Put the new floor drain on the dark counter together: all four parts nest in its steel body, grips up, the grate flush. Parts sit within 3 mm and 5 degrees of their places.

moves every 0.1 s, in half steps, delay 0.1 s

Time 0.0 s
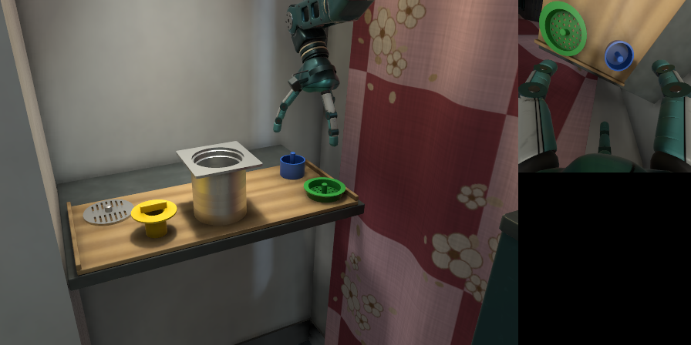C525 R530584491500600500460500592147t500416653i573542653m427542653e543501450

hold
R500500500500502500500t500505500i496498500m504498500
R498500500500506500500i495497500m505497500
R496502499500514500500t500506500
R494502499502522498500i496498500m504498500
R492502500502528498500t500508500i493496500m507496500
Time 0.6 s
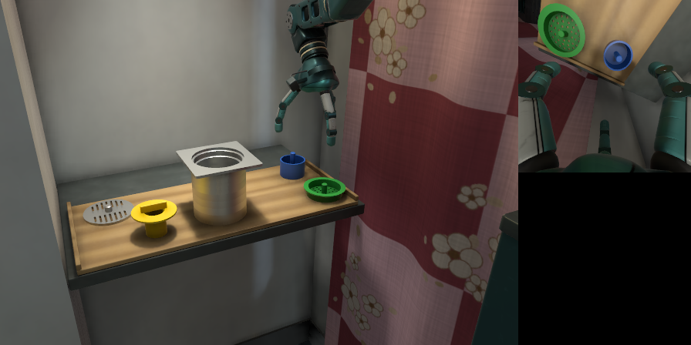C525 R529584491500600500464500593140t500421653i568539653m432539653e543500451

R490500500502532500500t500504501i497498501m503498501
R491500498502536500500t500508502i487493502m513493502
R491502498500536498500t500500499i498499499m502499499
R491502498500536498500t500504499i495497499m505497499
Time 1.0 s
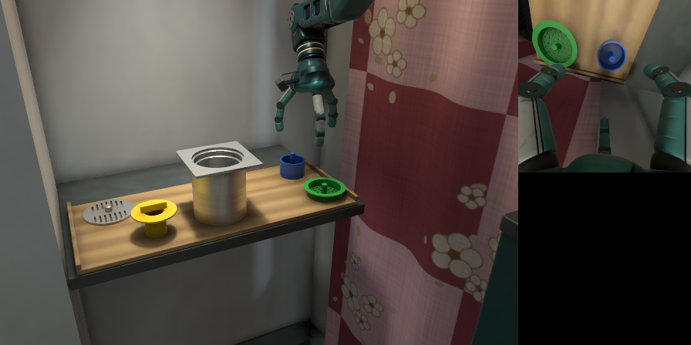C525 R528585491502600501486499599125t500429654i561535654m439535654e544502450

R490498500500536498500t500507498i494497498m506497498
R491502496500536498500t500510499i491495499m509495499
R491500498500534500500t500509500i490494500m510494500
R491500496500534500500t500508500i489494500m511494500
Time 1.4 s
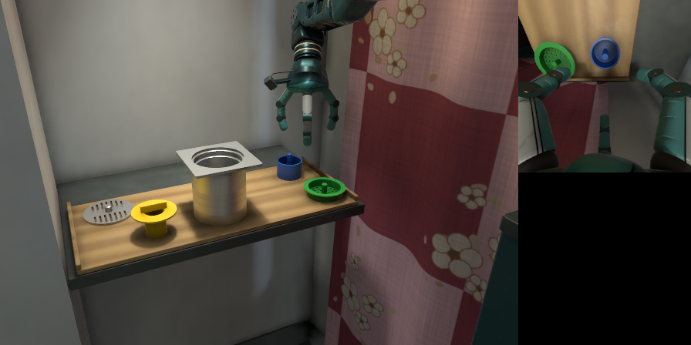C525 R526585491504600500513499599105t500437652i552530652m448530652e545502450

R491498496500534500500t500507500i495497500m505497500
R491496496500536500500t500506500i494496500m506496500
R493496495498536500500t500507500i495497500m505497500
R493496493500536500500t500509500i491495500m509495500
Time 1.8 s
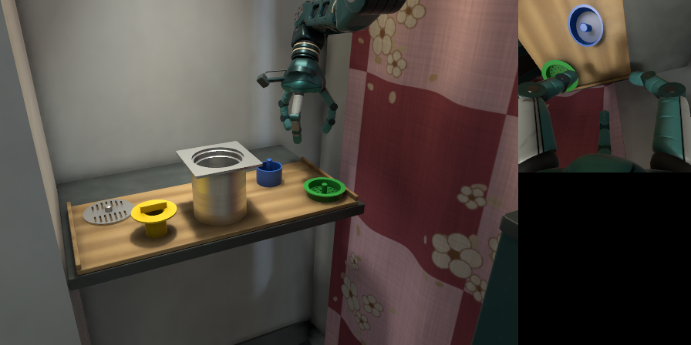C525 R524584490504600499537499593086t500446652i543525652m457525652e547507446

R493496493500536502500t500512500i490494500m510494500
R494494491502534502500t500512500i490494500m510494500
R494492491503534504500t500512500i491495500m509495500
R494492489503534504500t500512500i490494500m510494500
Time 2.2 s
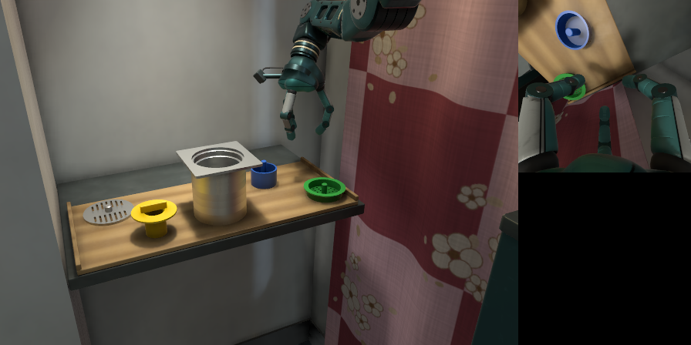C525 R522583488503600498560500580060t500459652i532519653m468519653e549514441

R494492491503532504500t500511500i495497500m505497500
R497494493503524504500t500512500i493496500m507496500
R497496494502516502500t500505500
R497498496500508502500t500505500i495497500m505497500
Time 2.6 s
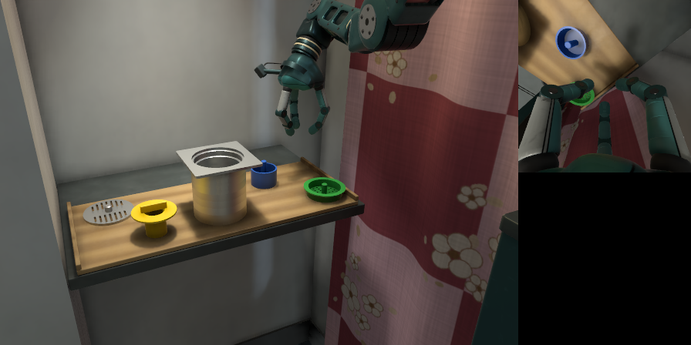C525 R521582487501600500576500565037t500474652i524514653m476514653e552520435

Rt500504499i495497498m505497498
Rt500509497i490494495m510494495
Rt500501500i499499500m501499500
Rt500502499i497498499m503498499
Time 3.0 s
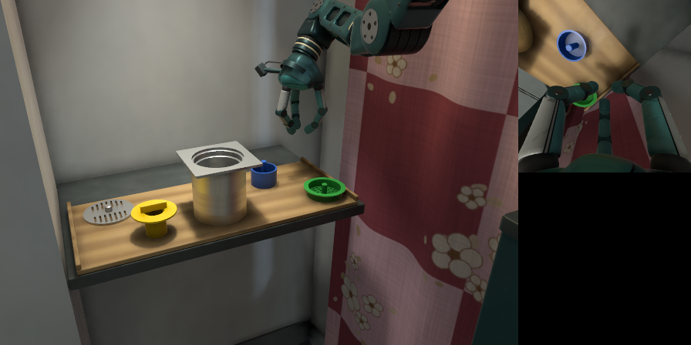C525 R521581486500600500578500562020t500481651i516509651m484509651e552521434

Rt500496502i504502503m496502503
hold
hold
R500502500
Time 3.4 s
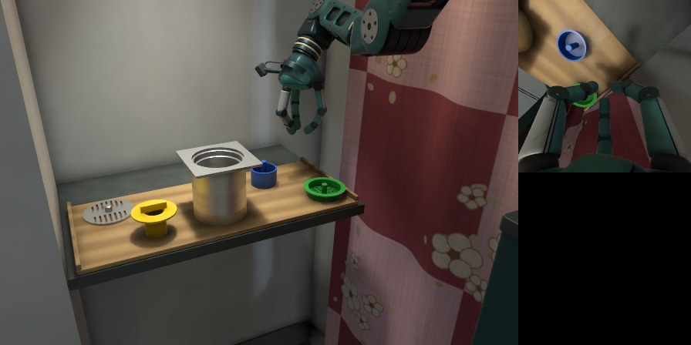C525 R521581486500600500578500562023t500480652i517510652m483510652e552521434

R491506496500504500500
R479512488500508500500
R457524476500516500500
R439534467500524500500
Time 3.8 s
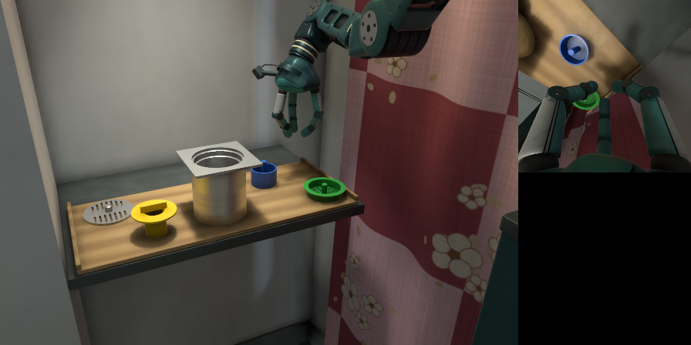C525 R518583485500600500581500559024t500479653i518510653m482510653e552522433

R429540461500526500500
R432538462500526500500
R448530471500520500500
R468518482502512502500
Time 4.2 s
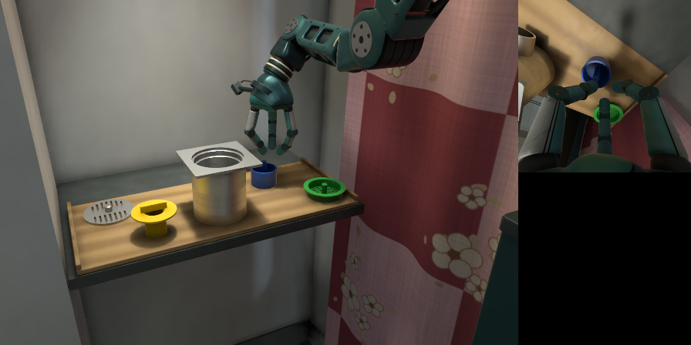C525 R504591477501600499590500544024t500479653i518510653m482510653e547525426

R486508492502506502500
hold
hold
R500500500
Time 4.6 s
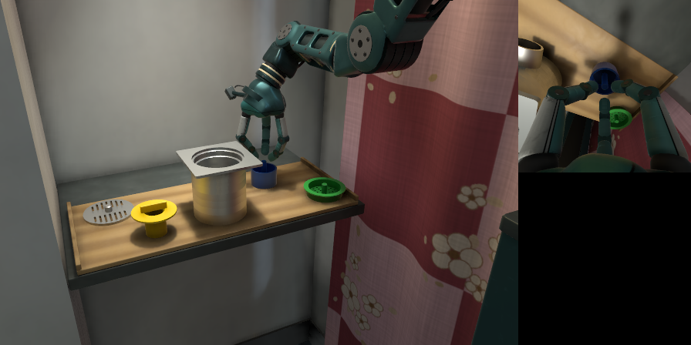C525 R501593476500600500592500540024t500479653i518510653m482510653e546526424

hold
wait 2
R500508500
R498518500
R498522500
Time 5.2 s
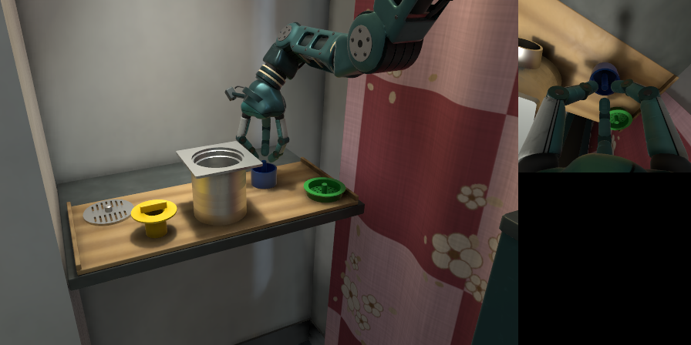C525 R501594476500600500592500540024t500479653i518510653m482510653e546526424

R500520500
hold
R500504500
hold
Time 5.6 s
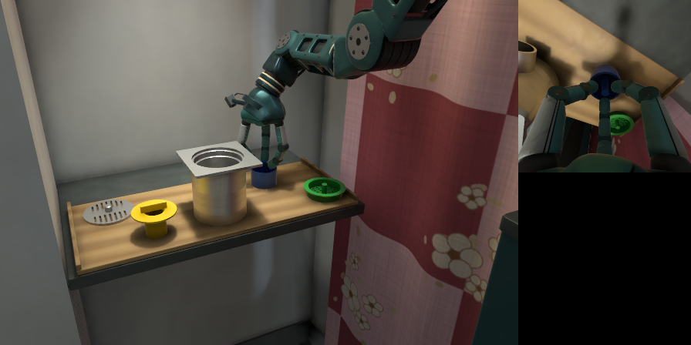C525 R501597476500600500592500540024t500479653i518510653m482510653e546525425

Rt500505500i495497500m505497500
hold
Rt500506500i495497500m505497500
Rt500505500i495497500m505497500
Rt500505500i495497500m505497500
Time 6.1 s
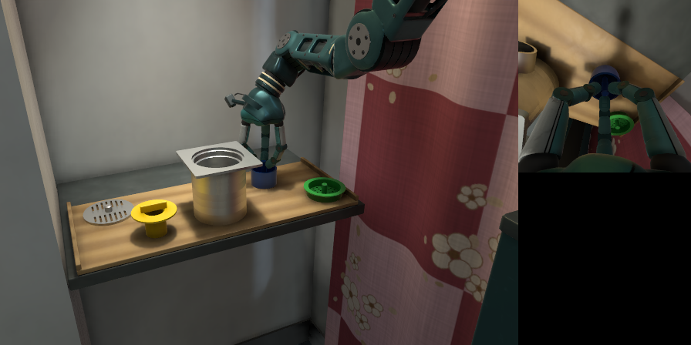C525 R501597476500600500592500540013t500485653i513508653m487508653e546525425

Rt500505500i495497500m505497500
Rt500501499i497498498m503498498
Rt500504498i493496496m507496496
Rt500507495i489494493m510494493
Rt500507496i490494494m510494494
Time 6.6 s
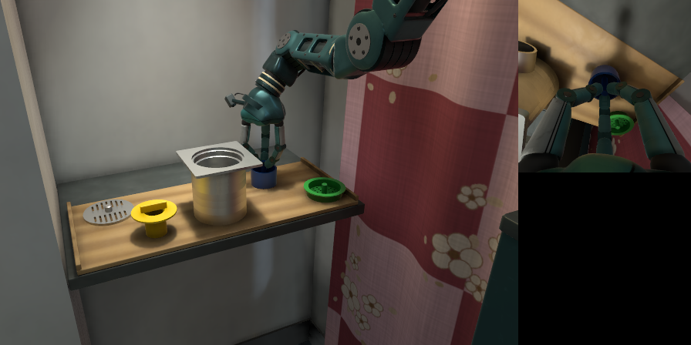C525 R501597476500600500592500540008t500488653i511506653m489506653e546525425

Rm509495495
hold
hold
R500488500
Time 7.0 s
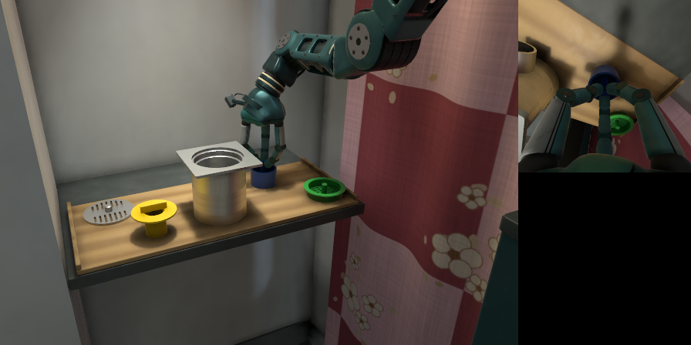C525 R501597476500600500592500540007t500488652i511506653m490506653e546525425

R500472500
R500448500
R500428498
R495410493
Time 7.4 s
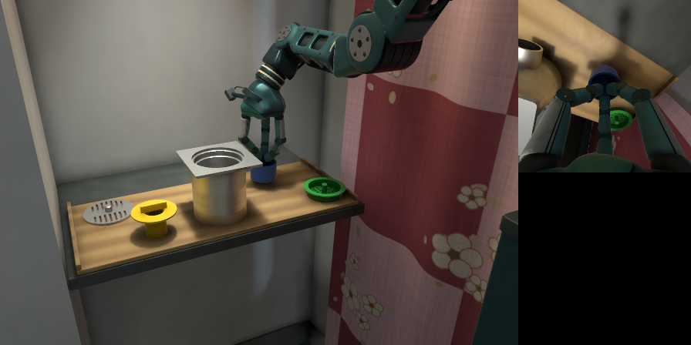C525 R501592476500600500592500540007t500488652i511506653m490506653e546526424

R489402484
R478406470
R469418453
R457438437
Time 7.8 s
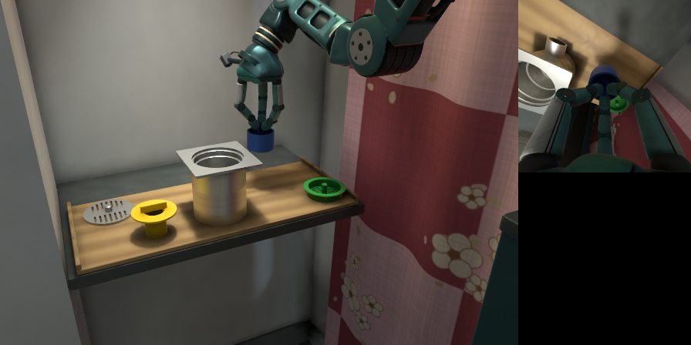C525 R498572472500600501592500540007t500488652i511506653m490506653e546527422

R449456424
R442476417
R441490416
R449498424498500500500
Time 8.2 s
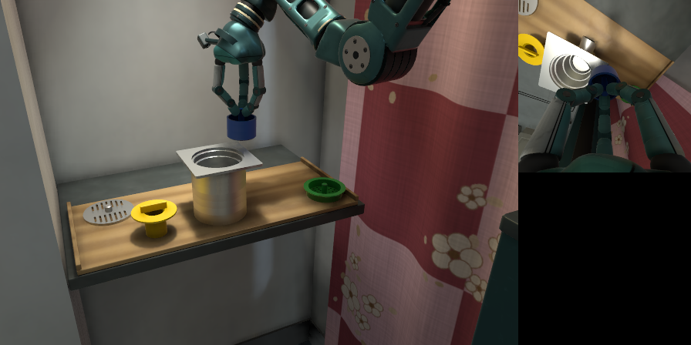C525 R488562458500600501592499540007t500488652i511506653m490506653e542529416

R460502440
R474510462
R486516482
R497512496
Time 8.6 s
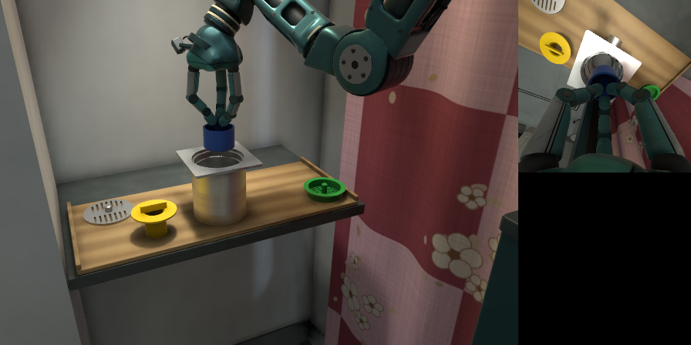C525 R479563445500600500592499540007t500489652i511506653m490506653e539530410

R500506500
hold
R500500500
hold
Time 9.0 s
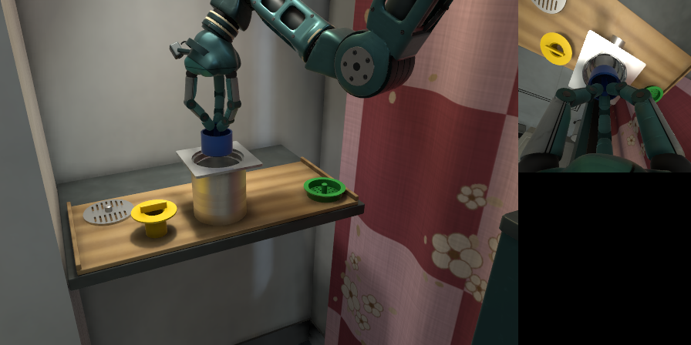C525 R479565444500600500592500540007t500489652i511506653m490506653e539530409

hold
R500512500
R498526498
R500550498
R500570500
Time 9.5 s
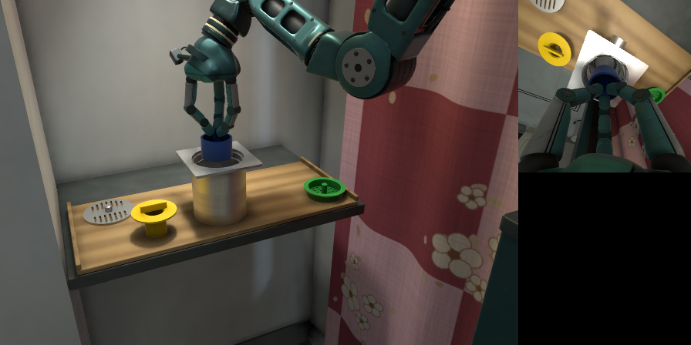C525 R478568444500600500592500540007t500489652i511506653m490506653e540531408

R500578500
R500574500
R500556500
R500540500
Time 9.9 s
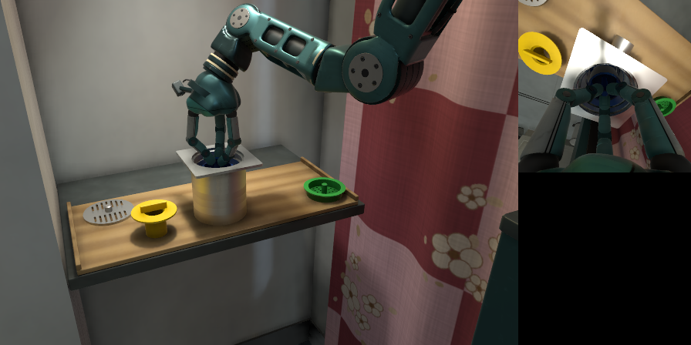C525 R479584444501600500592500540007t500489652i511506653m490506653e542532406

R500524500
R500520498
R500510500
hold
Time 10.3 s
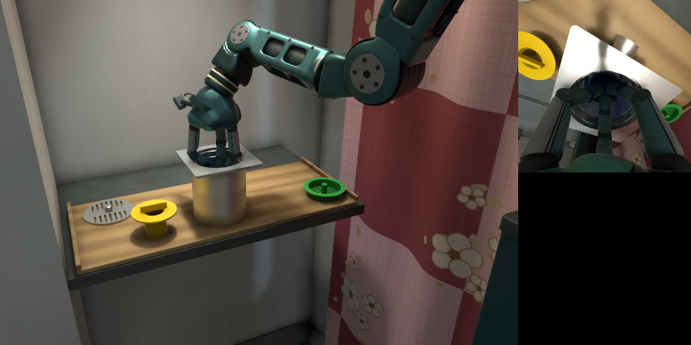C525 R478589444500600500592500540007t500489652i511506653m490506653e542532406

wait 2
R500500500t500503499i495497498m505497498
Rt500501500i499500500m501500500
Rt500499500i501500500m499500500
Rt500498499i501501499m499501499
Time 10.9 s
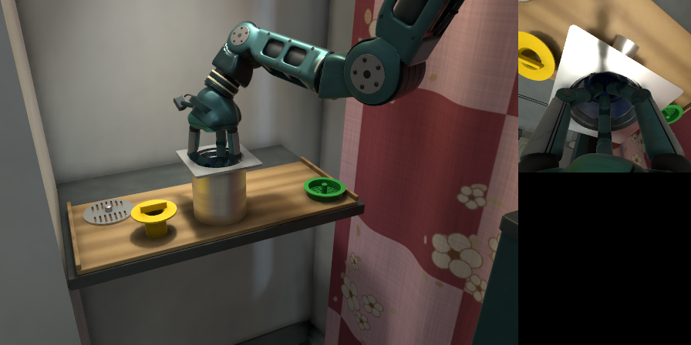C525 R479589444500600500592500540008t500488653i511506653m489506653e543532406

Rt500498499i502501499m498501499
Rt500498500
Rt500497500i503502500m498501500
Rm497502501
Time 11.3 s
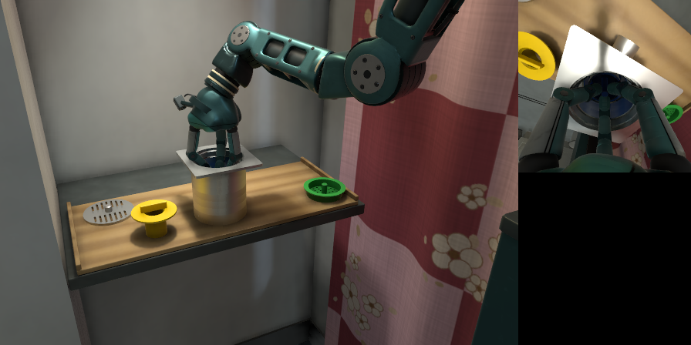C525 R479589444500600500592500540011t500486652i512507652m488507652e543532406

Rt500497501
Ri504502501
Rt500497501i504502502m496502501
Rt500497501i505503502
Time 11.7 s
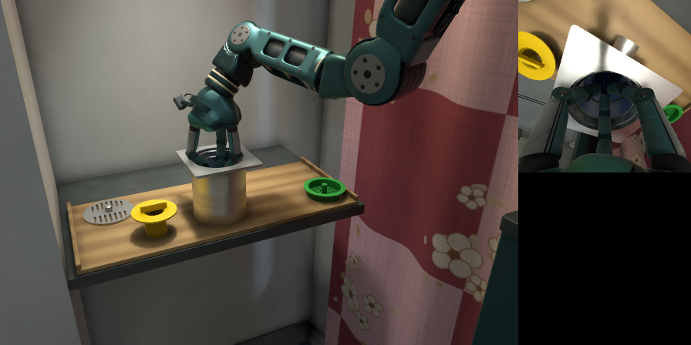C525 R479589444500600500592500540011t500485652i512507652m488507652e543532406

hold
R500496500i505503502m495503501
R500484500t500496501m495503502
R498462498500506500500t500493501i509505501m491505501
R493434495500514500500t500497500i506503500
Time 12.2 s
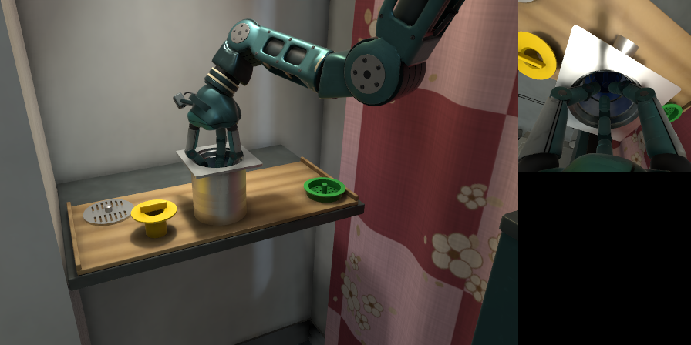C525 R479588444500600500592500540018t500483652i515509653m486508652e543532406

R477428484500522500500i502501499m498501500
R456440470500528500500i498499499m501499500
R433464456500532500500
R417488447502532502500
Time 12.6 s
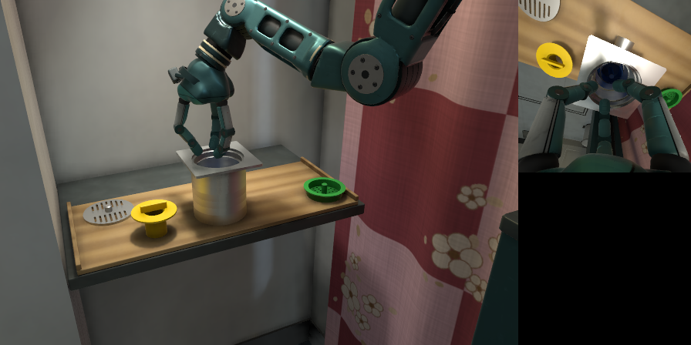C525 R474575441500600500596500526027t500479653i520511653m481511653e540532405

R412514443502532502500
R417538447500532502500
R435560455500528502500
R458576471500522502500
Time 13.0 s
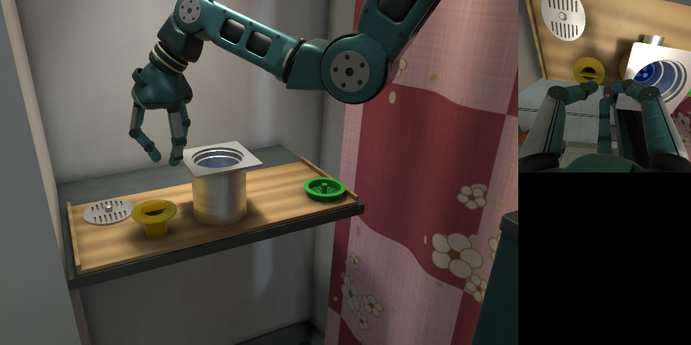C525 R456577430500600501600500503025t500479652i518511653m482511653e532530401

R479574486500514502500
R491554496500508502500
R498530500
R502512500
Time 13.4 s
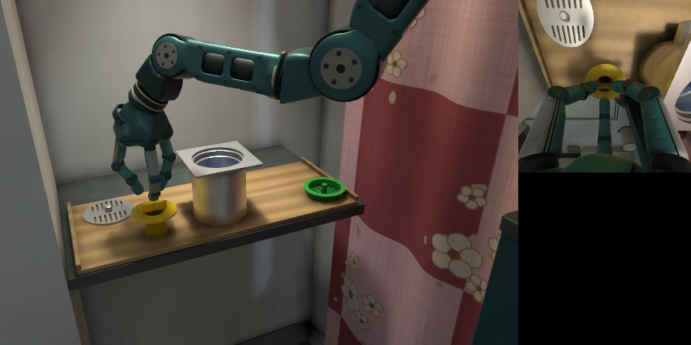C525 R450590426500600501600500492025t500479652i518511653m482511653e528528399

R502504500
hold
hold
hold
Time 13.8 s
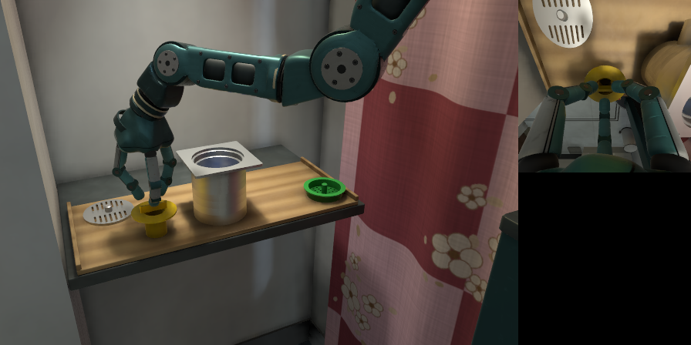C525 R450592426499600501600501491025t500479652i518511653m482511653e529529399

R500508500
R502516500
R502522500
R500520500
R500512500
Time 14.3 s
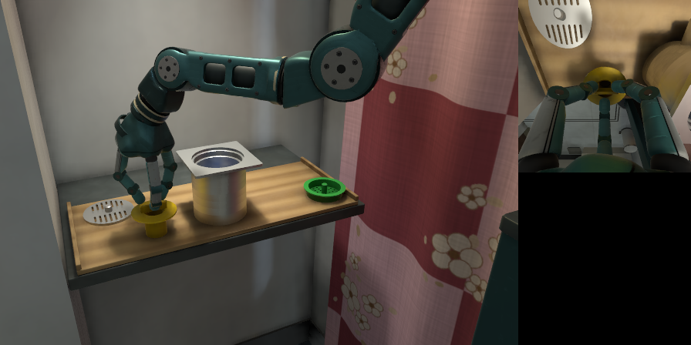C525 R450595426499600501600501491025t500479652i518511653m482511653e529529399

hold
hold
Rt500503500i497498500m503498500
Rt500505500i495497500m505497500
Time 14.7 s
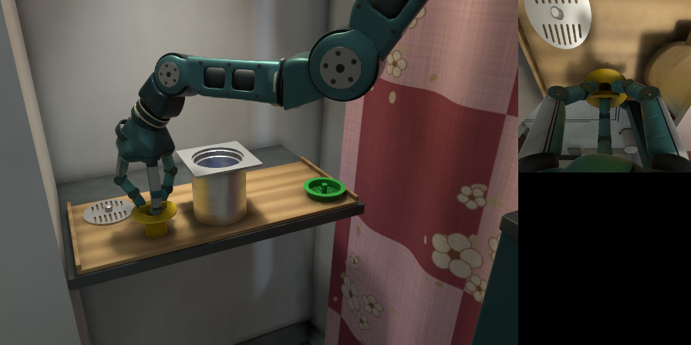C525 R450596426499600501600501491025t500480652i518510653m482511653e528528399

Rt500505500m505497500
Rt500505500i495497500m506497499
Rt500505500i495497500m506497499
Rt500505500i495497500m505497500
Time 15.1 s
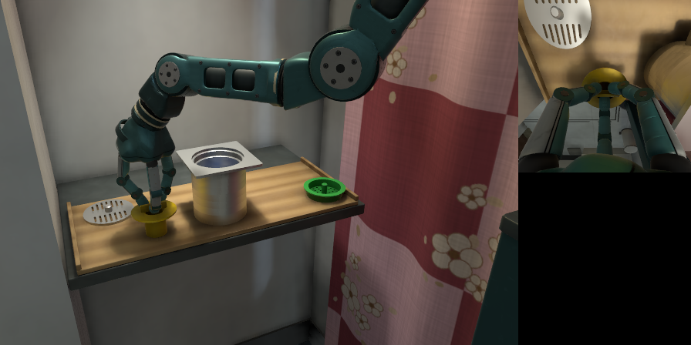C525 R450596426499600501600501491012t500486653i513507653m488507653e528528399

Rt500500499i495497500m500500499
Rt500499500i494497499m500500499
hold
Rt500507498i492495495m510494496
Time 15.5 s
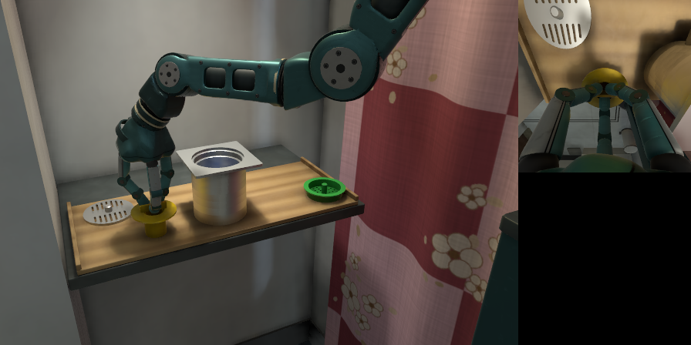C525 R450596426499600501600501491008t500487653i508505654m487508653e528528399

Rt500513494i486492490m517490491
Rt500516491i482489486m522487486
hold
Rt500512493
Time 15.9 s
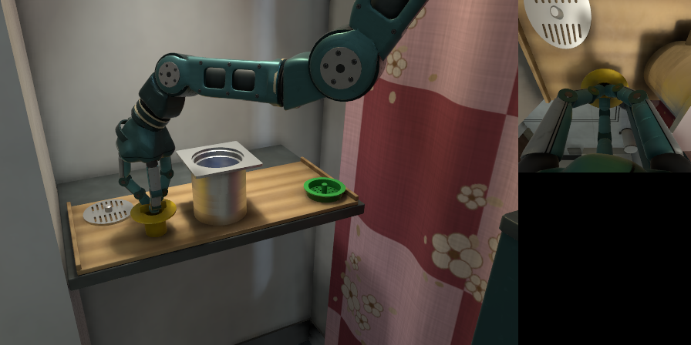C525 R450596426499600501600501491002t500492651i506503652m488507653e528528399

hold
Rt500511494
hold
R500498500
R500486500
R500472500
R500444500
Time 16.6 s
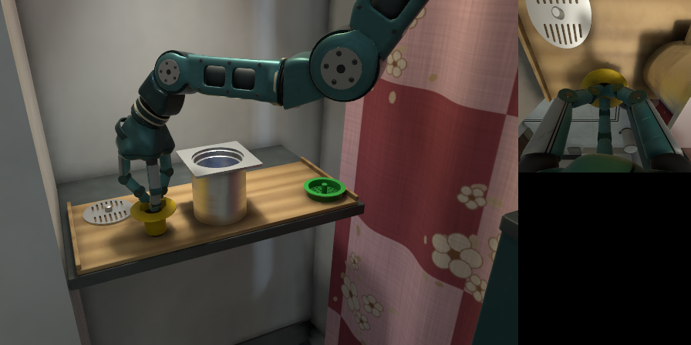C525 R450594426499600501600501491002t500492651i506503651m488507653e529529399

R500420502
R505402505
R514396510
R533408524500502498500
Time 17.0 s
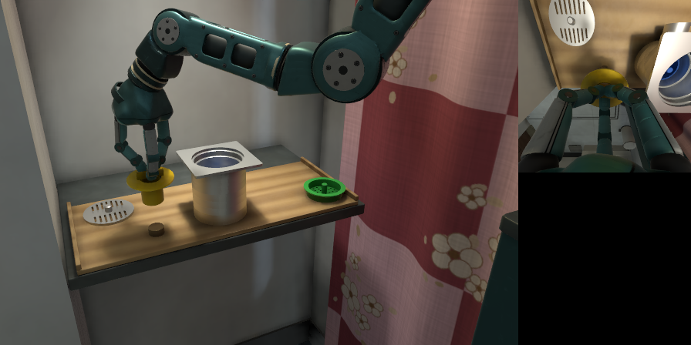C525 R451577427499600501600501491002t500492651i506503651m488507653e529529399

R555424541
R575454553500502498500
R585478559
R585494561500502498500
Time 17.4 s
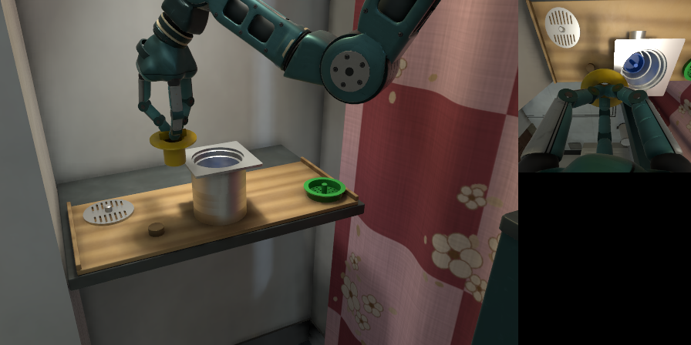C525 R463564435499600502599501490002t500492651i506503651m488507653e533530401

R576498555
R555500541
R535502524
R516500511
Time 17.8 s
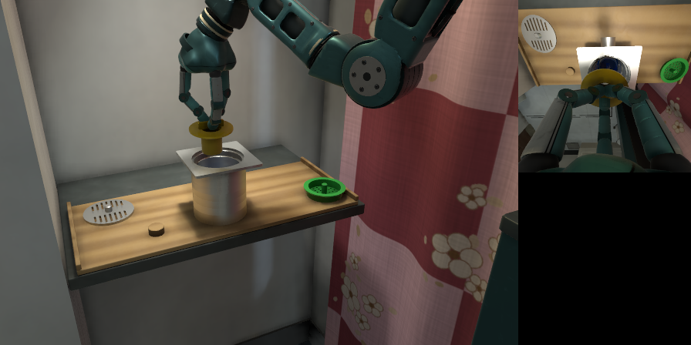C525 R477563445499600502599501489002t500492651i506503651m488507653e541533404

hold
hold
hold
hold
R500502502496502499500
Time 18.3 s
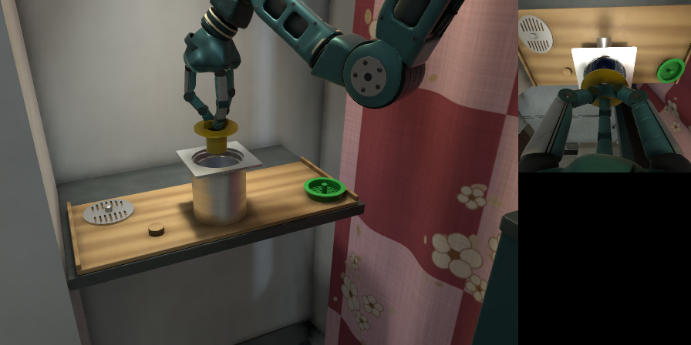C525 R478563446500600502599501489002t500492651i506503651m488507653e542533404

R500506502492502500500
R499510504487500498500
R499516504487500496500
R500530502491500498500
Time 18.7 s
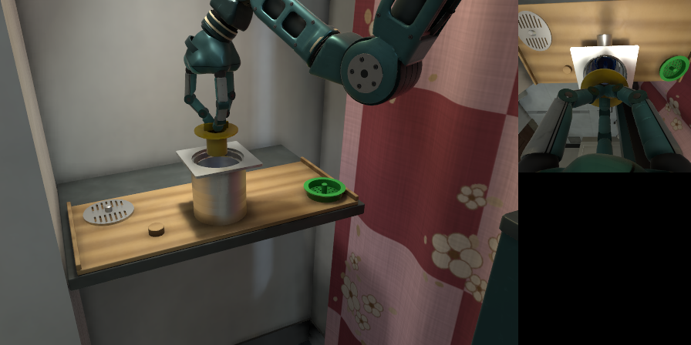C525 R478565446501600495599499489002t500492651i506503651m488507653e541532406

R502548500
R502560500
R500562500
R500550500
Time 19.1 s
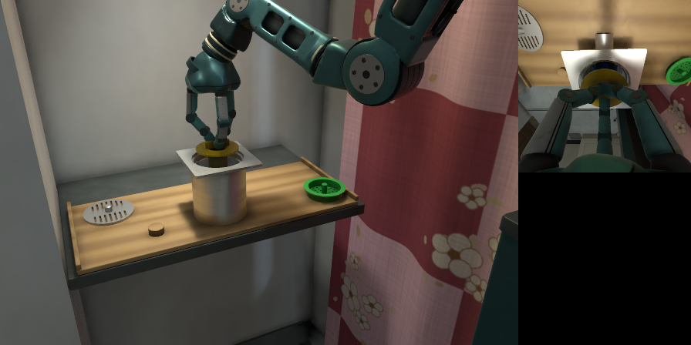C525 R478575446502600492599497489002t500492651i506503651m488507653e542532406

R500536500
R500524500
R500518500
R500510500
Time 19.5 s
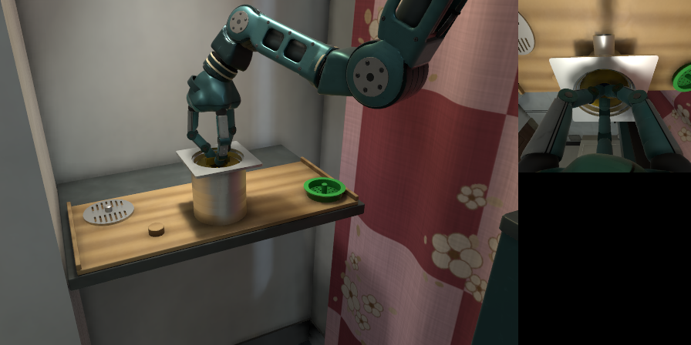C525 R478582446502600492599498489002t500492651i506503651m488507653e543533404

hold
hold
hold
R500510500
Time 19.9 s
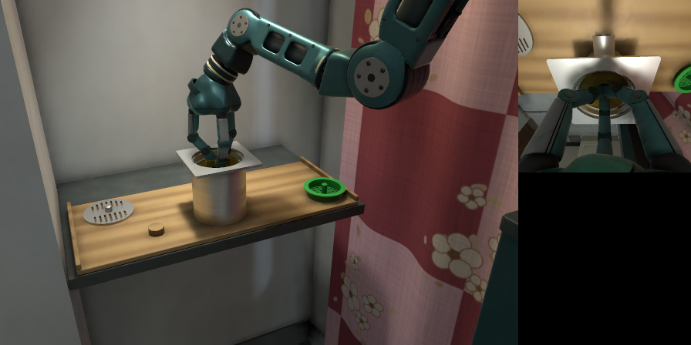C525 R478584446501600492599498489001t500493650i506503651m488507653e543533404

R500520500
R500526500
R500524500
R500516500
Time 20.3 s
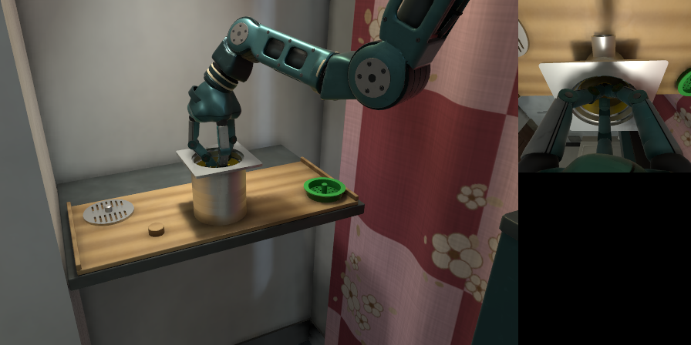C525 R478588446501600492599498489001t500493651i506503651m488507653e544533404

hold
hold
hold
R500500502498500500500t500509495i486492490m520489488
Rt500502498i495497495m511493493
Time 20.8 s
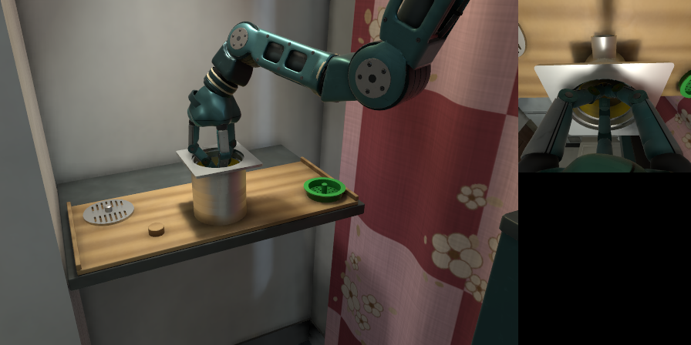C525 R478589446501600493599498489001t500493651i506503651m488507653e544533404

Rt500494501i505503500m502499498
Rt500492502i508505501m498501499
Rt500491502i509505502
Rt500491503i510506503
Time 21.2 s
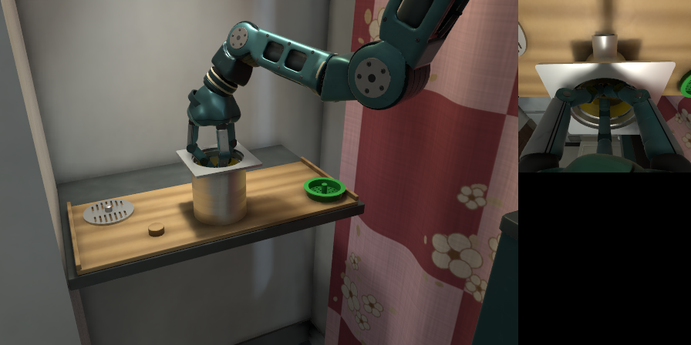C525 R478589446501600492599498489006t500489651i507504650m486508653e544533404

Rt500492502i511507503
Rt500493502i512507504
Ri513507504
Rt500494502i513508504
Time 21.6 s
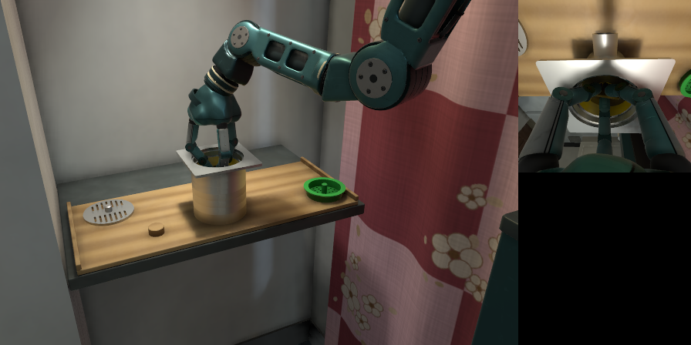C525 R478588445501600492599498489011t500485652i509505650m486508652e544533404

Rt500494502i514508504
Ri514508504
Rt500494502i514508505
R501500506i514508505
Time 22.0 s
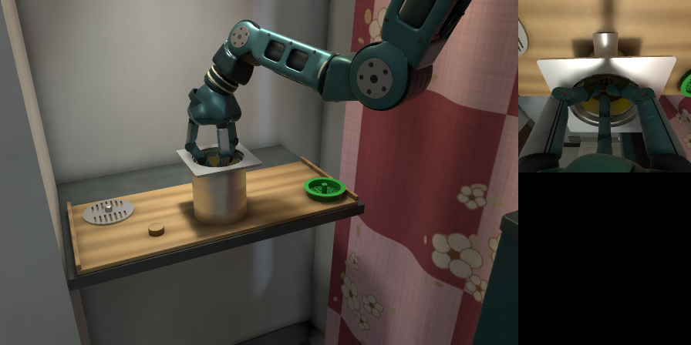C525 R478588445501600493599499489013t500484652i511507651m486508652e544533404

R501490506i515508505
R499470506502500500500t500490501i517510503m497502500
R501446508506500501500
R514440508508500500500t500499499i512507501m497502500
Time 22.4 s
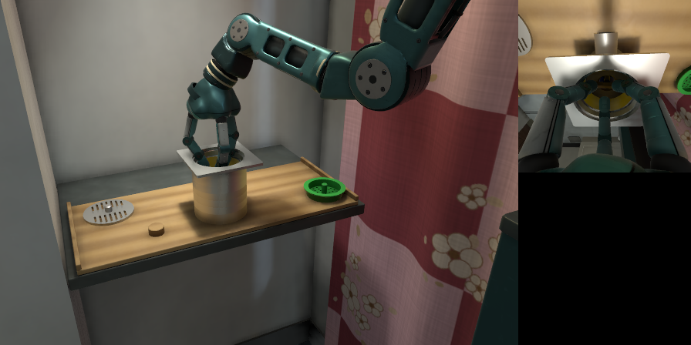C525 R478584446501600494599499489028t500476654i522513654m485509652e544533404

R532456508506500501500t500504499i503502500
R558478515i492495498
R580492523i489494498
R595498529t500501500i491495498
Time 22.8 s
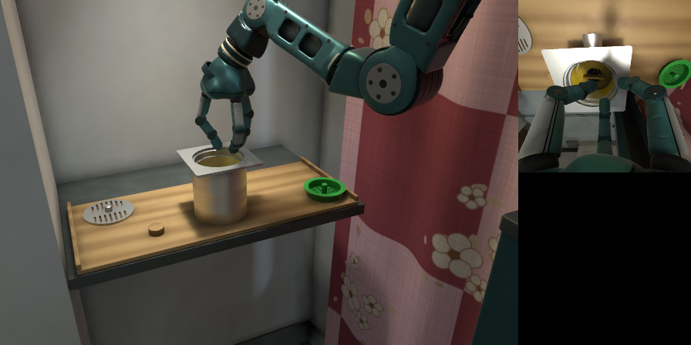C525 R487576449500600498599500489030t500478653i525514654m483510652e547535402

R602502532
R604502533502500500500
R604502531
R601508530
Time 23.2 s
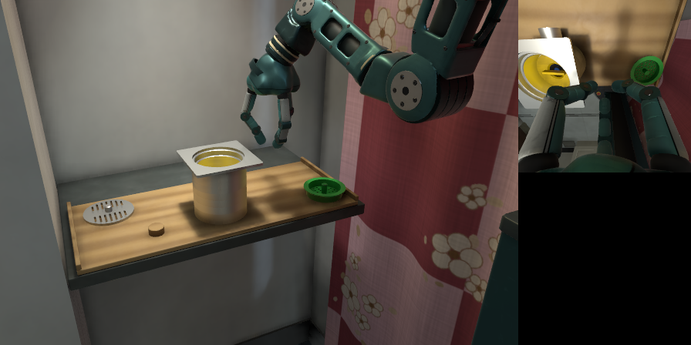C525 R508576455499600499599501489025t500479653i519511653m482510652e556537399

R599522530
R591544528502500498500
R576566524
R552582517
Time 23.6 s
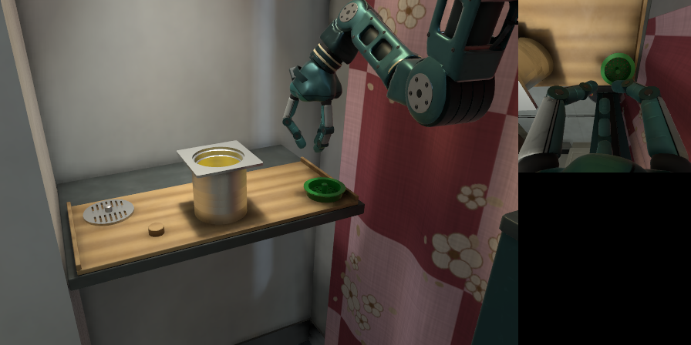C525 R528582460499600499599501489025t500479653i519511653m482510652e562538397

R530586509
R513576504
R504552501502500500500
R500528500
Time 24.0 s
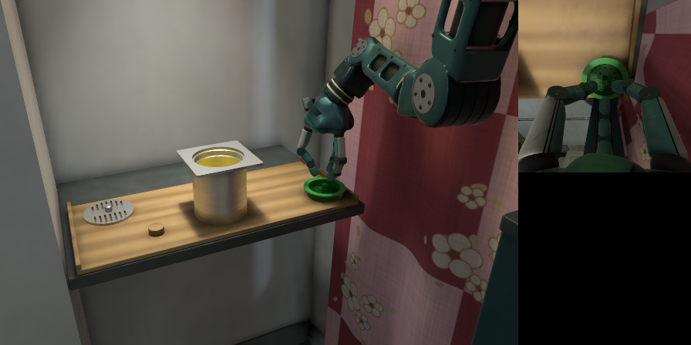C525 R534599462500600499599500489025t500479653i519511653m482510652e564538396

hold
R500502500
hold
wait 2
R500508500
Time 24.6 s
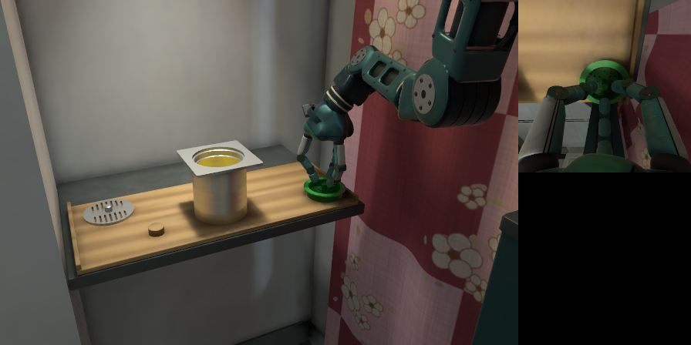C525 R534601462500600500599500489025t500479653i519511653m482510652e564538396

R498516502
R498520502
R500518502
R500512500
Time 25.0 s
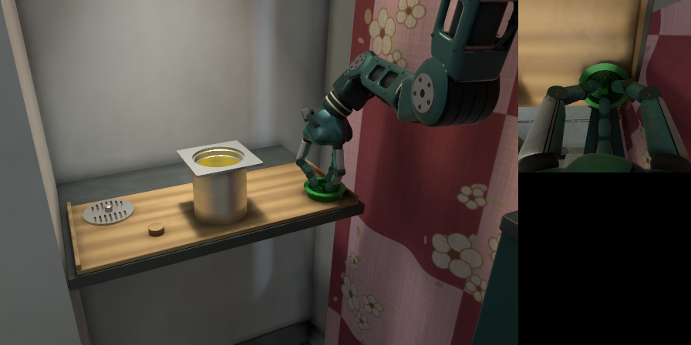C525 R533604463500600500599500489025t500479653i519511653m482510652e564538397

hold
hold
Rt500503500i497498500m502499500
Rt500506500i495497500m504498500
hold
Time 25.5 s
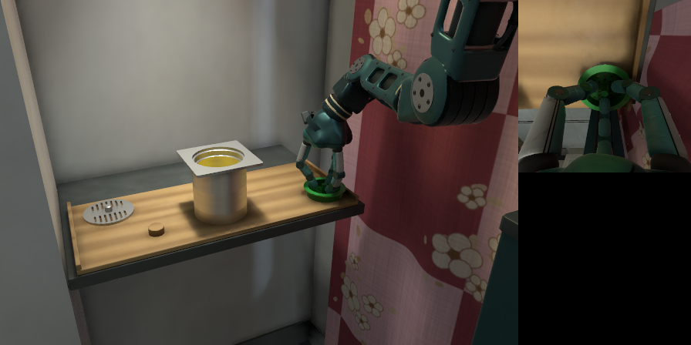C525 R533605463500600500599500489024t500480653i518510653m483510652e564538397

Rt500506500i495497500m504498500
Rt500506500i495497500m504498500
Rt500506500i495497500m504498500
Rt500506499i495497499m504498500
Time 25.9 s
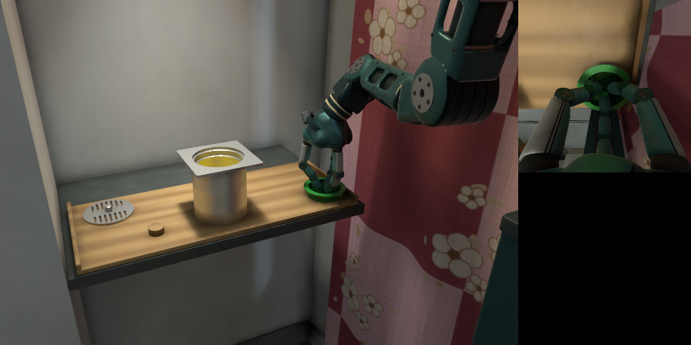C525 R533605463500600500599500489011t500487653i512507653m487507652e564538397

Rt500505498i494497497m505497498
Rt500512493i484491490m515492491
Rt500519488i476486482m523487483
Rt500521486i473485479m526485480
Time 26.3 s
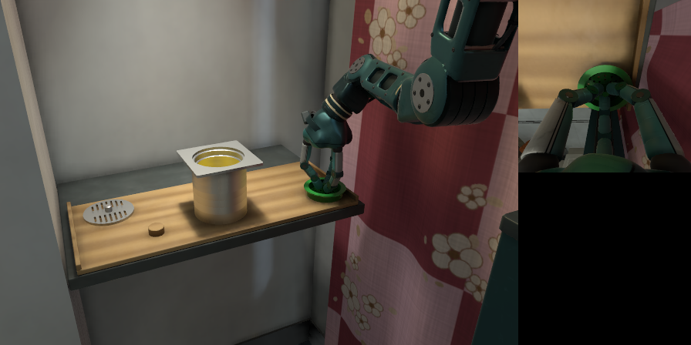C525 R533605463500600500599500489006t500490653i510506653m489506653e564538397

Rt500517489i476487483m522487484
Rt500513492i481489487m518490488
hold
hold
R500488500
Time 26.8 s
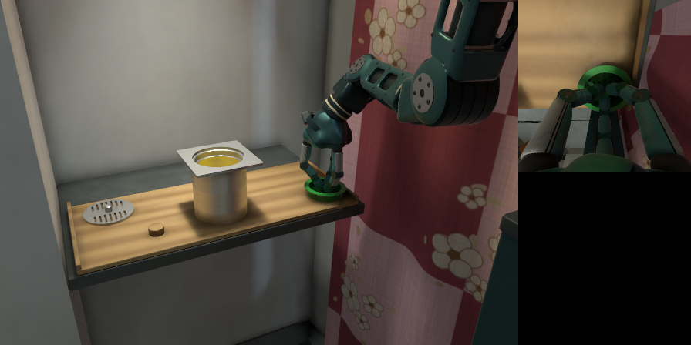C525 R533605463500600500599500489005t500491652i510506652m489506652e564538397

R500472500
R500446500
R498424498
R487408496t500514492i479489486m519489487
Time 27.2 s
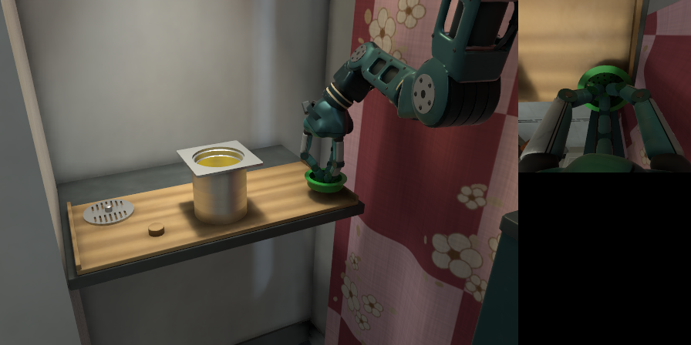C525 R533597463500600500599500489005t500491652i510506652m489506652e564538396

R472404491t500516491i477487484m522488485
R450410485t500518489i475486481m524487482
R432426476t500519488i474485480m525486481
R415448471
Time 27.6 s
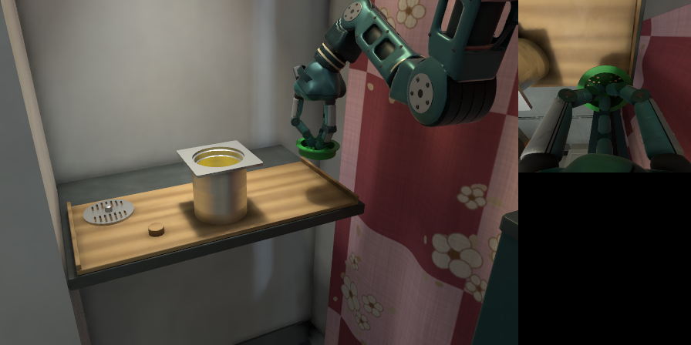C525 R526578460500600500599500489005t500491652i510506652m490506652e563538397

R404468467t500516490i476487483m522488484
R400486466t500513493i481490487m518490488
R398496465i479489486m519490487
R398500465t500516491i477487484m522488485
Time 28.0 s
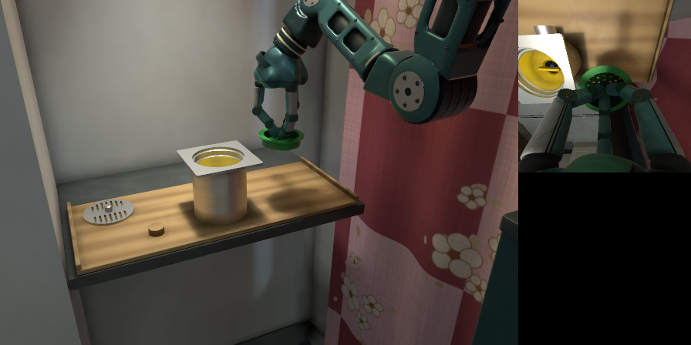C525 R506573454501600500599499489005t500491652i510506652m489506652e557537399

R400500466t500518489i475486481m524487482
R406498467t500519489i474486480m525486482
R417498471i474486480m525486482
R439500479i474486480m525487482
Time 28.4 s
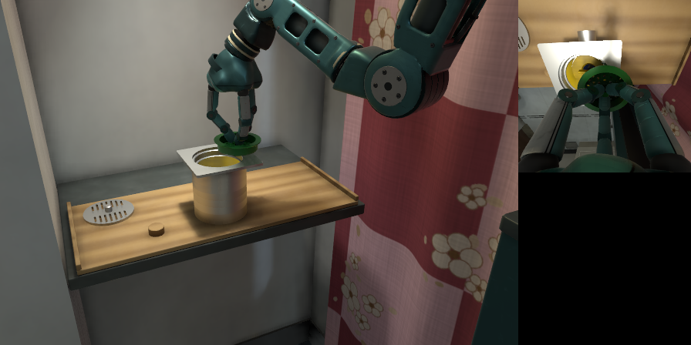C525 R486573447501600500599499489005t500491652i510506652m490506652e549535401

R463500487
R484500493t500516491i476487483m523488484
R496498499t500512493i480490487m518491488
Ri480490487m518491488
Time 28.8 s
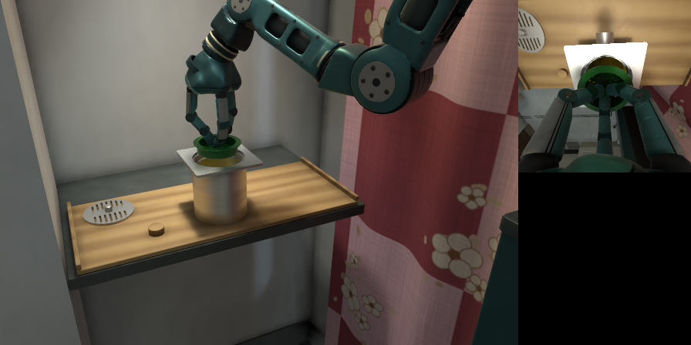C525 R479573444500600500599500489005t500491652i510506652m490506652e544534402

Ri480490487m519491488
Rt500513493i480490487m519491488
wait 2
R501512504
R501524506i480490487m519491488
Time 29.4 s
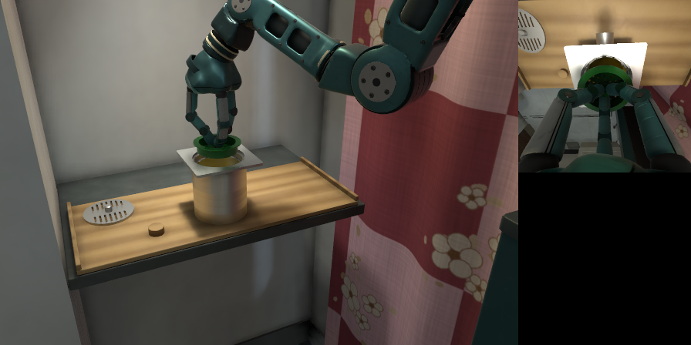C525 R479573444500600500599500489005t500491652i510506652m489506652e544534402

R501534506i480490487m519491488
R500536502i480490487m519491488
R500534500i480490487m519491488
R500526500i480490487m519491488
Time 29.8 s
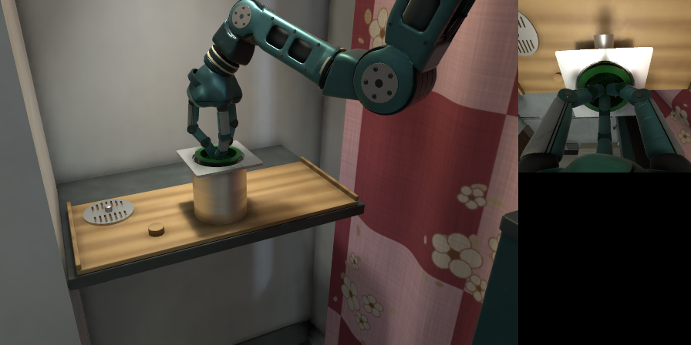C525 R479580445500600500599500489005t500491652i510506652m489506652e545534401

R500520500i480490487m519491488
R500516500i480490487m519491488
R500512500i480490487m519491488
R500504500i480490487m519491488
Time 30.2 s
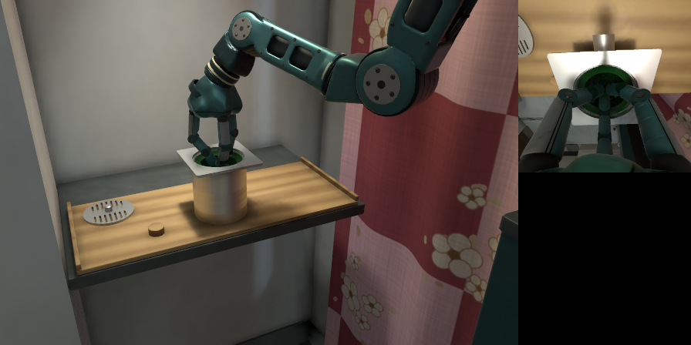C525 R479584445500600500599500489005t500491652i510506652m489506652e546535401

Ri479490486m520490487
Rt500516491i476488483m523489484
Rt500510495i484492490m515493491
Rt500503498i494497497m505497497
Rt500499500i501500500m499500500
Rt500499500
Rt500498500i501501500m499501500
Rt500498500i502501500m498501500
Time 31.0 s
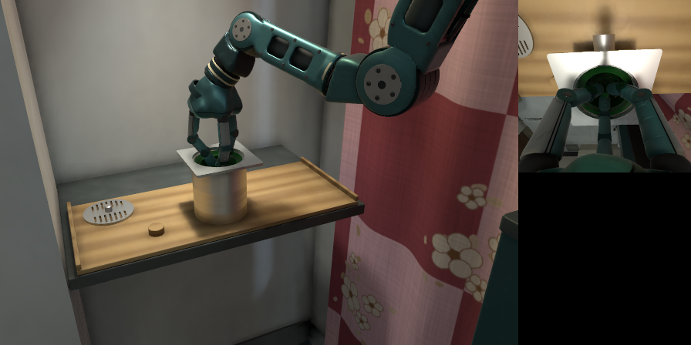C525 R479584445500600500599500489009t500489652i511507653m488507652e546535401

Rt500496500i503502500m497502500
Rt500497500
Rt500497500m499501500
hold
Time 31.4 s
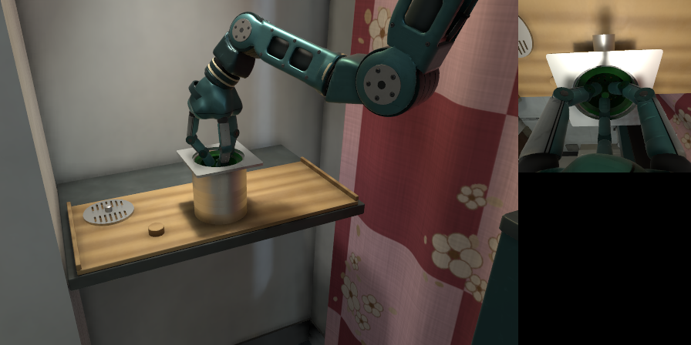C525 R479584445500600500599500489016t500485652i514508653m485509652e546535401

hold
Rt500499500
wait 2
R500488500
R500470500t500498501i502501500m498501501
R496444501
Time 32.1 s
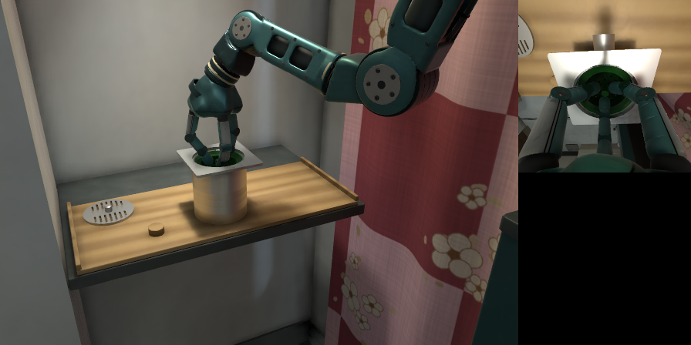C525 R479582445500600500599500489018t500483652i515509653m485509652e546535401

R488424500t500497500i503502500m498501500
R463416499m498501500
R438424496
R414446496t500499500
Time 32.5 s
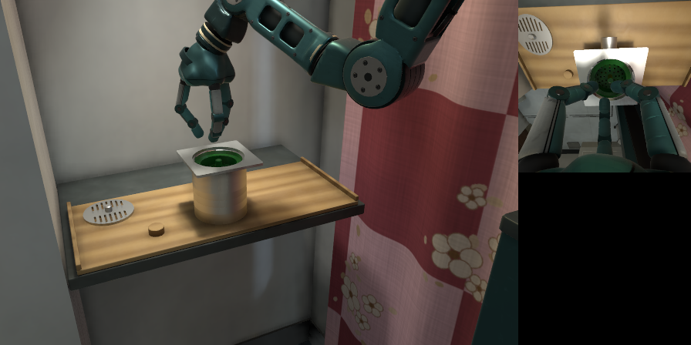C525 R474567445500600500599500489024t500480652i518510653m483510652e542533404

R399470495
R391490494
R391496492
R391500494
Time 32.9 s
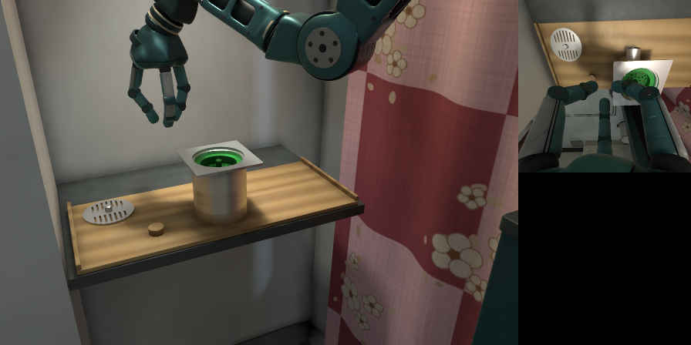C525 R453562444501600499599499489025t500479652i518510653m482510653e526524409

R391500494
R397500495
R407500495
R432500497
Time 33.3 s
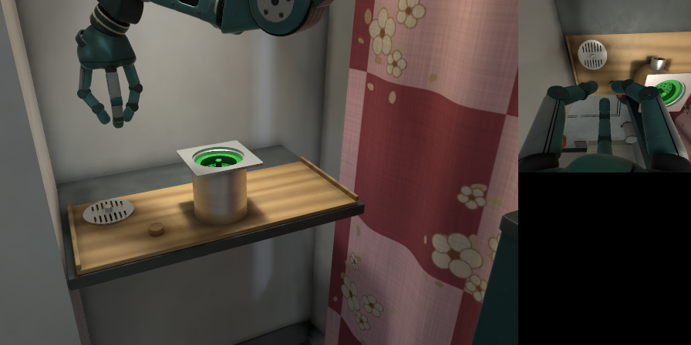C525 R431562443501600499599499489025t500479653i518510653m482510653e509510412

R459500498
R482500499
hold
hold
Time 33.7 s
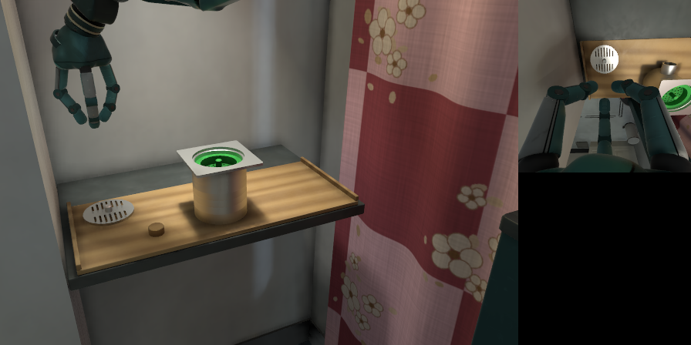C525 R423562443501600500599499489025t500479653i518510653m482510653e500498414

hold
hold
hold
R500502502
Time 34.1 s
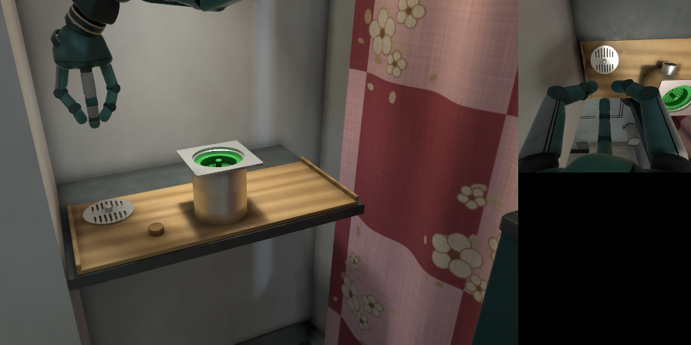C525 R423562443500600500599500489025t500479653i518510653m482510653e500498413

hold
R500500500
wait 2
R500502500
R500512500e500510500
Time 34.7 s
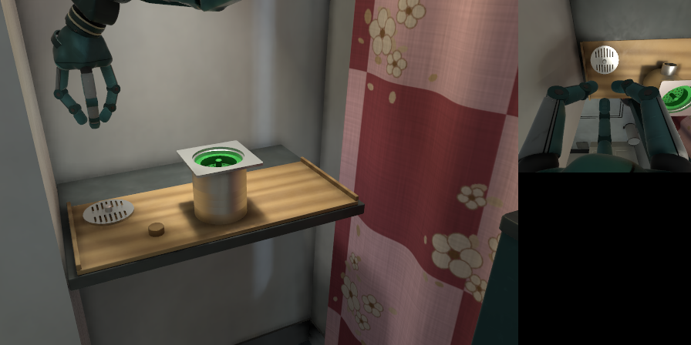C525 R423562443500600500599500489025t500479653i518510653m482510653e500498414

R500524500e500524500
R500536500e500536500
R500546502e498540500
R498552502e498540500
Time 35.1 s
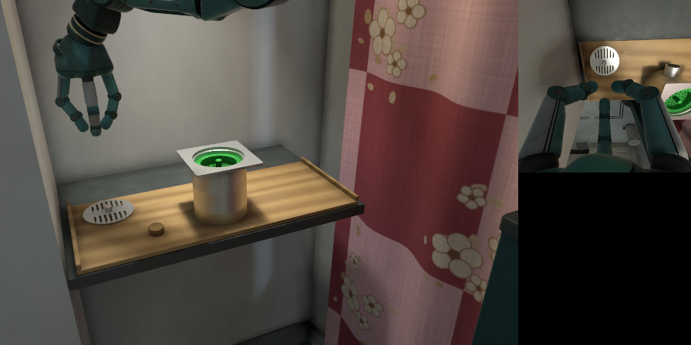C525 R423566443500600500599500489025t500479653i518510653m482510653e500502414

R500552500e498542500
R500546500e500542500
R500540500e500544500
R500542500e500546500
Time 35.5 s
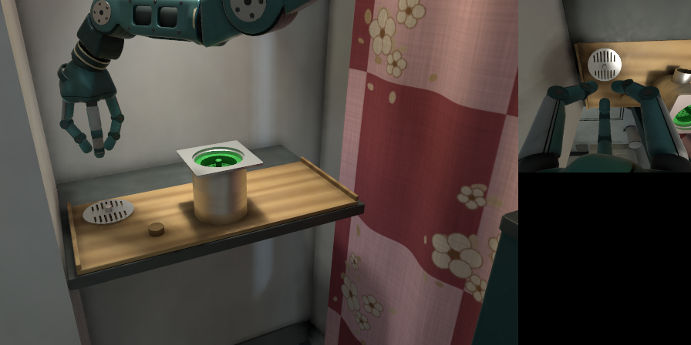C525 R423577443500600500599500489025t500479653i518510653m482510653e500511414

R500544500e500546500
R500544500e500546500
R500544500e500546500
R500544500e500546500
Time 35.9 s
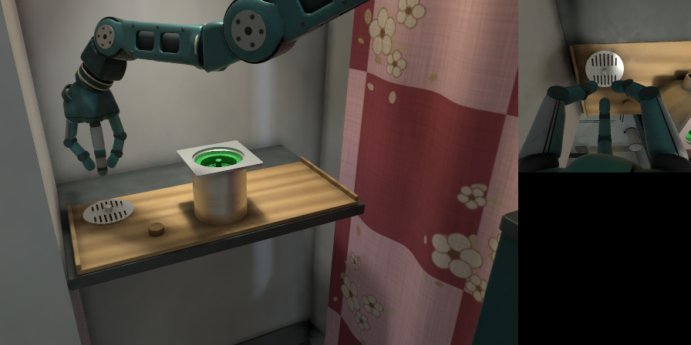C525 R423586443500600500599500489025t500479653i518510653m482510653e500520414

R500546500e500544500
R500544500e500546500
R500544500e500546500
R502542500e502548500
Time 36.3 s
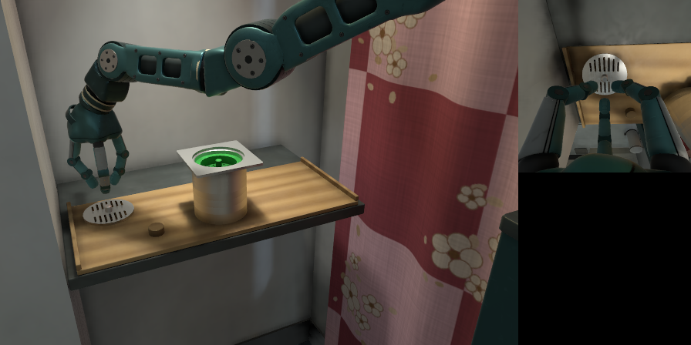C525 R423596443500600500599500489025t500479653i518510653m482510653e500530414

R500534500e502546500
R500522500e502534500
Re500516500
hold
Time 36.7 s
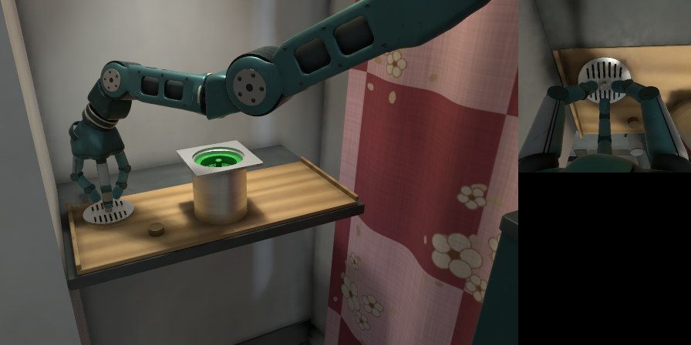C525 R423603443500600500599500489025t500479653i518510653m482510653e500539414

hold
R500510500
R500518500
R500522500
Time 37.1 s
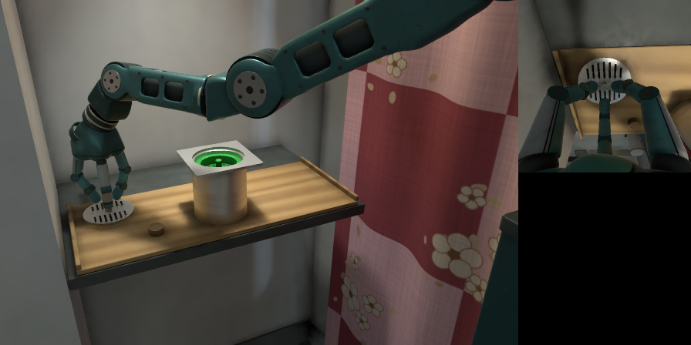C525 R423604443500600500599500489025t500479653i518510653m482510653e500539414

R498520500
hold
R500504500
hold
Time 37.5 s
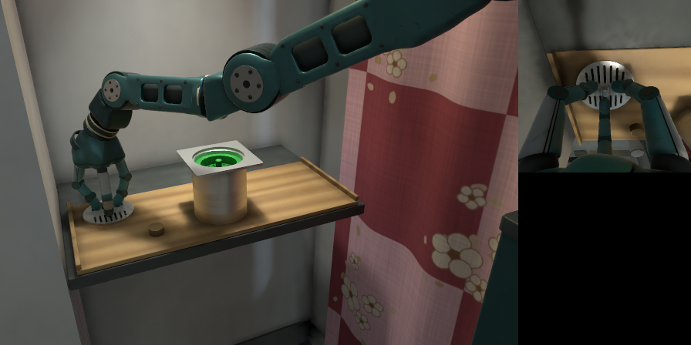C525 R423607443500600500599500489025t500479653i518510653m482510653e499537414

Rt500503500i497498500m503498500
Rt500505500i495497500m505497500
Rt500505500
Rt500505500i495497500m505497500
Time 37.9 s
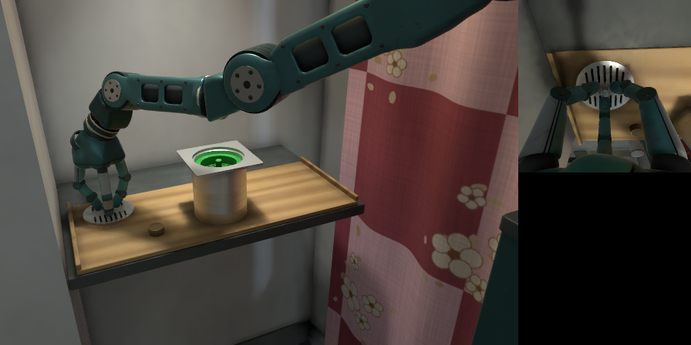C525 R423607443500600500599500489017t500483653i515509653m485509653e499537414

Rt500505500i495497500m505497500
Rt500505500i495497500m505497500
Rt500501500i498499499m502499499
Rt500508496i488493493m512493493
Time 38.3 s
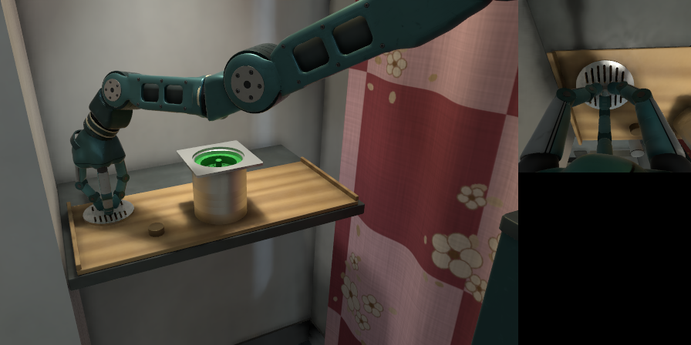C525 R423607443500600500599500489010t500487653i512507654m488507654e499537414

Rt500516490i479488485m521488485
Rt500521487i473484479m527484479
Ri474485480m526485480
Rt500519488i474485481m526485481
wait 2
R500488500
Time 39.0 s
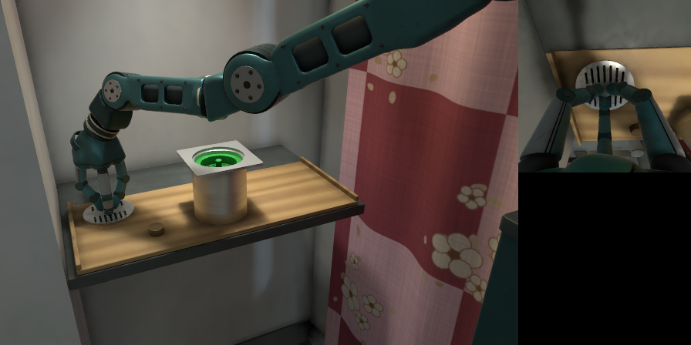C525 R423607443500600500599500489007t500489652i511506652m489506652e499537414

R500472500
R500446500
R504424499
R513406502
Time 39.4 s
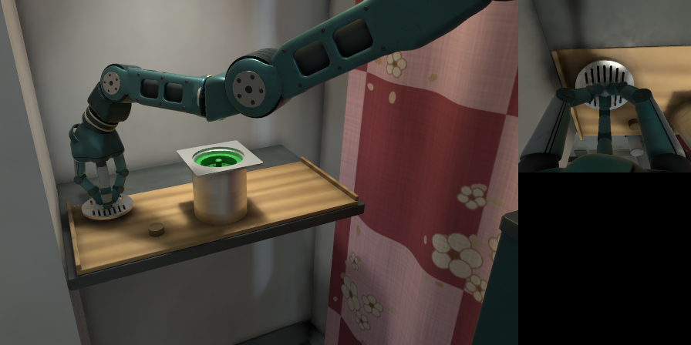C525 R423602443500600500599500489007t500489652i511506652m489506652e500539414

R527402503
R547410503
R568424503
R588446504
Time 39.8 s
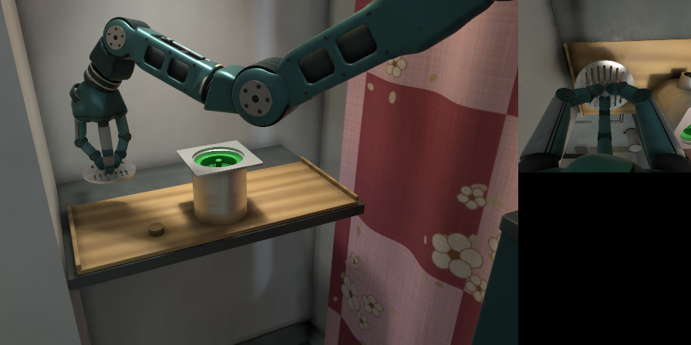C525 R428583443499600500599501489007t500489652i511506652m489506652e503543414

R599464506
R605484504
R607494506
R609500506
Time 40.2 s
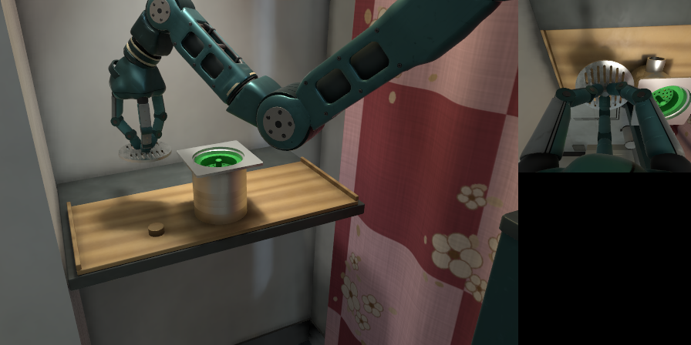C525 R447574444499600500599501489007t500489652i511506652m489506652e513554414

R607500506
R599502506
R588502504
R564500504
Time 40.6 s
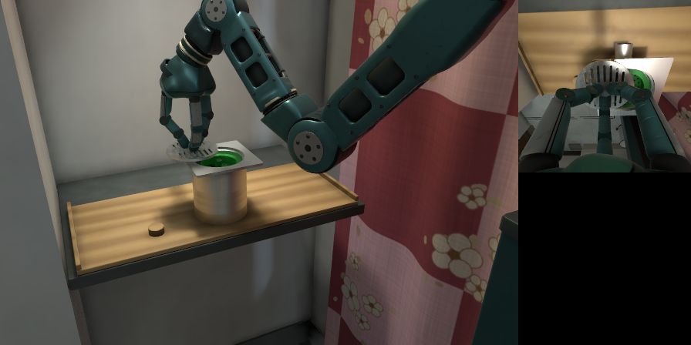C525 R469574445499600500599501489007t500489651i511506652m489506652e525563414

R539500503
R516500501
R506500501
hold
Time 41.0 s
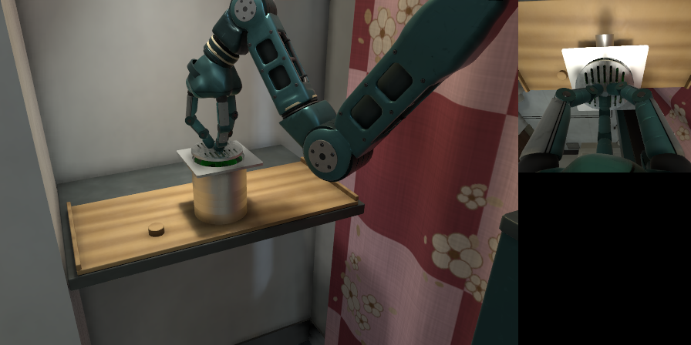C525 R479575445500600500599500489007t500489651i511506652m489506652e530566414

hold
R500500500
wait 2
R500508500
R502516500
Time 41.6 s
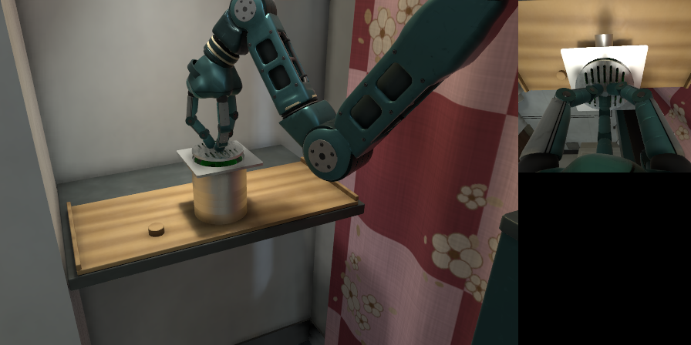C525 R479575445500600500599500489007t500489651i511506652m489506652e530566414

R502520502
R500518502
R500512500
hold
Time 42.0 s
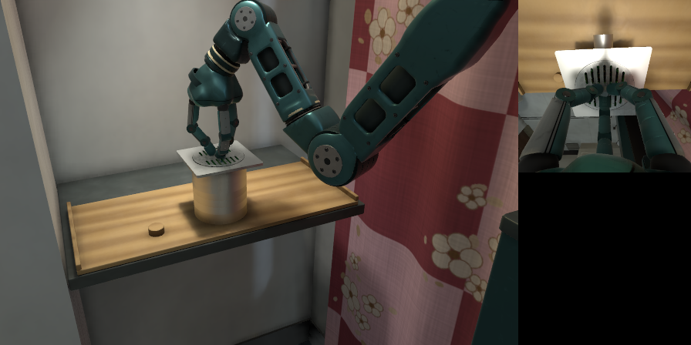C525 R479579445500600500599500489007t500489652i511506652m489506652e532567413

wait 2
Rt500515492i480489487m520489487
Rt500505497i493496496m507496496
Rt500499500i501500500m499500500
Rt500499500
Rt500499500i501501500m499501500
Rt500498500i502501500m498501500
Rt500497500i503502500m497502500
Rt500497499m497502500
Ri503502500m497502500
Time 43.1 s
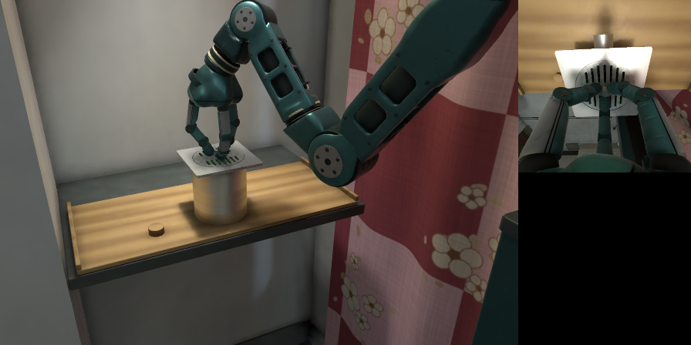C525 R479579445500600500599500489013t500485652i513508652m487508652e532567413

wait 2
Rt500501501i502501501m498501501
hold
Rt500501500
Ri501501501
R500500500
R500488500
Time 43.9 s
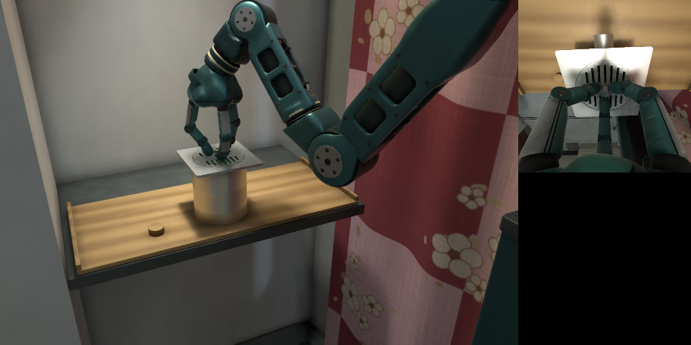C525 R479579445500600500599500489018t500484651i516509652m484509652e532567413

R502476498t500496500i504502501m496502501
R505462493503500504500t500494501i504502500
R508454486506500509500t500496501i502501500m498501500
R515454471511500516500t500492501i505503500m495503500
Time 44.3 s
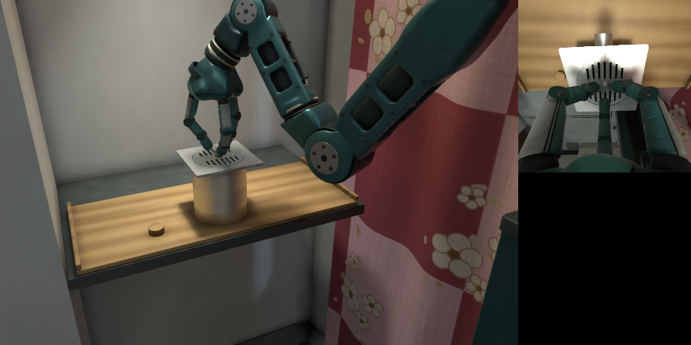C525 R479574445499600500599501489024t500481652i518511653m482511653e531566414

R524460453514500522500t500497501i502501500m498501500
R533472437512500522500t500493500i506503500m494503500
R536484430510500520500t500498500i502501500m498501500
R530494441504500511500t500493500i506503500m494503500
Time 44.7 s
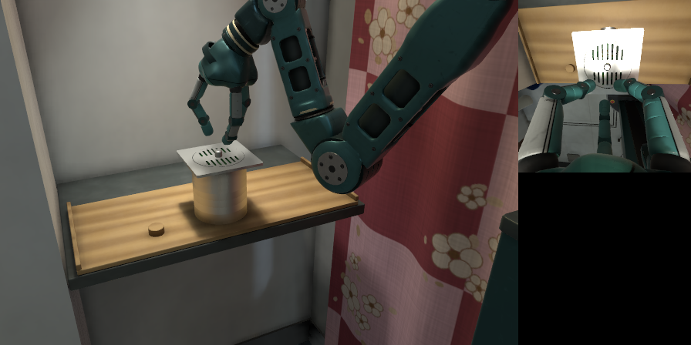C525 R483566436485598510598516490034t500474653i522513653m478513653e534570409

R519498462t500492500i507504500m492504500
R507500482i507504500
hold
hold
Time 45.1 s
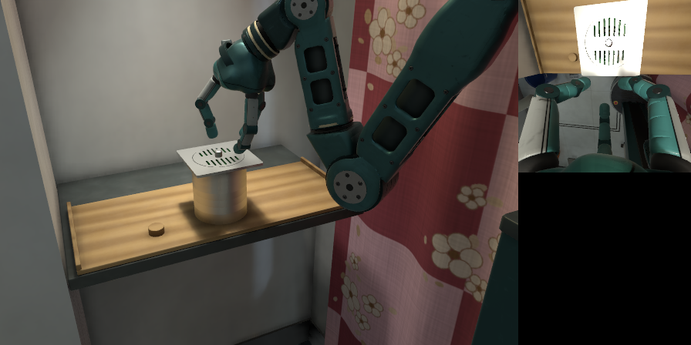C525 R487565427480597512597521490051t500466653i529517653m470517653e538573403

hold
hold
hold
hold
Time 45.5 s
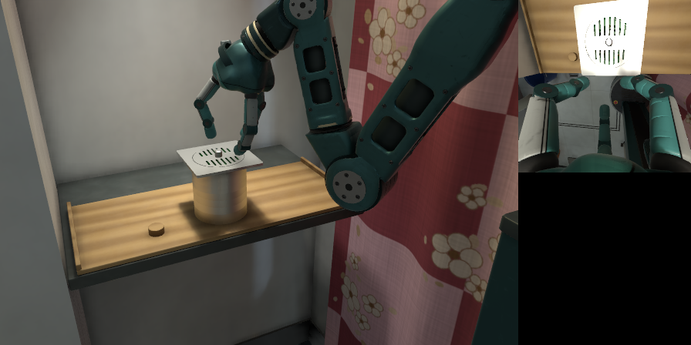C525 R487565427480597512597521490055t500465653i531518653m469518653e538573403

hold
hold
hold
hold
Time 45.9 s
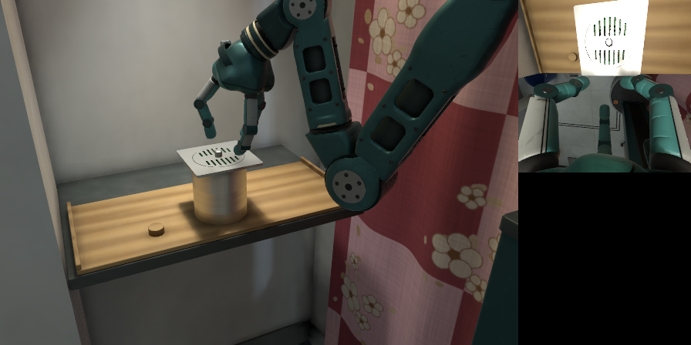C525 R487565427480597512597521490055t500465653i531518653m469518653e538573403

hold
hold
hold
hold
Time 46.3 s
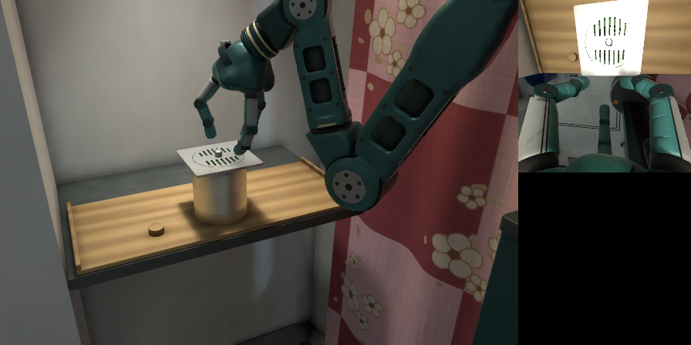C525 R487565427480597512597521490055t500465653i531518653m469518653e538573403

done
